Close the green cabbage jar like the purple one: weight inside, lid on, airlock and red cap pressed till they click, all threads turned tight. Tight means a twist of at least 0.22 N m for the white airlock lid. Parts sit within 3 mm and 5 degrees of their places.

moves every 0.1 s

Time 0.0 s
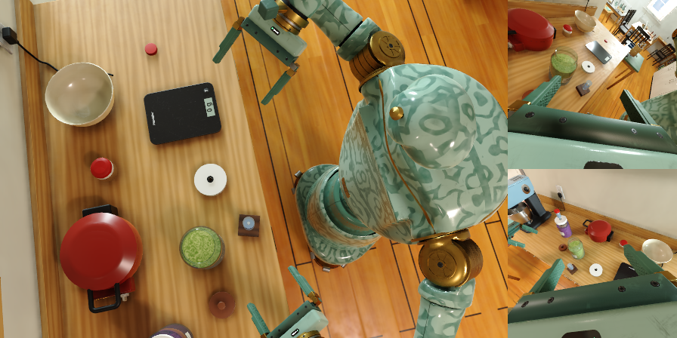C576 R496679338440555442425486564110e517700421 L510729243454548575572471563110e589746183

hold
B500502506
B500508521
B501514537
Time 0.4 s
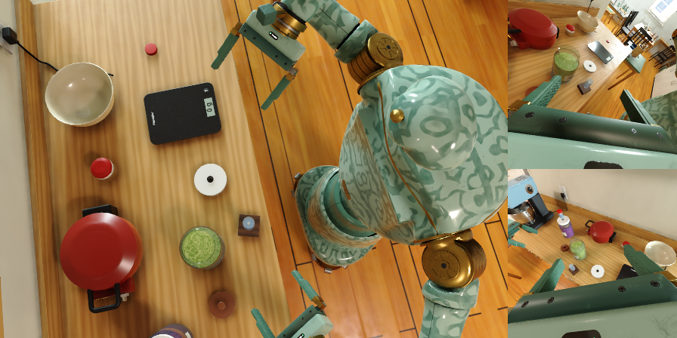C576 R496679333443555439422486561110e515700417 L513728239451548573570471566110e592746181

B501517546
L501500497 B500516543
B500510529
R501499505
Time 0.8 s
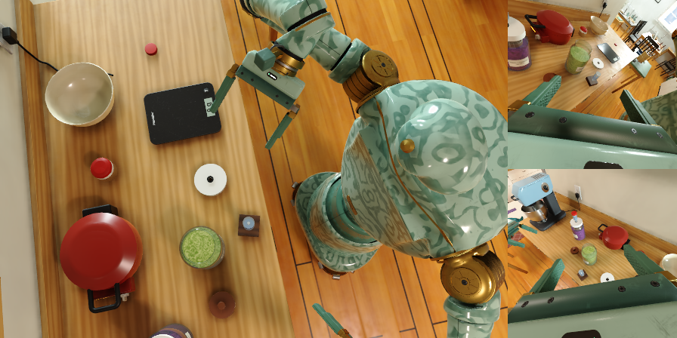C576 R497679314449556434416486553110e506700401 L523729223444548568563471572110e609746175

hold
hold
hold
hold
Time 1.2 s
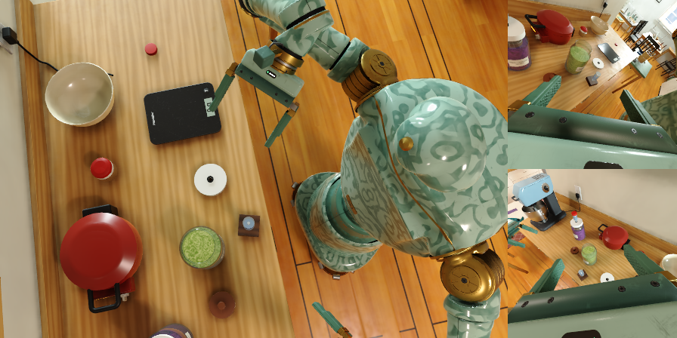C576 R496679315449555434416486553110e506700400 L523729223444548567563471572110e610746175

hold
hold
hold
hold
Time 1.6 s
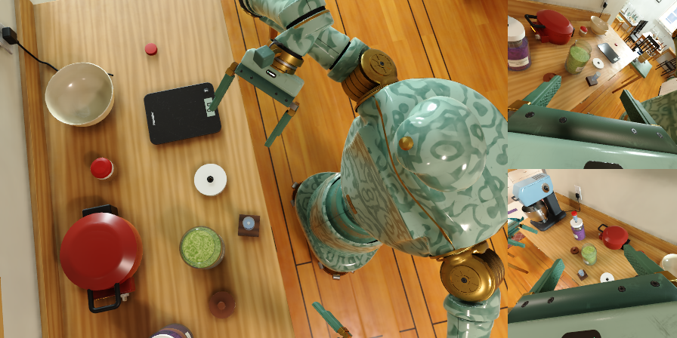C576 R496679315449555434416486553110e506700400 L523728224444548567563471572110e610746175

R500509491501501499460
R499519482502502497460
R498530472503503496469
R499537467503503495500
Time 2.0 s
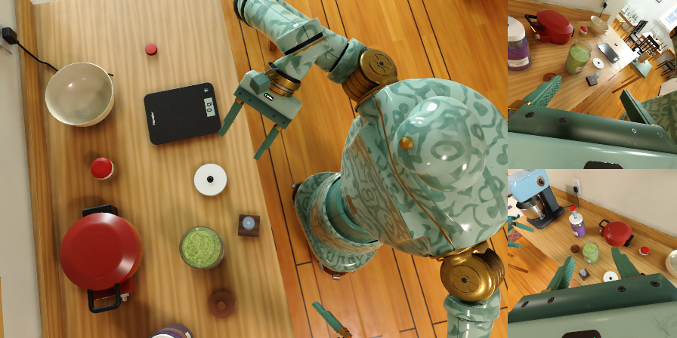C576 R495688307449560438418488555062e503700396 L523728224444548567563471573110e610746175

R499542465504504495500
R499544466504504494500
R499544466504504494500
R499544467504504494500
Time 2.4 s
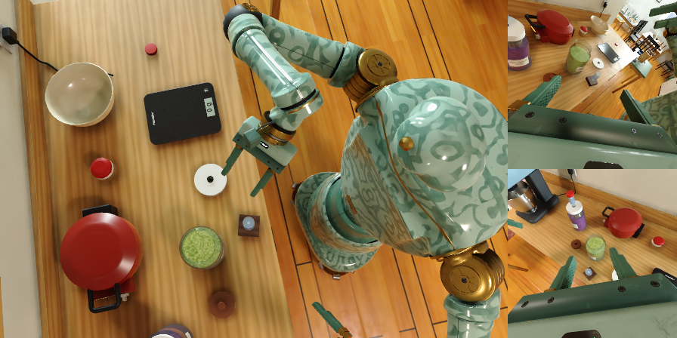C576 R494707292451568445420491560062e497703384 L523728224444548567563471573110e610746175

R499545467504504494500
R498544467504504494500
R498544467504504495500
R498544467503504495500
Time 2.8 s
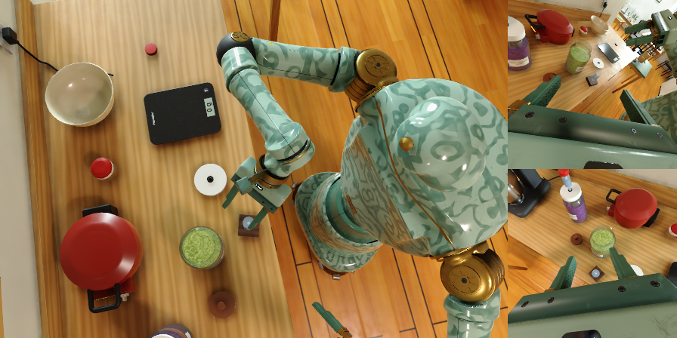C576 R493725278454575452423494564062e493709370 L523728224444548567563471573110e610746175

R498544466503504494500
R497543465504504494500e498512467
R497542464504504495500e501506465
R497541464504504495500e503506464
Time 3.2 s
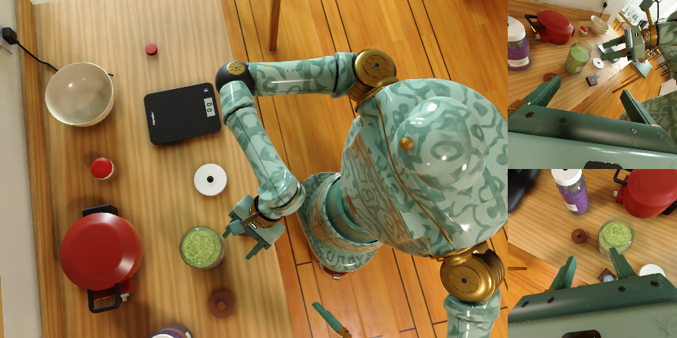C576 R492744263457581459427496569062e492714355 L523729224444548567563471573110e610746175

R497540464504504494500e504508465
R495539463503504494500e507507462
R493539462503504494500
R492537462504504495500
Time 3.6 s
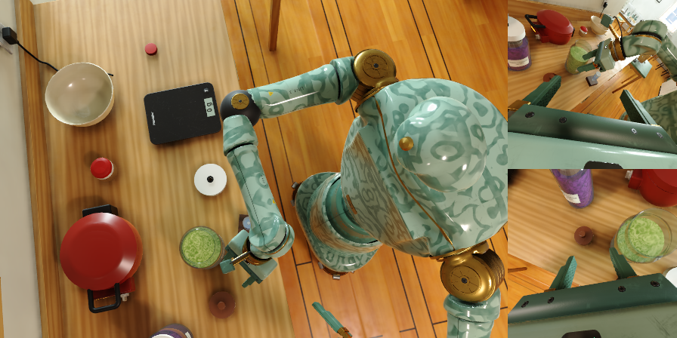C576 R489760247463587467431498573062e495718339 L523728224444548567563471573110e610746175

R491538462504504495500
R489539463503504495500
R487542469503505495500
R486543476503504495500
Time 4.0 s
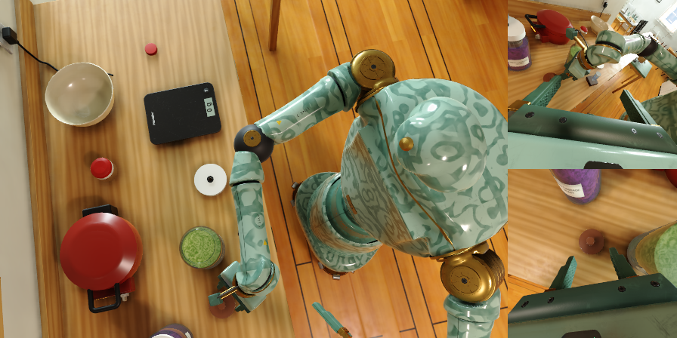C576 R485778233468591474436499577062e502727322 L523729224444548567563471573110e610746175

R487541483502503496500
R488535489501502498500
R491527494
R494518496
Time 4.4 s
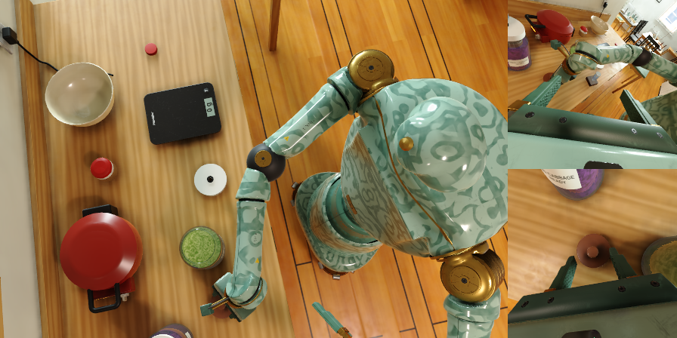C576 R480791229471593477438500579062e509735313 L523729224444548567563471573110e610746175

R496508498500500500500
hold
hold
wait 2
R500500501
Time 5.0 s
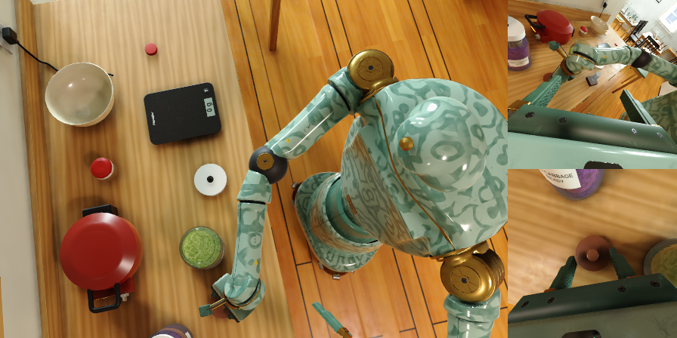C576 R480792228471593477438500578062e510736312 L523728224444548567563471572110e610746175

hold
R498502500
R497504499500500500478
R497504499
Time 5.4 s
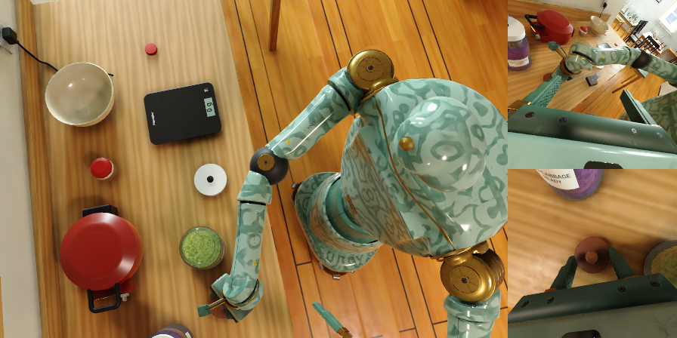C576 R479794228471593477438500579044e511736312 L523729224444548567563471572110e610746175

R498502499
hold
hold
hold
R500500501500500500460
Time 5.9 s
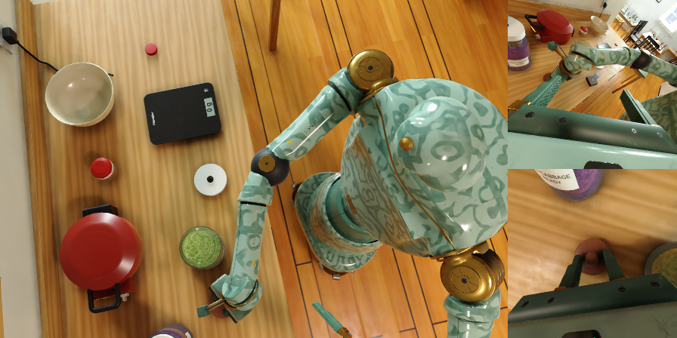C576 R478794228471593477438500578040e511737311 L523728224444548568563471572110e610746175

hold
hold
hold
R501493500
R501481500500499500500
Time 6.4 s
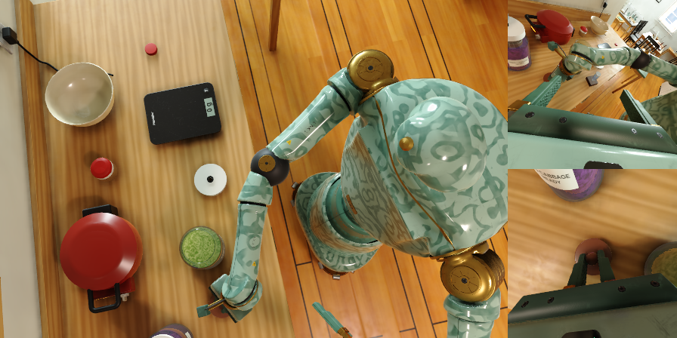C576 R478794228471593477438500578021e511736311 L523729224444548568563471572110e610746175

R502466503499497500500
R504454508499495500500
R507448515500494500500
R510448521500493500500
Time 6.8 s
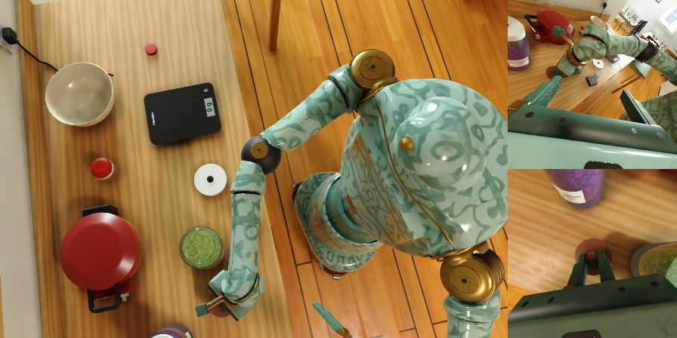C576 R480777231472593475433500574021e505727317 L523728224444548568563471572110e610746175

R512450526500492500500e480475531
R512452530500492499500e483477531
R506455533501493499500
R497457535501493500500
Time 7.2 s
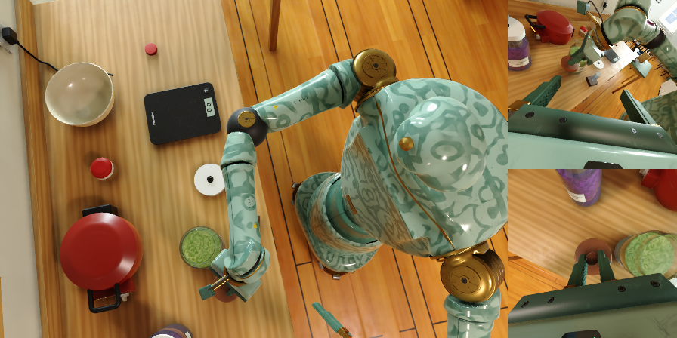C576 R484757243475593472425500567021e498717331 L523728224444548568563471572110e610746175

R487466534500493500500
R479478530500494499500
R479491524500496499500
R484497519500498500500
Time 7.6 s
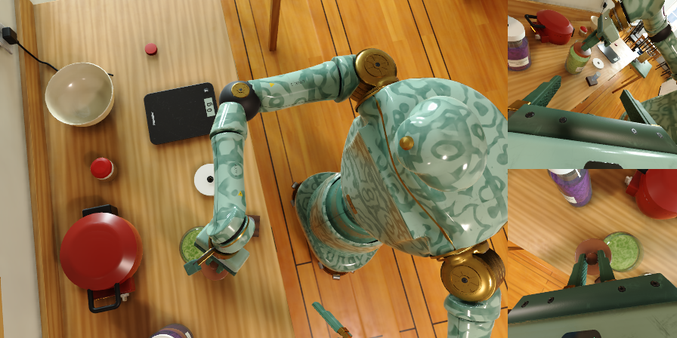C576 R477748255478593469420501560021e494712343 L523729224444548568563471572110e610746175

R492500513
hold
hold
hold
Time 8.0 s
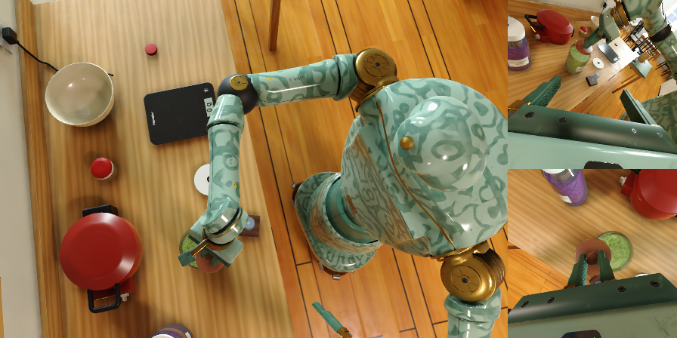C576 R475748258478593469420501560021e493712346 L523728224444548567563471572110e610746175

R500499500500499500500
hold
hold
hold
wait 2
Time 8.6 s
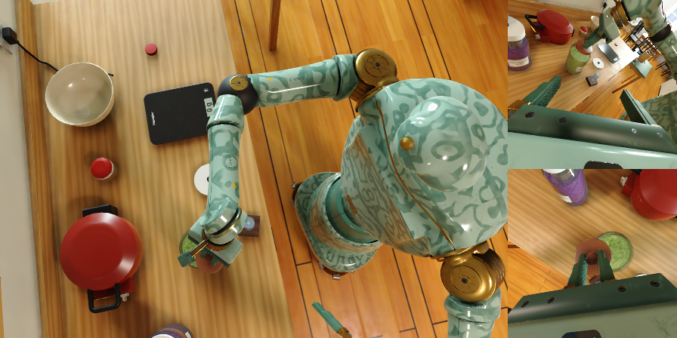C576 R475748258478593469419501559021e493712346 L523728224444548567563471572110e610746175

hold
R501498501
hold
R501499500
hold
R500499501
R495500506
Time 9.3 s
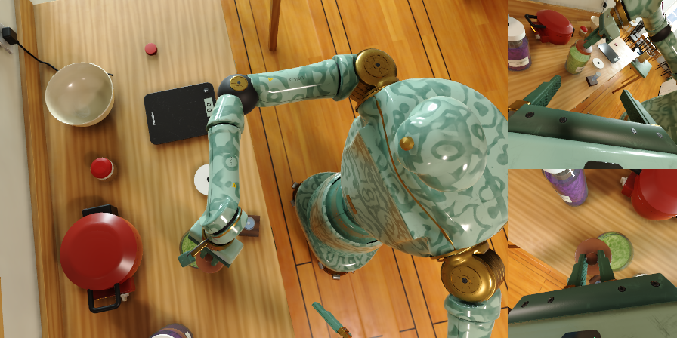C576 R475748258478593469419501559021e493712346 L523729224444548567563471572110e610746175

R489500511
R485501515
R485501515
R488501512
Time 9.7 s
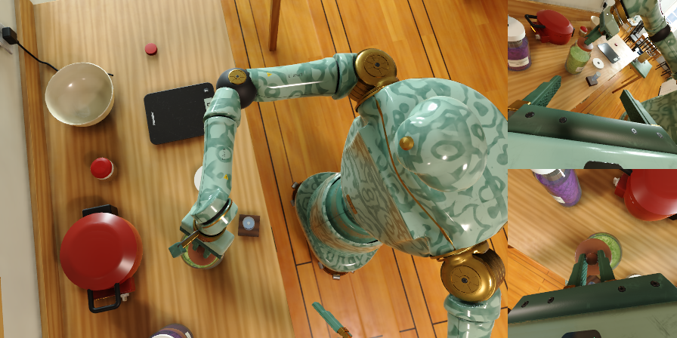C576 R470748263478593469419501559021e493713351 L523728224444548567563471572110e610746175

R492501508
R496506504
R499512502
R501520501
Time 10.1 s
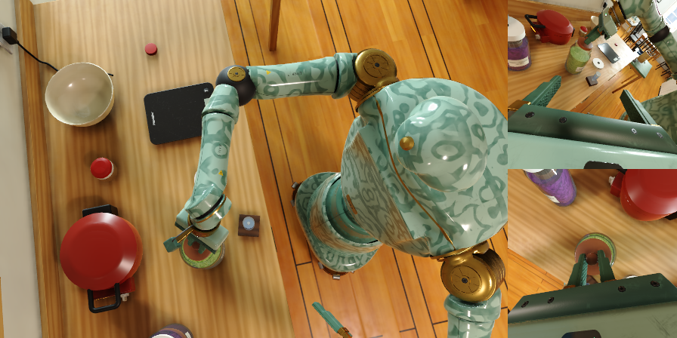C576 R467751265478593469419501559021e492715353 L523729224444548567563471572110e610746175

R501526501
R501526500
R501523500
R501517501
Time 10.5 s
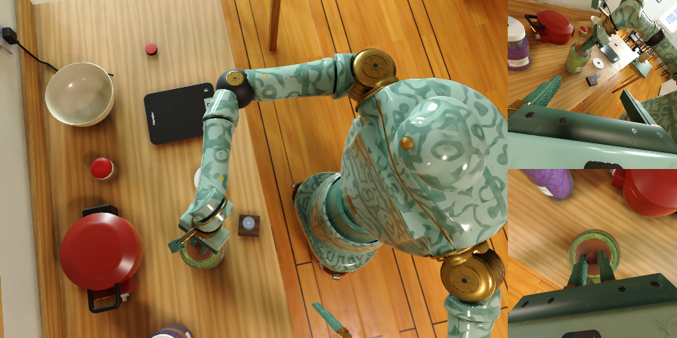C576 R467762265478593469419501559021e492721354 L523729224444548567563471572110e610746175

R501511501
hold
hold
hold
hold
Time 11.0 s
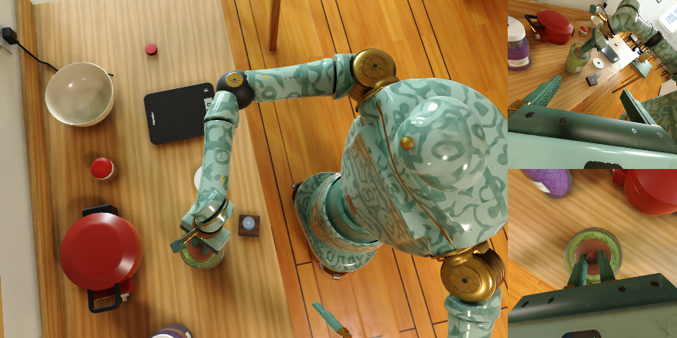C576 R467765265478592469419500559021e492722354 L523729224444548567563471572110e610746175

hold
R500499500
R500498500
R499498500
hold
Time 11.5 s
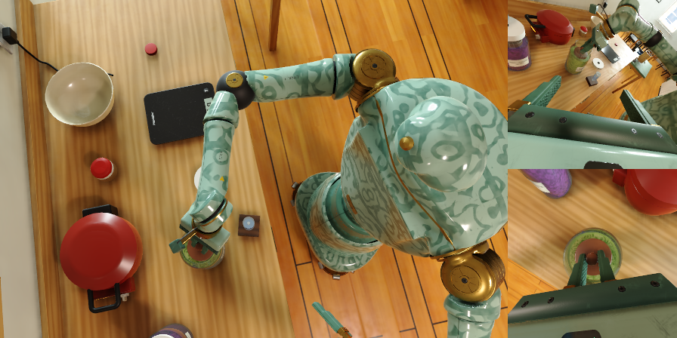C576 R467765265478593469419501559021e492722354 L523729224444548568563471572110e610746175

R499499500
R500500500
hold
hold
hold
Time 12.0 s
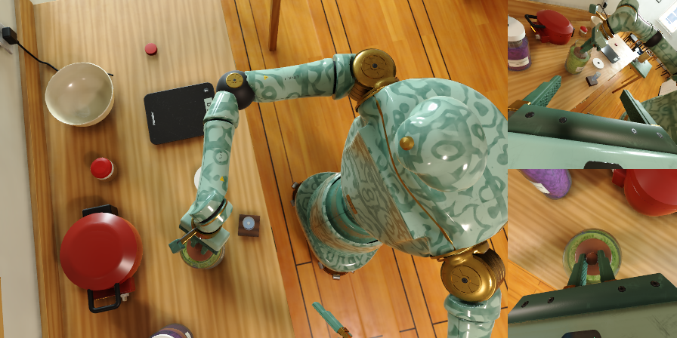C576 R467765265478593469419500559021e492722354 L523728224444548567563471572110e610746175

R501501500500500500510
hold
hold
hold
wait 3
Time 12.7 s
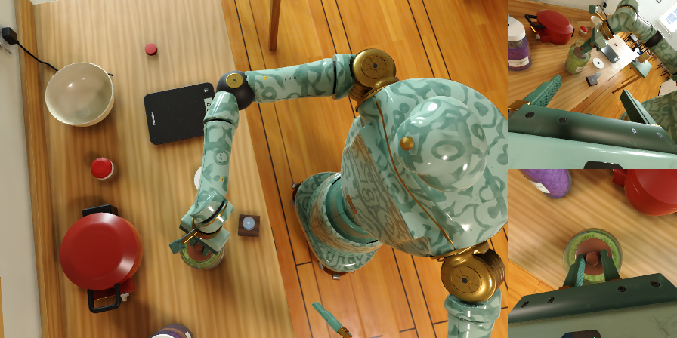C576 R467765265478593469419500559031e492722354 L523728224444548567563471572110e610746175

hold
R500493501
R500480501
R500468501501498500500
R501461503502494500500
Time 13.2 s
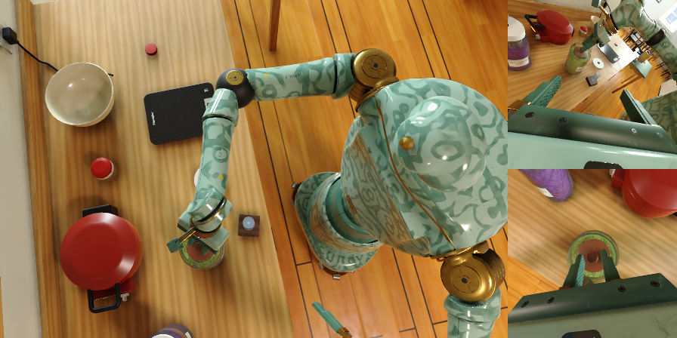C576 R467758265478593469419500558031e492718353 L523728224444548567563471572110e610746175

R502465510504488500540
R502476522505484500540
R502490531506482500540
R502500535506481501540e499501528
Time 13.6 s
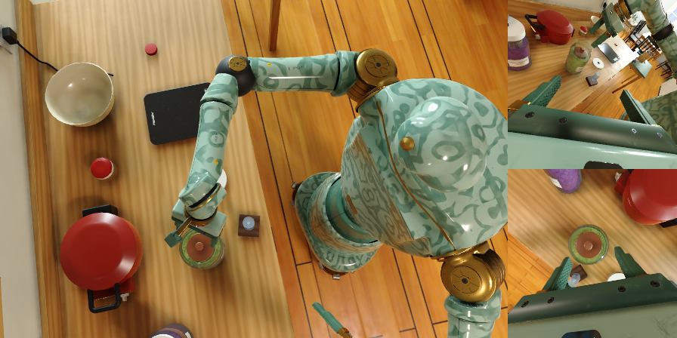C576 R467748273484594471408497540079e492711359 L523728224444548568563471572110e610746175

R503507535506481501531e499505527
R503512535506481500500e501503529
R503514534506481500500e502500526
R503515533506481500500e503502525
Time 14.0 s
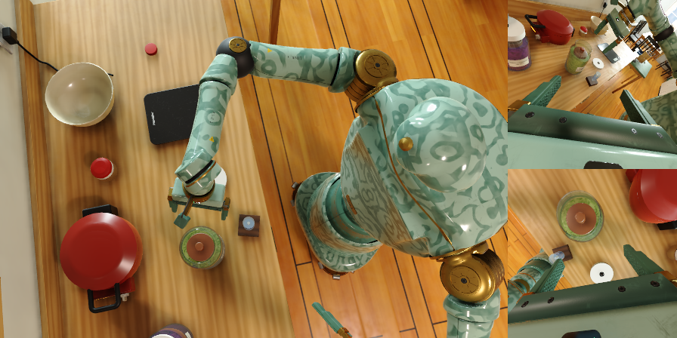C576 R468752287490596475401493513110e493712370 L523728224444548568563471572110e610746175

R503519532506481500500e503504523
R502520531506481500500e503505521
R503522530506481500500
R503522529506481500500
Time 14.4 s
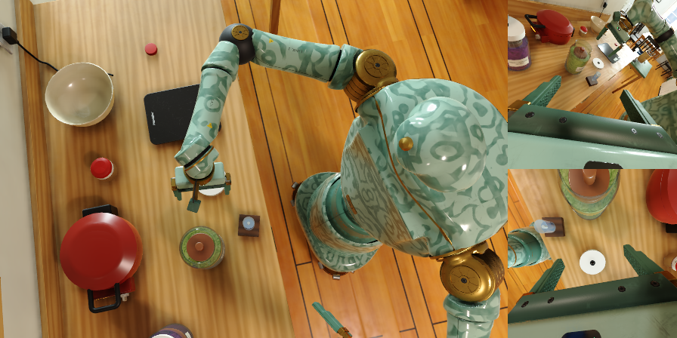C576 R469760300496598481401493485110e494714380 L523729224444548568563471572110e610746175

R502524527506481500500
R502526525506481500500
R502528522506481500500
R502529520506481501500
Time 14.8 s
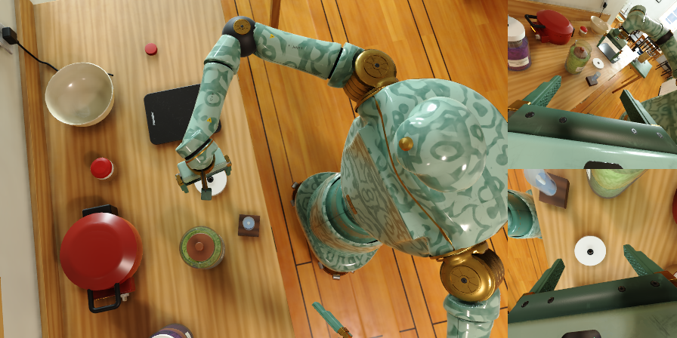C576 R470771311499599489410495457110e495717385 L523728224444548568563471572110e610746175

R502530516506481501500
R502532514506482501500
R501531510505483500500
R501527506505485500500
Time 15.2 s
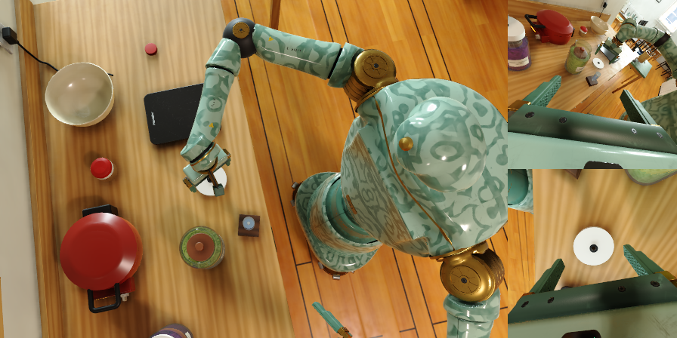C576 R470784316500600497424498435110e495720386 L523728224444548567563471572110e610746175

R500523503504489500500
R501518501502494501500
R501512501
hold
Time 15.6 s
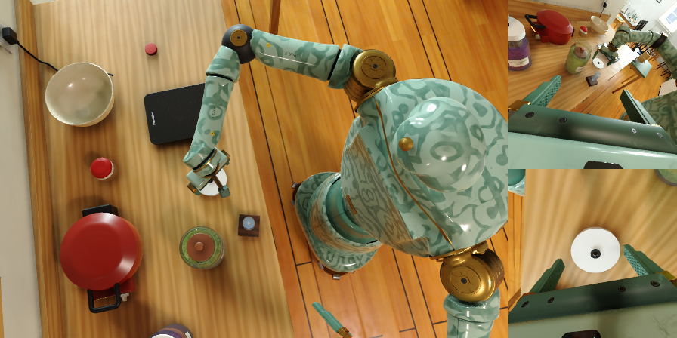C576 R470792317500600501432500427110e495723384 L523729224444548567563471572110e610746175

hold
R500499500
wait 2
R497501499
R495504498
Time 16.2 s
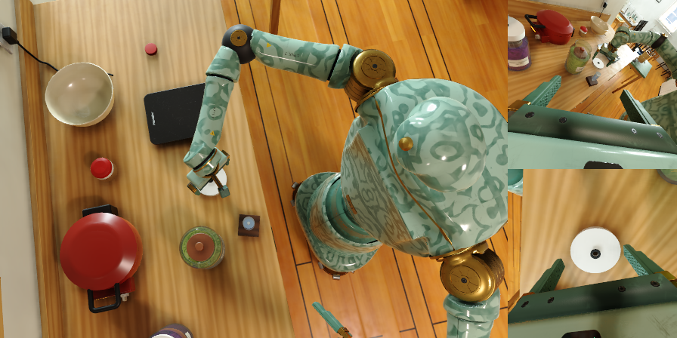C576 R470793317500600500431500427110e495723384 L523728224444548567563471572110e610746175

R496509498
R499512499
R500512500
R501510500
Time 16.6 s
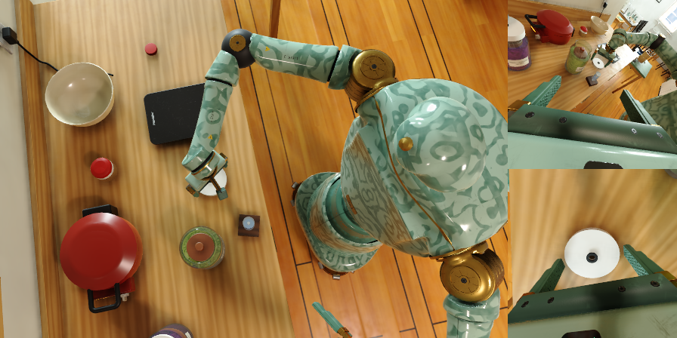C576 R469797316500600500431500427110e494726382 L523729224444548567563471572110e610746175

R501506500
hold
hold
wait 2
R500499500500500500460
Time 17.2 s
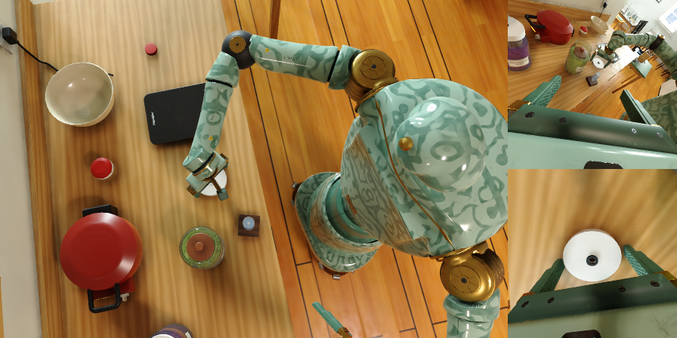C576 R469799316500600500431500427110e494727382 L523728224444548567563471572110e610746175

R500499500500500500460
R500500500500500500460
R500500500500500500490
R501494500500499500490
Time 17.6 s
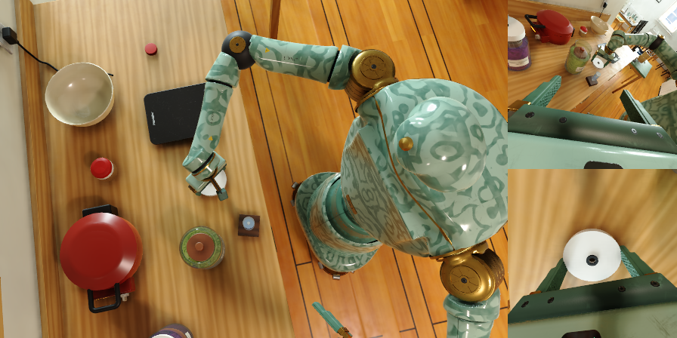C576 R469799316500600501431500427094e494727382 L523728224444548567563471572110e610746175

R500483500500497500490
R500471500500493500500
R499461500500487500500
R499456498500483499500
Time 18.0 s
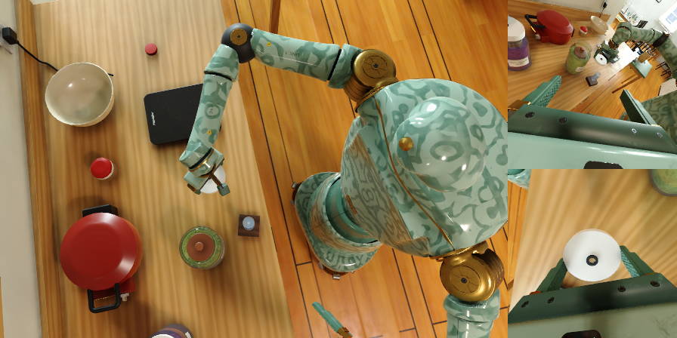C576 R468786316500600500442500419094e494721383 L523728224444548568563471572110e610746175

R498454496500482499500
R497455494500481500500
R496455492500481500500
R496457487500481500500
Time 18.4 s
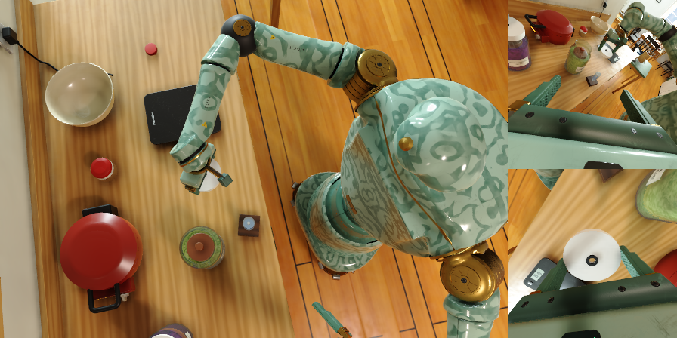C576 R467767313500600500466500406094e495710381 L523728224444548568563471572110e610746175

R496458482500481500500
R495464474500481500500
R495471467500481500500
R496481461500482500500
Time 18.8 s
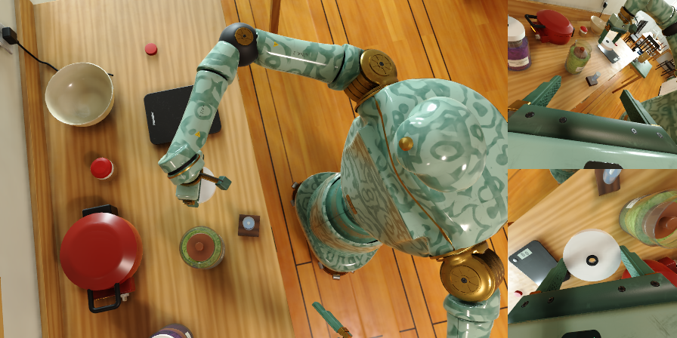C576 R465753302501600500493500400094e495701371 L523729224444548567563471573110e610746175

R498488457500482500500
R499496458500482500500
R500501463500484501500
R500504471499489501500
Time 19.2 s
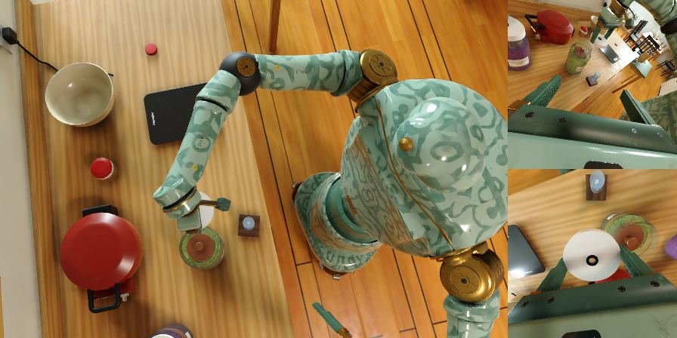C576 R465752285501600500517500402094e495699353 L523729224444548567563471573110e610746175

R500504479499493501500
R500502487
R500500495500499500500
hold
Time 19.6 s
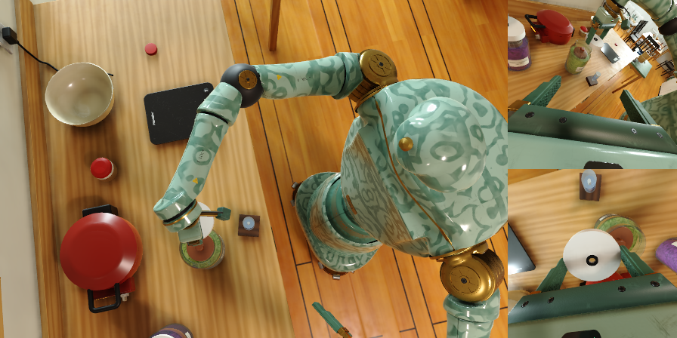C576 R465753280501600500522500402094e496700346 L523728224444548567563471572110e610746175

R500500501
hold
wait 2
R502500490
R504501479
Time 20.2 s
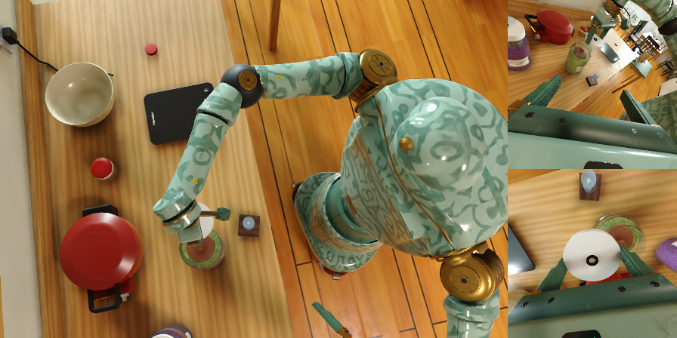C576 R465753279501600500522500402094e496700345 L523728224444548567563471573110e610746175

R505501471
R505501470
R504501476
R503501484
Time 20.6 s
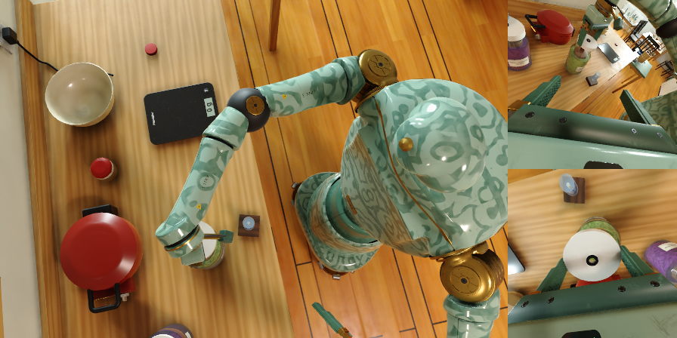C576 R467754267501600500522500402094e500702332 L523729223444548567563471573110e610746175

R501506492
R501511497
R501513500
R500510501
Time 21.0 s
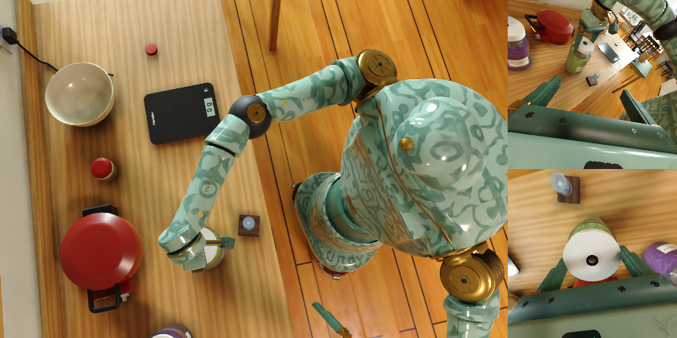C576 R467758265501600500522500402094e500704330 L523729224444548567563471572110e610746175

R500505501
hold
hold
R500503500500515500500
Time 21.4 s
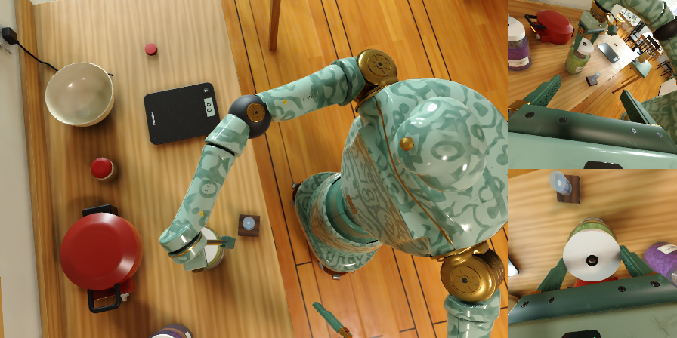C576 R467758265500600500522500402094e500705330 L523728224444548567563471572110e610746175

R500503500500532500500
R500503500500546500500
R500503500500554500500
R500503500500557500500
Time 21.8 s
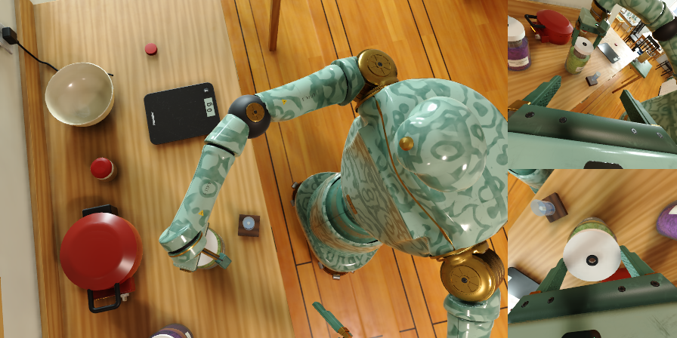C576 R467758265501600500464500407094e499705331 L523728224444548567563471572110e610746175

R500503500500559500500e498507502
R500503500500559500500
R500503500500558500500
R500503500500558500500
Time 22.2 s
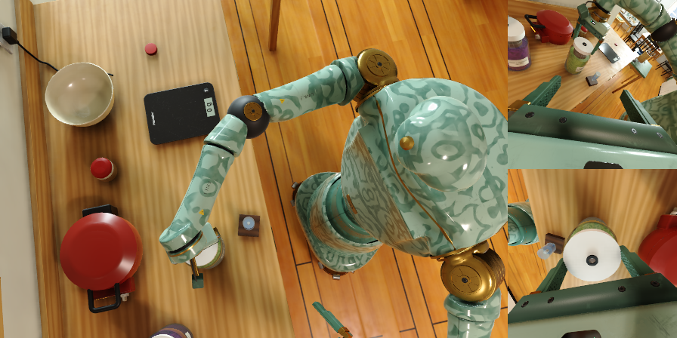C576 R467758266501600499407500464094e499707331 L523728224444548567563471572110e610746175

R499503499500559500500
R499503499500558500500
R499503499500559500500
R499503499501558500500e500509501
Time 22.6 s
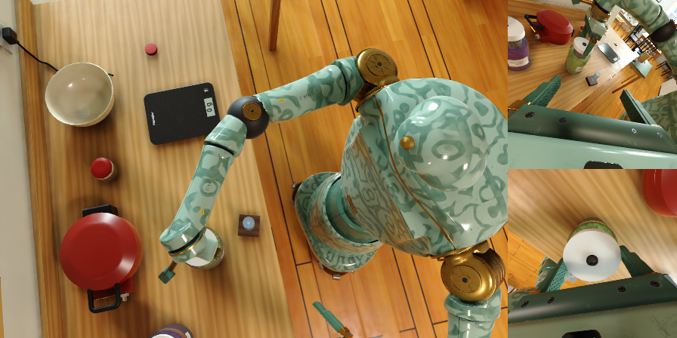C576 R467759266501600499411501546094e499708331 L523728224444548567563471572110e610746175

R499503500501558500500
R499503500500558500500
R499503500500558501500
R498503500501559500500
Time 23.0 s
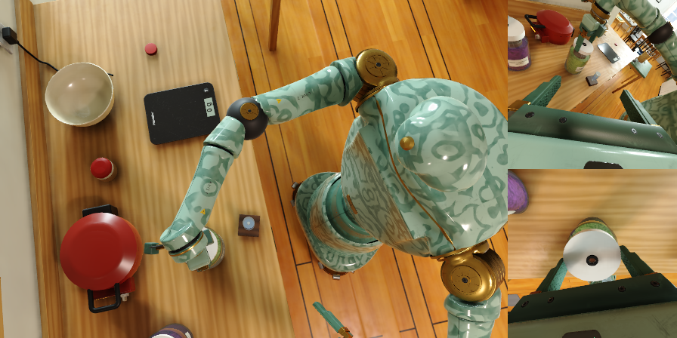C576 R468759266501600499474501597094e498711331 L523728224444548567563471573110e610746175

R498503500501559500500
R498503500501559500500
R499503500500556500500
R499502500500543500500
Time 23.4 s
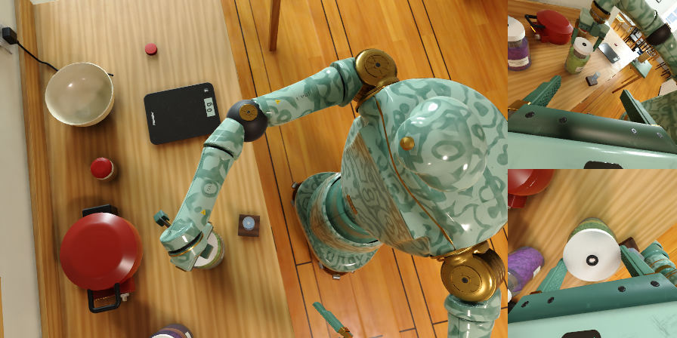C576 R468759265501600499554500584094e498713331 L523728224444548567563471573110e610746175

R498500500501528500517
R498500500501514500500
R499500501
hold
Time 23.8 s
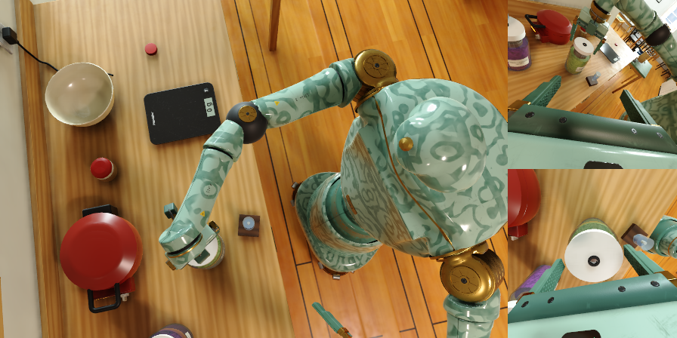C576 R467759265501600500573499568110e498714330 L523729223444548568563471572110e610746175

R501499501500496500500
R500499500500477500500
R500499500500456500500
R500499500500444500500
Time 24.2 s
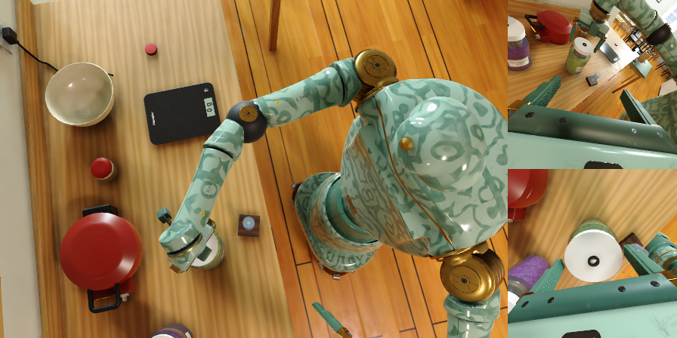C576 R467759265501600500549500587110e498712330 L523728224444548567563471572110e610746175

R501500501500442500500e500498503
R501500501500442500500
R500500501500442499500
R500499500500442499500
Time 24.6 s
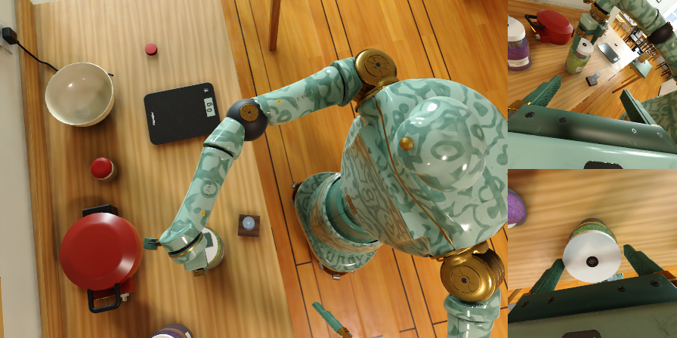C576 R467759265500600500467500594110e498711331 L523728224444548567563471572110e610746175

R501499500500443500500
R501499500499443500500
R500499501499443500500
R500500501500442500500
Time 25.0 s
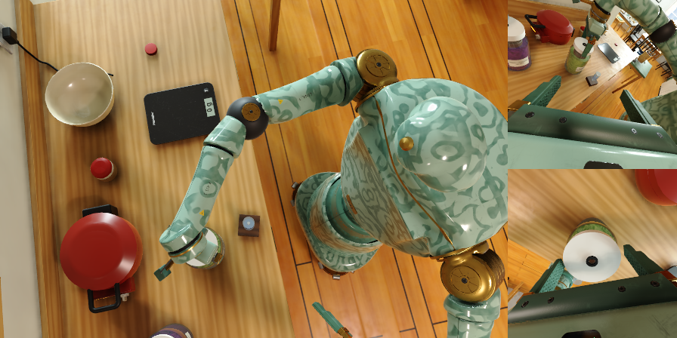C576 R467759265500600499408500539110e498708331 L523728224444548568563471572110e610746175

R501500500500442500500
R501500500500442499500
R500499500500442499500
R500499500500443500500e500501498
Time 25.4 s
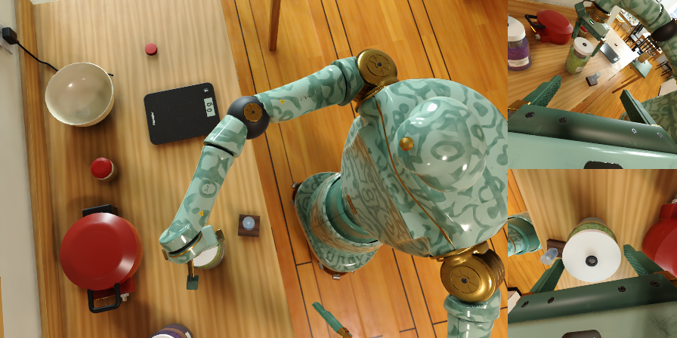C576 R467759265501600500410501457110e499707331 L523728224444548568563471572110e610746175

R500500500500443500500
R501500501500442500500
R501499501500443500500
R501499501500450500500
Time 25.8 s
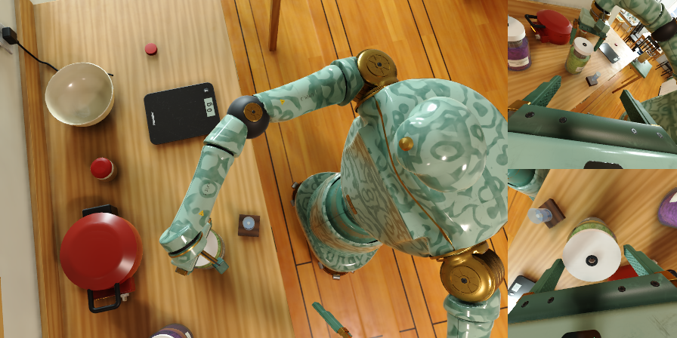C576 R467759265500600500471500404110e499706331 L523728224444548568563471572110e610746175

R500499500500459500500
R500500500500469500500
R500500500500478500500
R501499500500488500500
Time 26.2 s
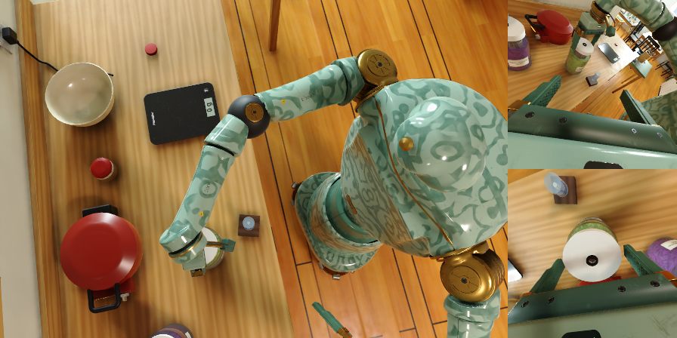C576 R467759265500600500518500402110e499705331 L523729224444548568563471572110e610746175

hold
hold
R500500501
hold
hold
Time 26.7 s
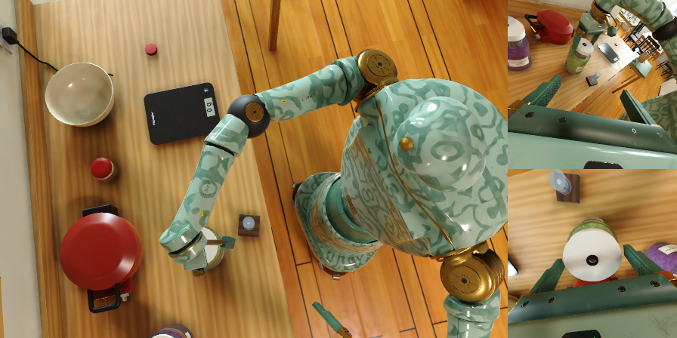C576 R467759265500600500522500402110e499705331 L523728224444548567563471572110e610746175

R501500500500500500460
R501500500500500500460
R501499500500500500460
R500499500500500500490
R500499500500501500490
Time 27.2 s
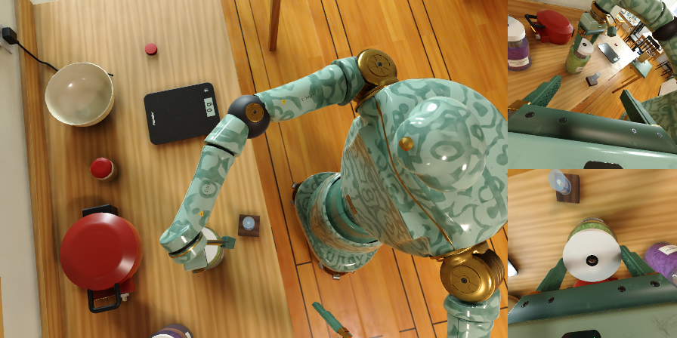C576 R467759265500600500522500402095e499705331 L523728224444548567563471572110e610746175

R500501501500508500490
R500502501500517500500
R500503500500534500500
R500504500500549500500
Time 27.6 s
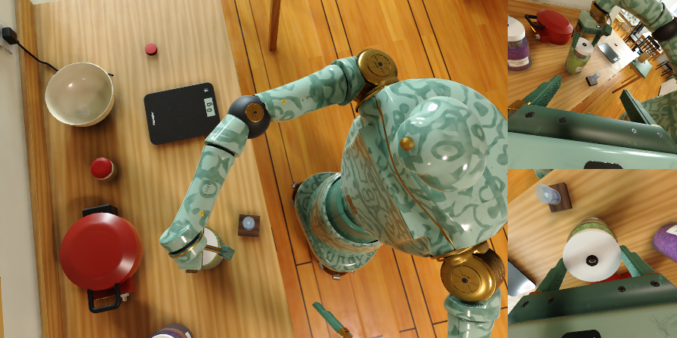C576 R467759265500600500487500401095e499706331 L523728224444548567563471572110e610746175

R500504500500557500500
R500504500500558500500
R500504500500558500500
R500505500500558500500
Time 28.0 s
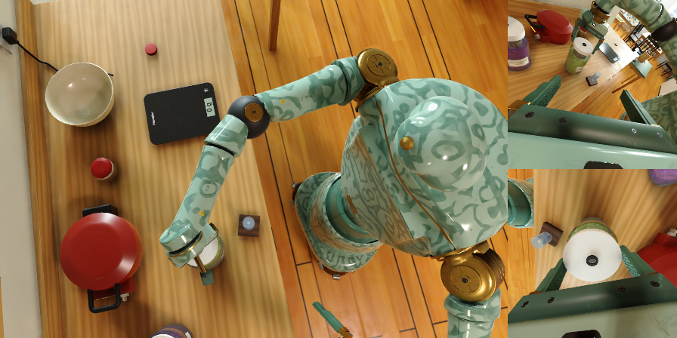C576 R467759266501600500418500443095e499707331 L523728224444548567563471572110e610746175

R500505500500558500500
R500505500500558500500e497510501
R500506500500559500500
R500506499500558500500
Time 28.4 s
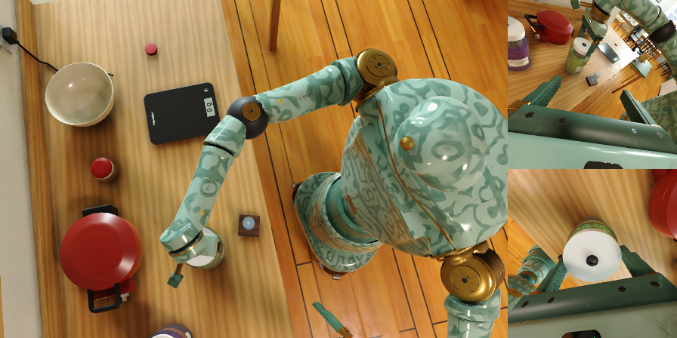C576 R467759266501600500403501523095e498709331 L523728224444548567563471572110e610746175

R499506499500558500500
R499506499500558501500
R499507499501558501500
R499507500501558500500
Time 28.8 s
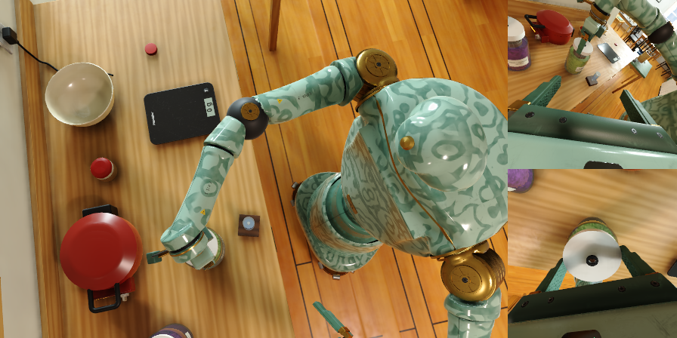C576 R468760266501600499451501587095e498711331 L523728224444548567563471573110e610746175

R499507500501558500500
R499507500501557500500
R499507500501547500500
R499507500501536500500
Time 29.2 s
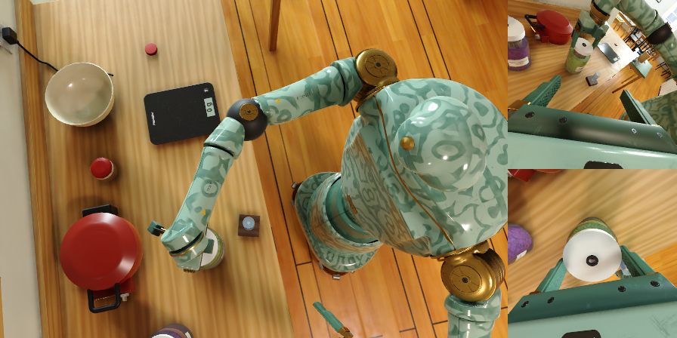C576 R468760265501600499521501598095e498712331 L523728224444548567563471573110e610746175

R499507500501526500500
R499507500501519500500
R499507500501511500500
hold
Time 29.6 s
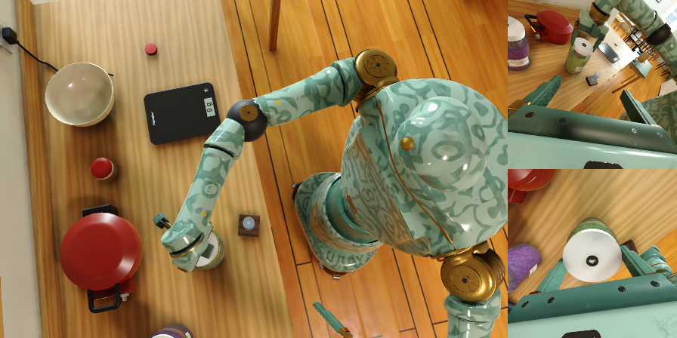C576 R468760265500600500541500591095e498713331 L523728224444548567563471573110e610746175

R499506501
hold
hold
R499503501
R499501501500502500515
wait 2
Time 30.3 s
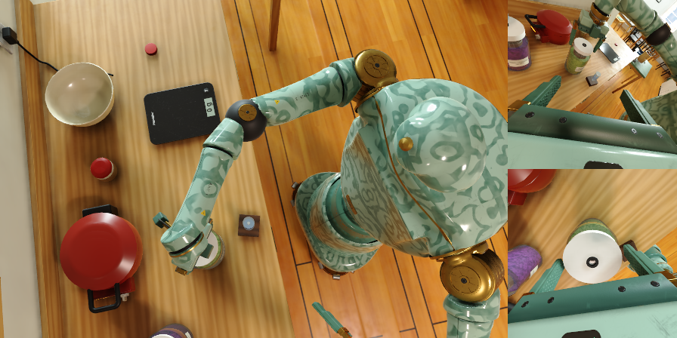C576 R467760265500600500542500591110e498713331 L523729224444548568563471572110e610746175

hold
R501497500
R500488500500499500500
R500479501499497501500
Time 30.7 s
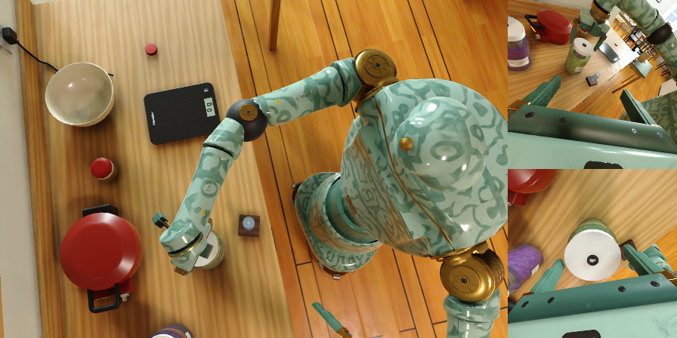C576 R467757265500600500541500591110e498712331 L523728224444548568563471572110e610746175

R502476503498492503500e498490509
R504478505497486505466
R507484509496482506500
R511489513496481507500
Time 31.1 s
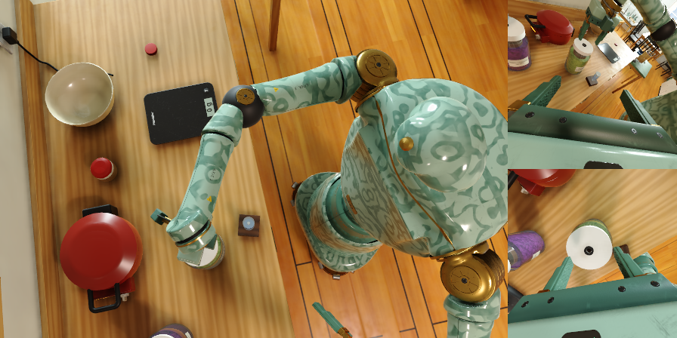C576 R469749268493600494521507597076e496708338 L523728224444548568563471572110e610746175

R514495515496482507500
R515499516496482507500
R515503515497482506500
R514505515497482506500
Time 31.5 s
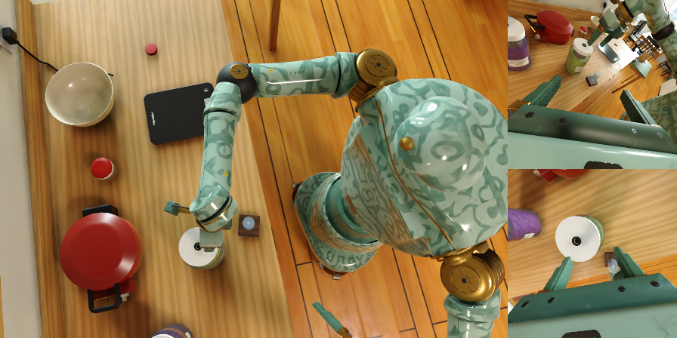C576 R475749274485598486494513599076e493709352 L523728224444548568563471572110e610746175

R514506515496481506500
R514507515496481506500
R515507514497482506500
R515508513497482506500
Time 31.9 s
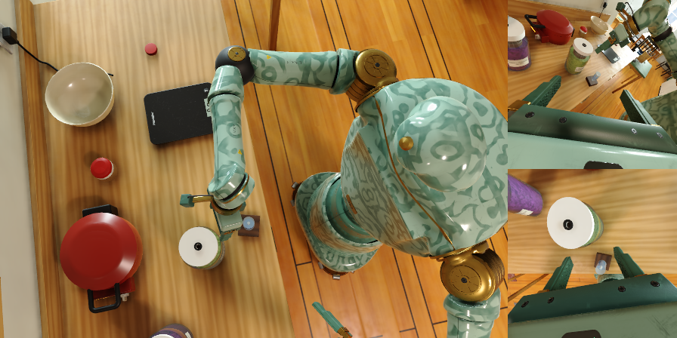C576 R481752280480595476467516593076e492713364 L523728224444548568563471572110e610746175

R515509513496482506500
R514510513496481506500
R514510513496481507500
R514511512496482507500
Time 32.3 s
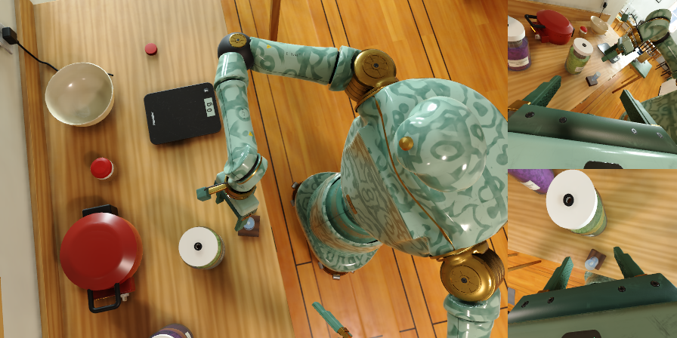C576 R486757286479591465441516579076e493717375 L523728224444548568563471572110e610746175

R515512512496482506500
R515512511497482506500
R515513510497482506500
R514515508496481506500
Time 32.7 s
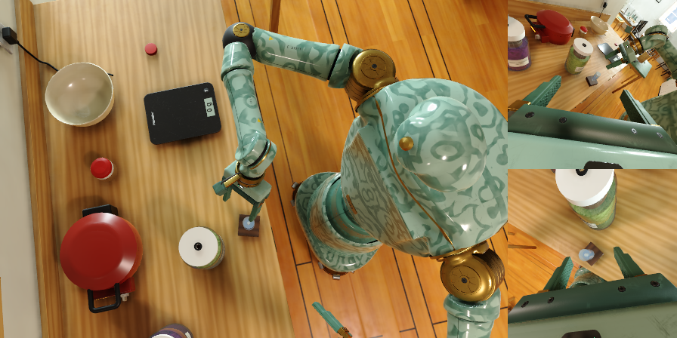C576 R492762290481587456421513560076e495722385 L523728224444548568563471572110e610746175

R513517506496481507500
R513518504496482507500
R511519500496482507500
R508519496496482506500
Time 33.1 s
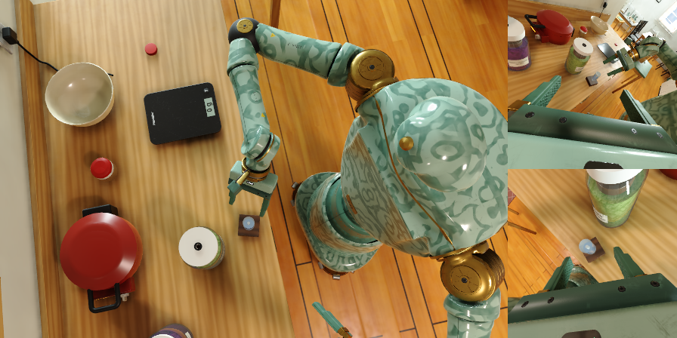C576 R497770290485583446407507536076e498728392 L523728224444548568563471572110e610746175

R504519491496481506500
R501519487496483506500
R500521484497487505500
R499523482498493503500
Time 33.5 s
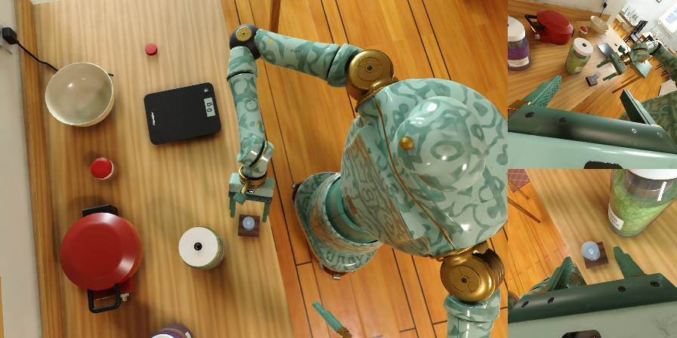C576 R497779285491579440401501515076e498734391 L523728224444548567563471573110e610746175

R499521484499497501500
R499515488
R500508494
hold
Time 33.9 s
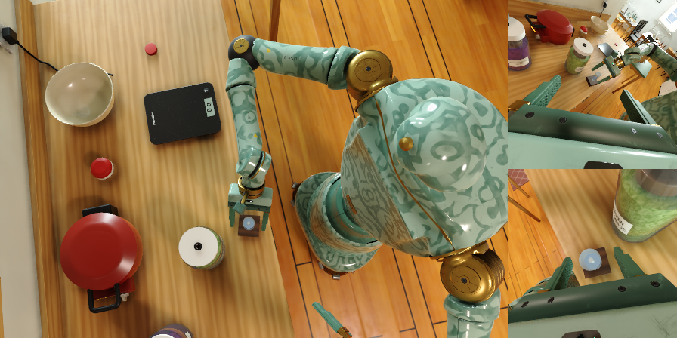C576 R497785280492579439401500514076e497738387 L523728224444548567563471573110e610746175

hold
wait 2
R501502500
R501504499500500500474
R501505499
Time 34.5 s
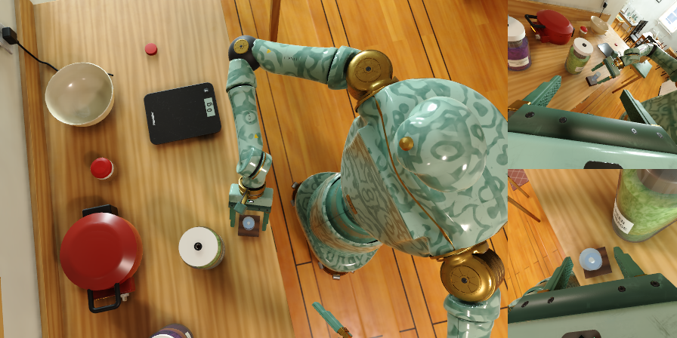C576 R497786280492579439401500514065e498739386 L523728224444548567563471572110e610746175

hold
R501501500
hold
R500500500500500500460
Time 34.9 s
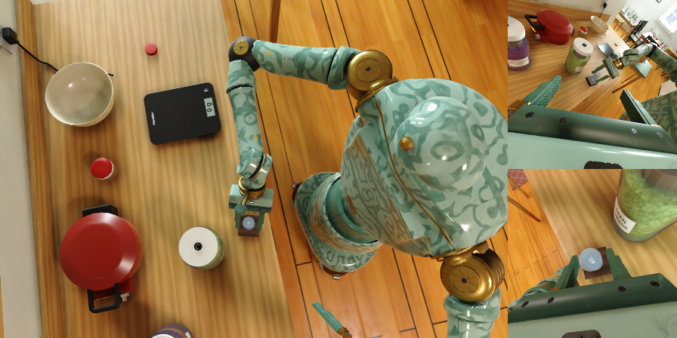C576 R497786280492579439401500514050e498740386 L523728224444548567563471572110e610746175

R500500500500500500460
R500500500500500500490
R501499500500500500490
R501493500500500500490
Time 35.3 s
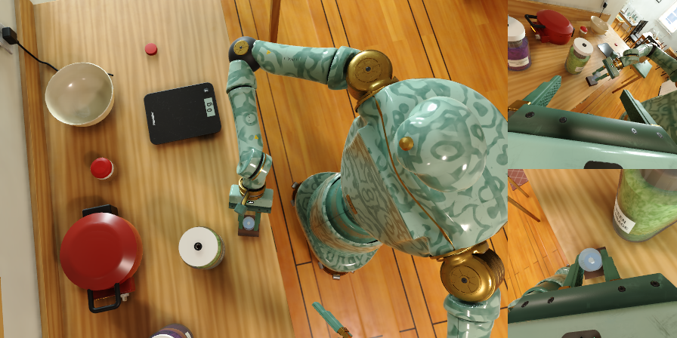C576 R497786280492579439401500514031e498740386 L523728224444548567563471572110e610746175

R500482500
R499469500500502500500
R498458500500505500500
R497450499500508500500
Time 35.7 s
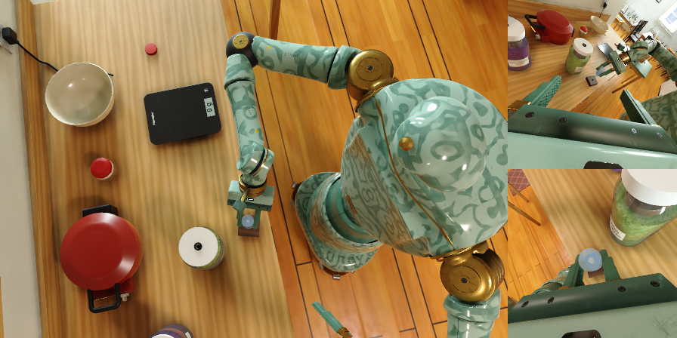C576 R496772280489579440402500519031e496734386 L523728224444548568563471572110e610746175

R495447498501509500500
R492448497501509500500
R488448494500509500500
R482451490500509501500
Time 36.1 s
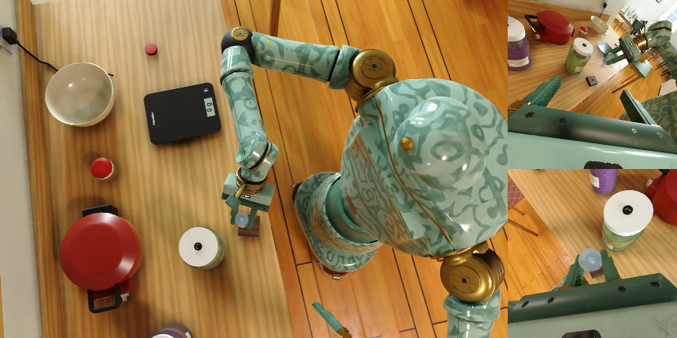C576 R493750278481579442405501531031e494722382 L523728224444548567563471572110e610746175

R474458485500509501500
R465469480500509500500
R458482477500509500500
R457493477500509501500
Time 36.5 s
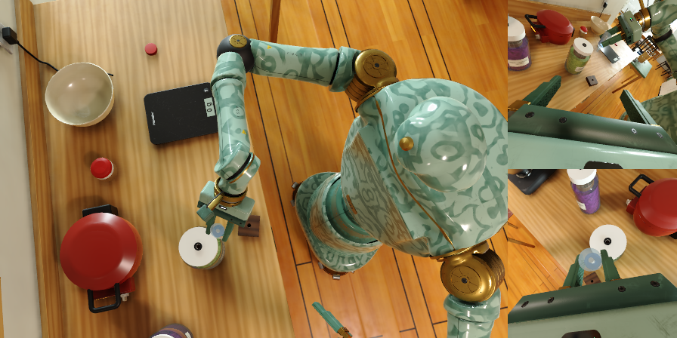C576 R478739270475580445410501543031e492714372 L523729224444548567563471573110e610746175

R462501479499508501500
R470504484499506501500
R479505489
R487503494500501501500
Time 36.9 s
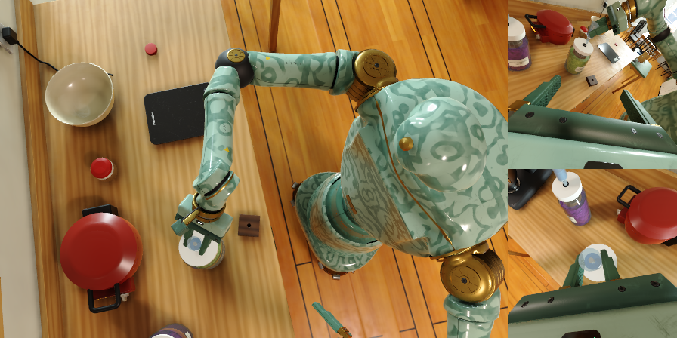C576 R466740264471579447413501549031e492715364 L523729224444548567563471573110e610746175

hold
hold
R501500500
hold
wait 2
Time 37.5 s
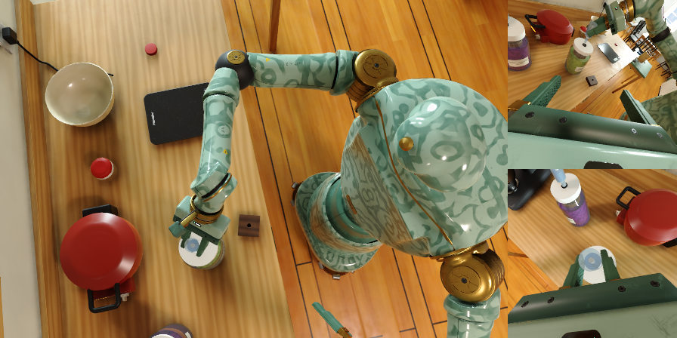C576 R466741263470579447413500549031e492715363 L523728224444548567563471572110e610746175

hold
R501501501
R502503501
R501505501
R501505501
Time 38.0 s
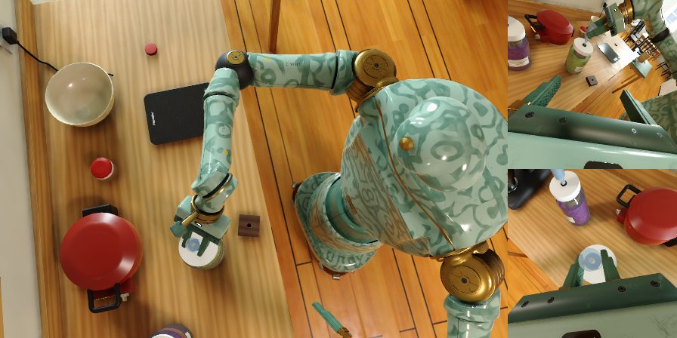C576 R466742263470579447413500549031e492716363 L523728224444548568563471572110e610746175

R501505500
R501506500
R500509500
R501512501
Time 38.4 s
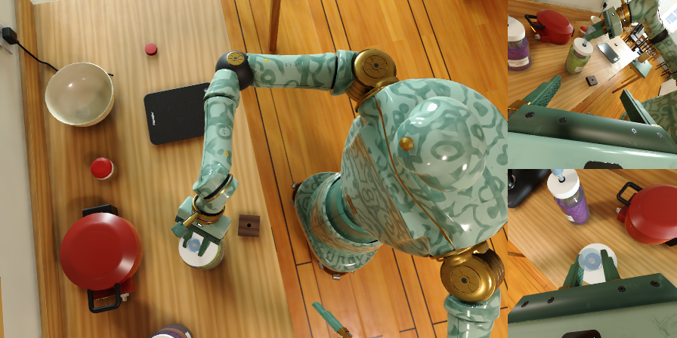C576 R466746263470579447413500549031e491717363 L523728224444548567563471572110e610746175

R501512500
R500510500
R501510500
R500511500
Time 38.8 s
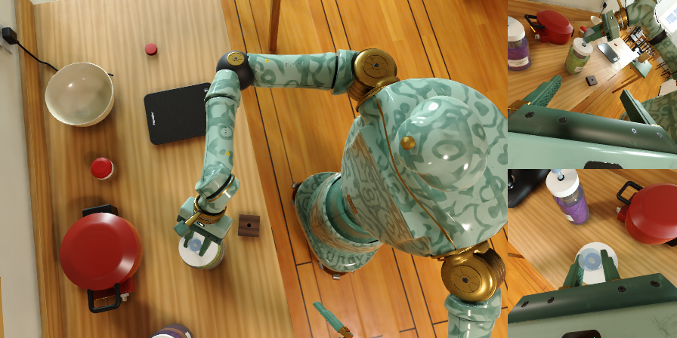C576 R466747264469578446413499549031e491719364 L523728224444548567563471572110e610746175

R500512500
R500510499
R501506499
R501502499501500499500
R501500499
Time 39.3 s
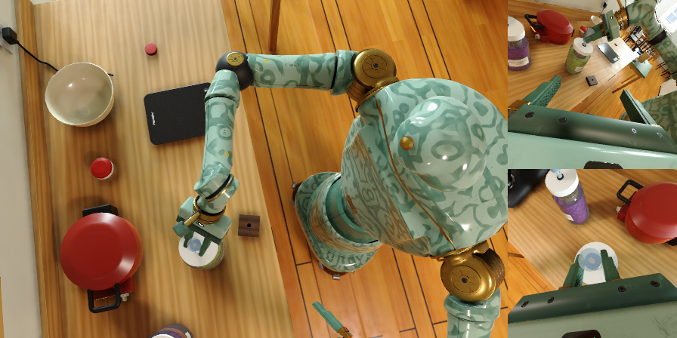C576 R466747264470579446413500550031e491719364 L523729224444548567563471572110e610746175

R501499500
hold
R501498500
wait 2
R501499499500500500527
R501500499
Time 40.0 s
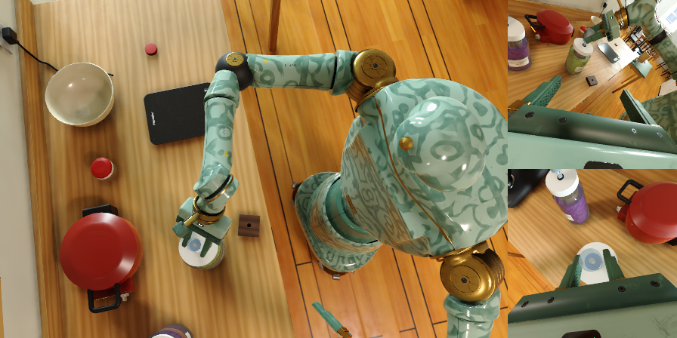C576 R466747263470579446413501549054e491719364 L523728224444548567563471572110e610746175

hold
R500501501501500500500
hold
R501498502
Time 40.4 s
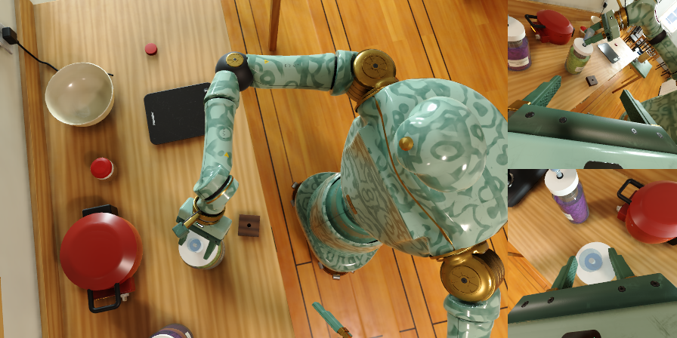C576 R466748263470579447413500549058e491719364 L523728224444548567563471572110e610746175

R505489507
R508479515500501500524
R511471529500505500500
R512469540500509500500
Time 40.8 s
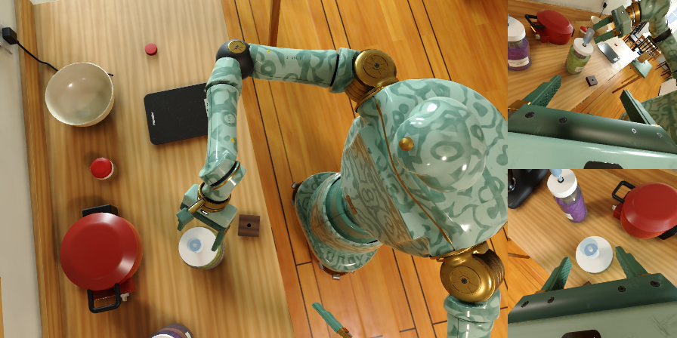C576 R469739272467579448415500553082e492715369 L523729224444548568563471572110e610746175

R509477550500511501500e509482542
R506489556500512501500
R502499560500513500500
R498505561500514500500
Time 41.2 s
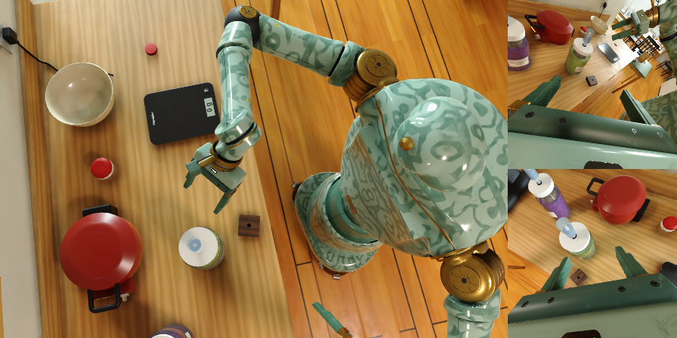C576 R471735295457578454426499567082e497710388 L523728224444548568563471572110e610746175

R496510560500514500500
R494513559500513500500
R492515559501513500500
R490517558501514500500
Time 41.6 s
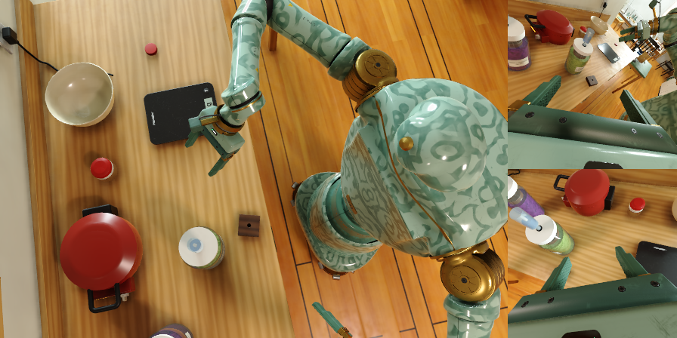C576 R468740319449578463440499580082e507715407 L523728224444548568563471572110e610746175

R489518557501514500500
R488519557500514500500
R486520557500513500500
R485521557501513501500
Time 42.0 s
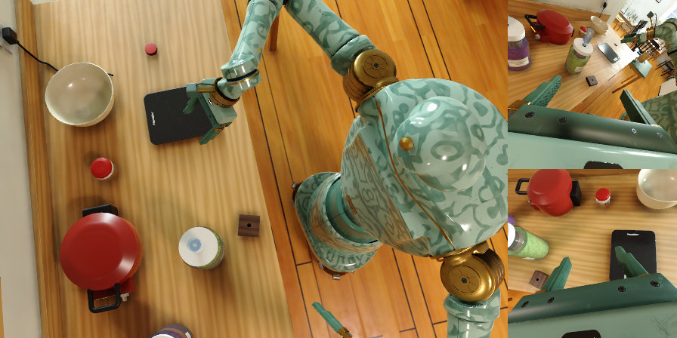C576 R463748343443577473457499590082e521719422 L523728224444548568563471572110e610746175

R484521555501513501500
R484521554500514501500
R482521553500514501500
R481522553500513501500
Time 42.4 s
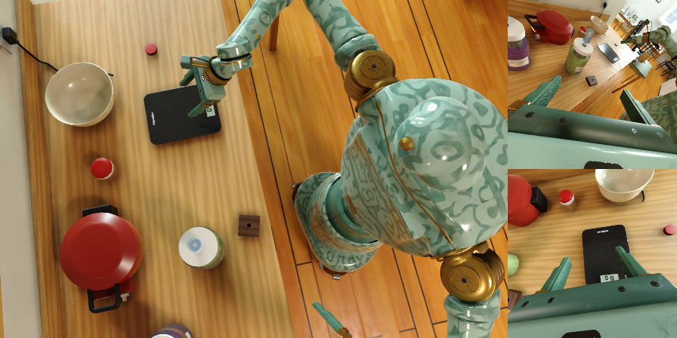C576 R456758365437577485475499597082e534721431 L523728224444548568563471572110e610746175

R480523552500513500500
R479523553500514500500
R478523552500514501500
R477524551501513501500
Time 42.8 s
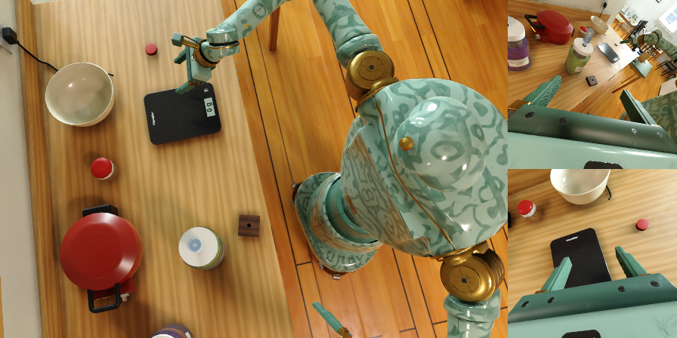C576 R447768387435576497494499600082e540721433 L523728224444548567563471572110e610746175

R476524549501513501500
R475524548500513501500
R474526547500513501500
R473526546500513501500
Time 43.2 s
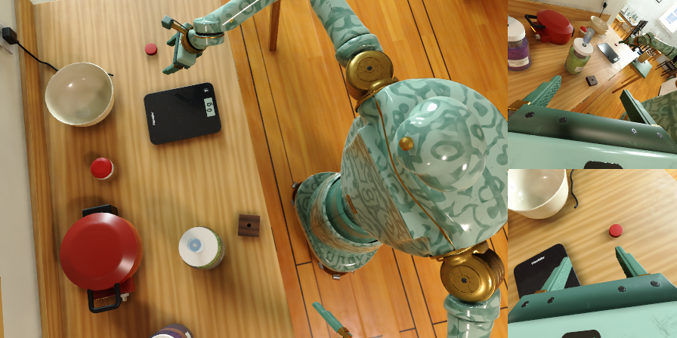C576 R436778408436576509513499599082e538722433 L523728224444548567563471573110e610746175

R471527543500514501500
R470527540500513501500
R471527531500511501500e473509484
R475526523501509501500e473508482
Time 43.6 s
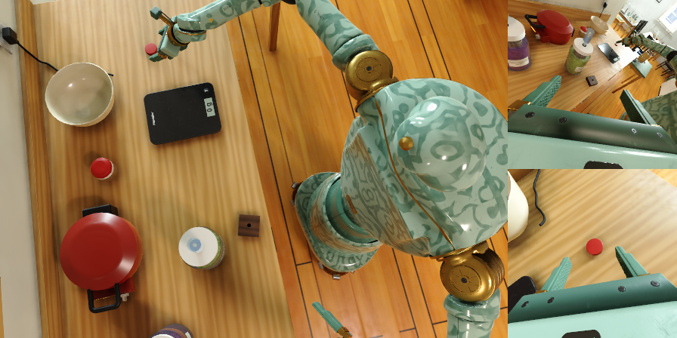C576 R424790423438576520530500595082e528726427 L523728224444548567563471573110e610746175

R480518512
R487513505500502501500
R494506501
hold
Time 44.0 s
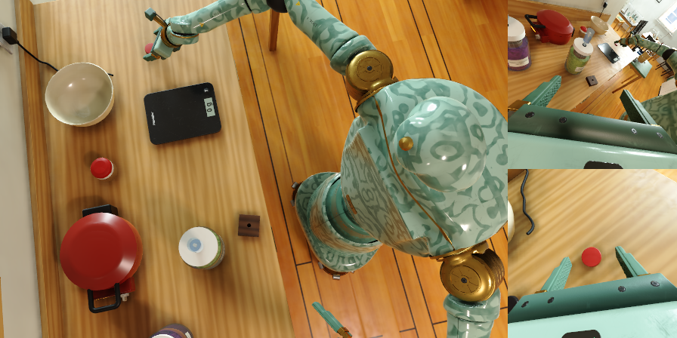C576 R420795426438575522533500594082e522728423 L523728224444548567563471573110e610746175

R500499499
hold
hold
hold
R497504500
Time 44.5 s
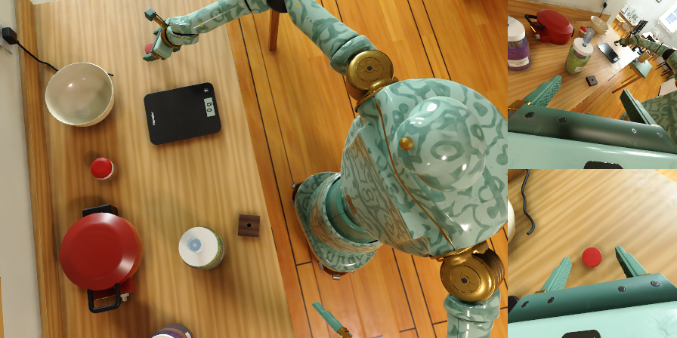C576 R419795426437575522533500594082e522728423 L523728224444548567563471572110e610746175

R494508500500500500475
R493508499
R495505499
hold
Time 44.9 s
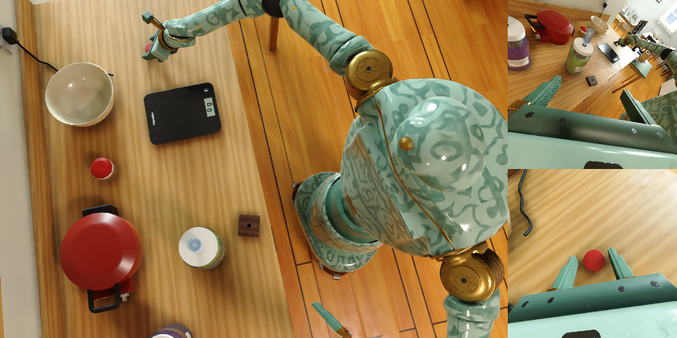C576 R417798425437575522533500594057e519730420 L523729224444548567563471572110e610746175

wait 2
R500500500500500500460
R500500500500500500460
R501499500500500500460
R501499500
R500499500500500500460
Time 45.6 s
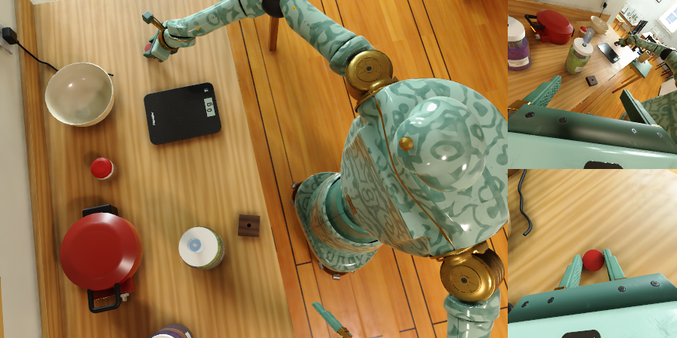C576 R417798425437575522533500594038e519730420 L523728224444548567563471572110e610746175

R500500500500500500490
R500493499500499500490
R501481498500498500490
R504469489500495500500
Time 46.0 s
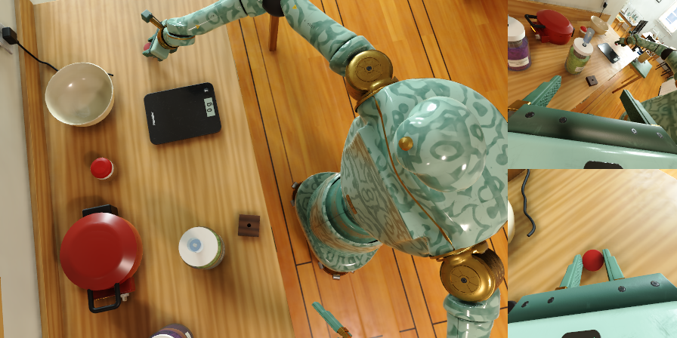C576 R417795425437575521531500595038e520729421 L523729224444548567563471572110e610746175

R508463474500491500500
R512463461500488500500
R514465454500487500500
R516468451500486500500
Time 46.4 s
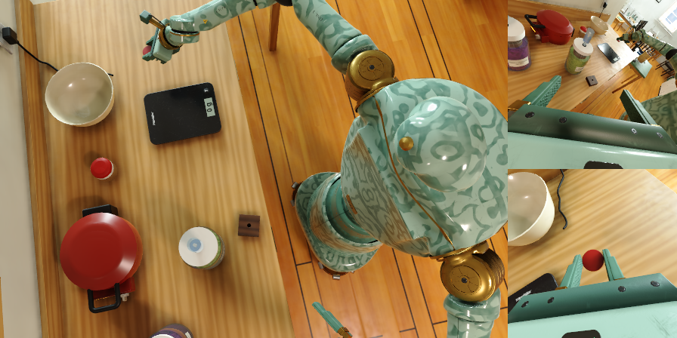C576 R421780411435575512517499599038e526725426 L523728224444548568563471572110e610746175

R516471449499486500500
R517473449499486499500
R517474448499486499500
R517475447500486500500
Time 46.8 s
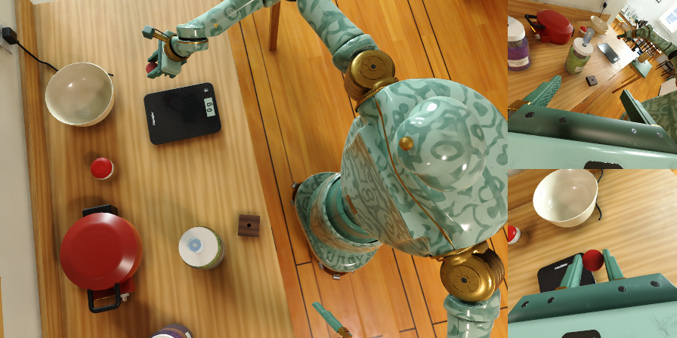C576 R428768390434575498497500600038e528723427 L523728224444548568563471572110e610746175

R517476447500486500500
R518476446500486499500
R518477446499486499500e488493493
R518478446499486499500
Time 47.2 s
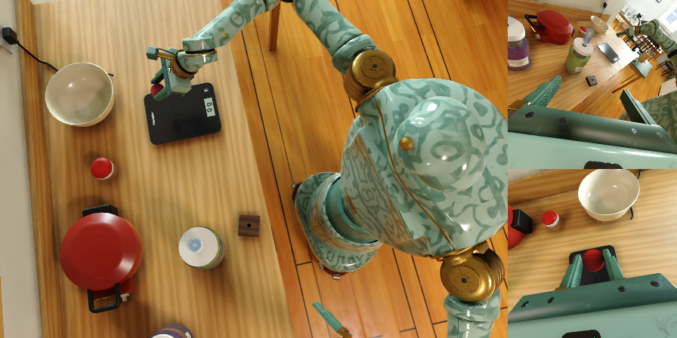C576 R435758368435575486478499597038e525721425 L523728224444548567563471572110e610746175

R518478445499486500500
R518479445500486500500
R518479446500486500500
R518480446500486499500
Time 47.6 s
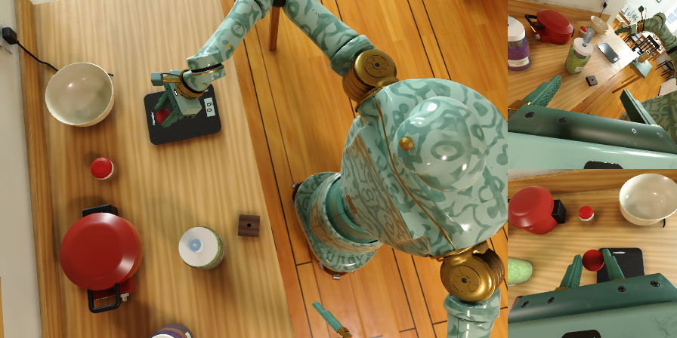C576 R442749345440575473458499591038e517719419 L523728224444548567563471573110e610746175

R518481446499486499500
R518481445499486500500e479488476
R518482446499487500500
R519482446500487500500
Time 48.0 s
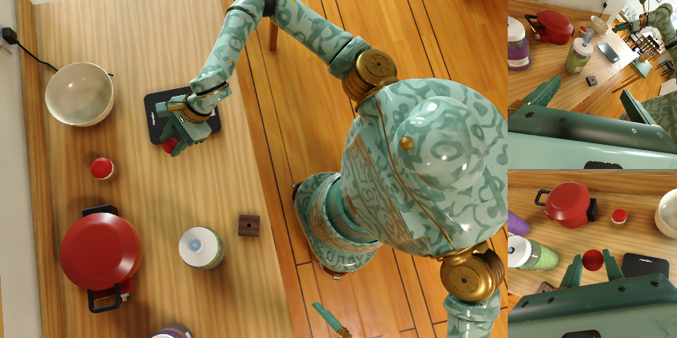C576 R450742323446575462442500581038e508714409 L523728224444548567563471573110e610746175

R518484445500486500500
R518485444500486500500
R518486445499486500500
R518487445499486500500
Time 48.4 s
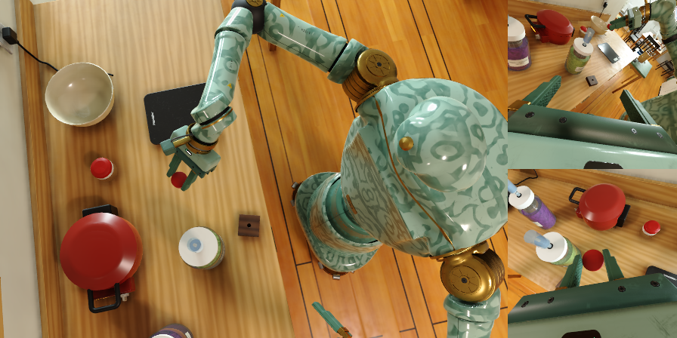C576 R457735299455576452427500568038e500710395 L523729224444548567563471573110e610746175

R518490445499487500500
R516493447499488500500
R514497453499489500500
R511499463499491500500
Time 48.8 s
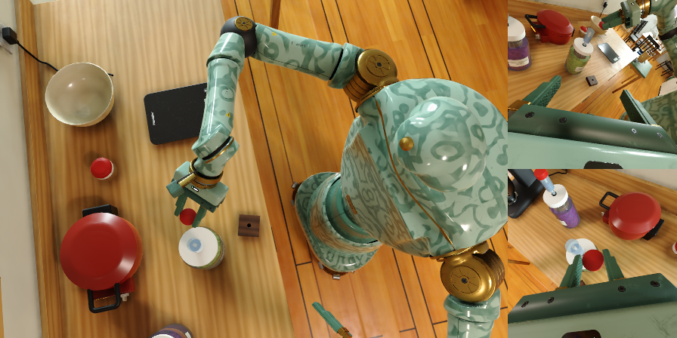C576 R464733277465576445416500554038e494708378 L523729224444548567563471573110e610746175

R508501473500494501500
R505501484e499496488
R502501494500499500500
hold
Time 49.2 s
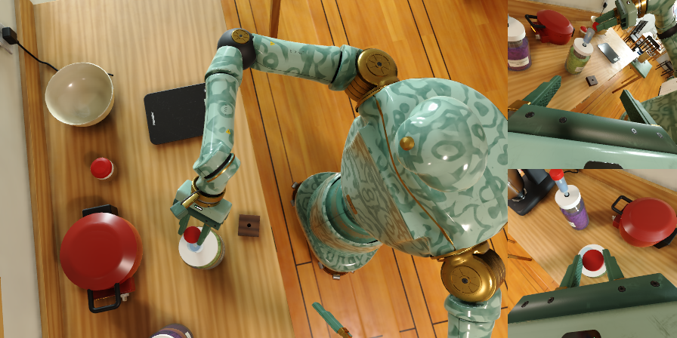C576 R466733269468575443413500549038e493707372 L523728224444548567563471572110e610746175

R500500501
hold
hold
hold
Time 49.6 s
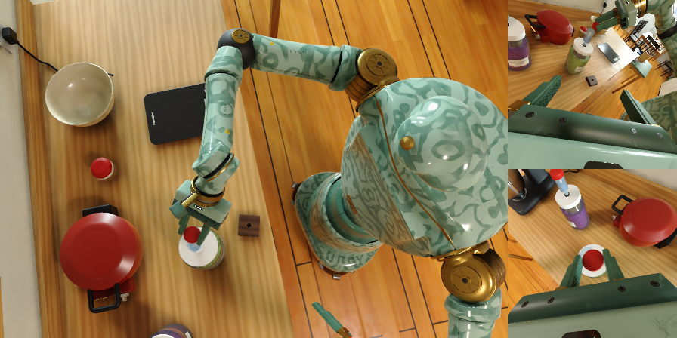C576 R466733269468575443413500549038e493708372 L523729224444548568563471572110e610746175

hold
R501501494
R501502487
R501502486
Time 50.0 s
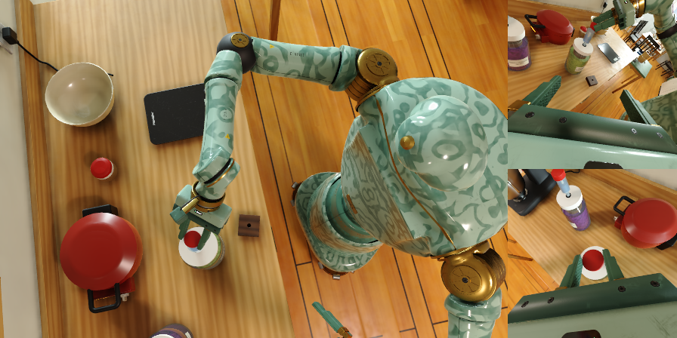C576 R466734266468576443413500549038e493708369 L523728224444548567563471573110e610746175

R501501490
R501502495
R500504499
R500505500
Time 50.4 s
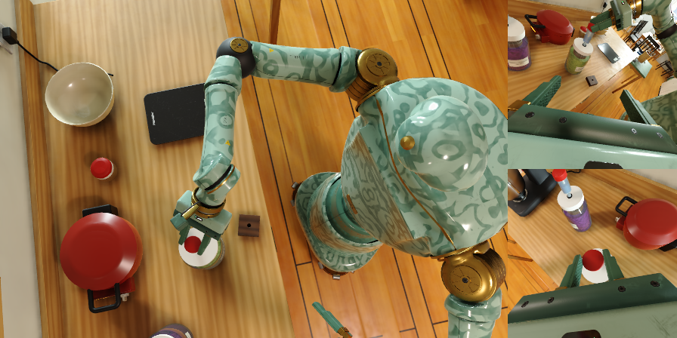C576 R466735264468576443413500549038e493708366 L523728224444548567563471572110e610746175

R501506500
R501509501
R501511501
R500509500499500500500
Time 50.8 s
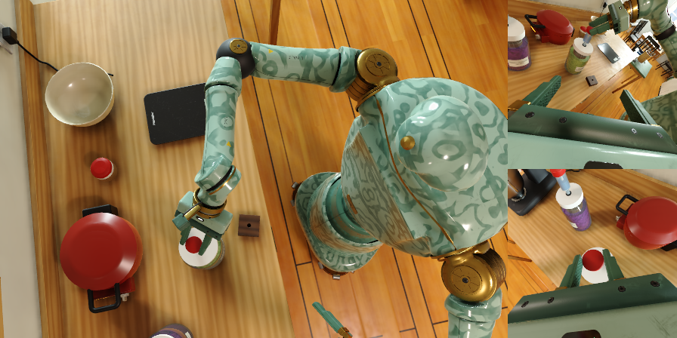C576 R466738264467575442413500549038e492710367 L523728224444548567563471572110e610746175

R500508500
R500508500
hold
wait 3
R500506500502500499524
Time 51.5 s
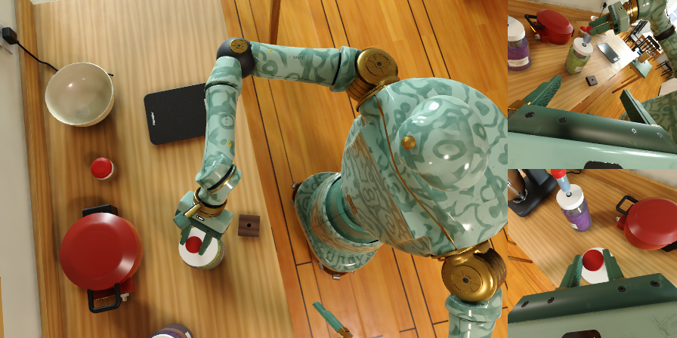C576 R466738264467574441413500549038e492711368 L523728224444548567563471572110e610746175

R500504500
hold
hold
hold
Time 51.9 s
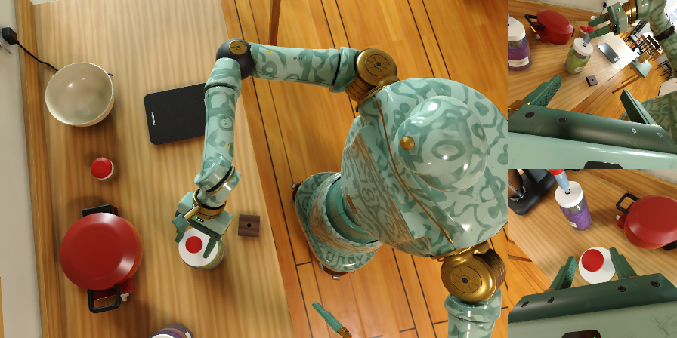C576 R466739264468575443413500549062e492711367 L523728224444548567563471572110e610746175

R501498502
R503492506
R507484512
R511476519
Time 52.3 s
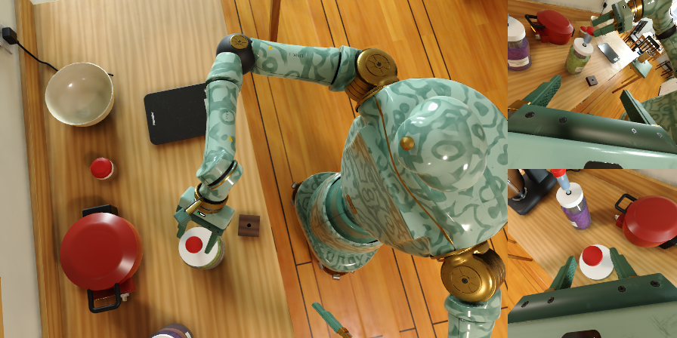C576 R468735267468575443413500549062e493709369 L523728224444548568563471572110e610746175

R515472526
R517475531
R519481534
R517486531
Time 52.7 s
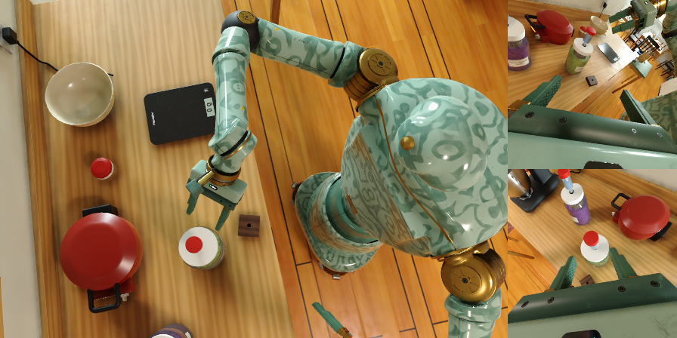C576 R475725280467575442413500549062e496704381 L523728224444548568563471572110e610746175

R515490526
R511494518
R507496512
R503498506
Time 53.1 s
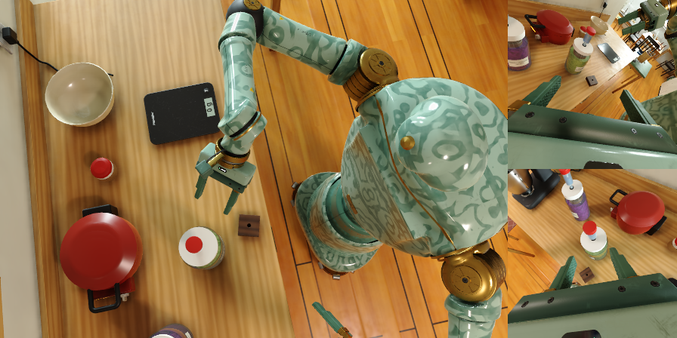C576 R479723287468575442413500549062e498704388 L523728224444548568563471572110e610746175

hold
hold
hold
hold
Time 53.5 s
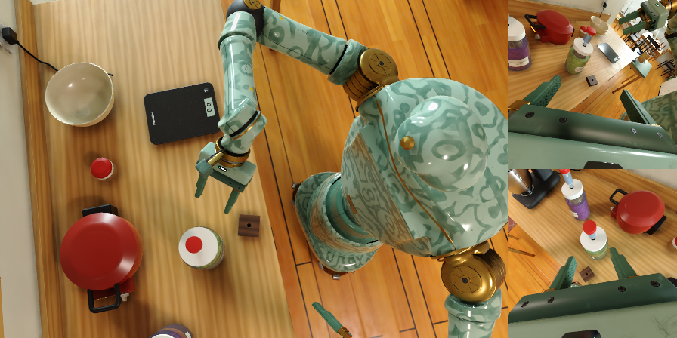C576 R479723287468575443413500549062e499703388 L523728224444548568563471572110e610746175

hold
hold
hold
hold
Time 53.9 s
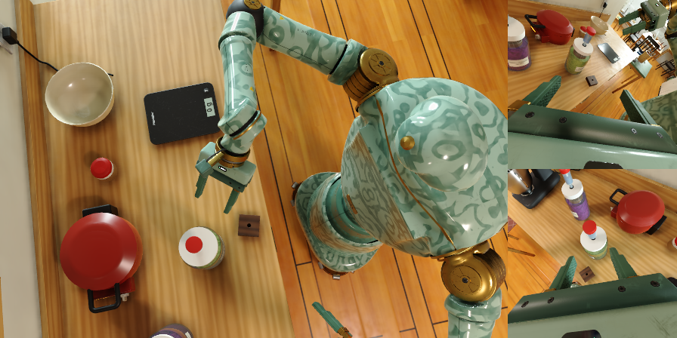C576 R479723287468575443413500549062e499703388 L523728224444548567563471572110e610746175

done
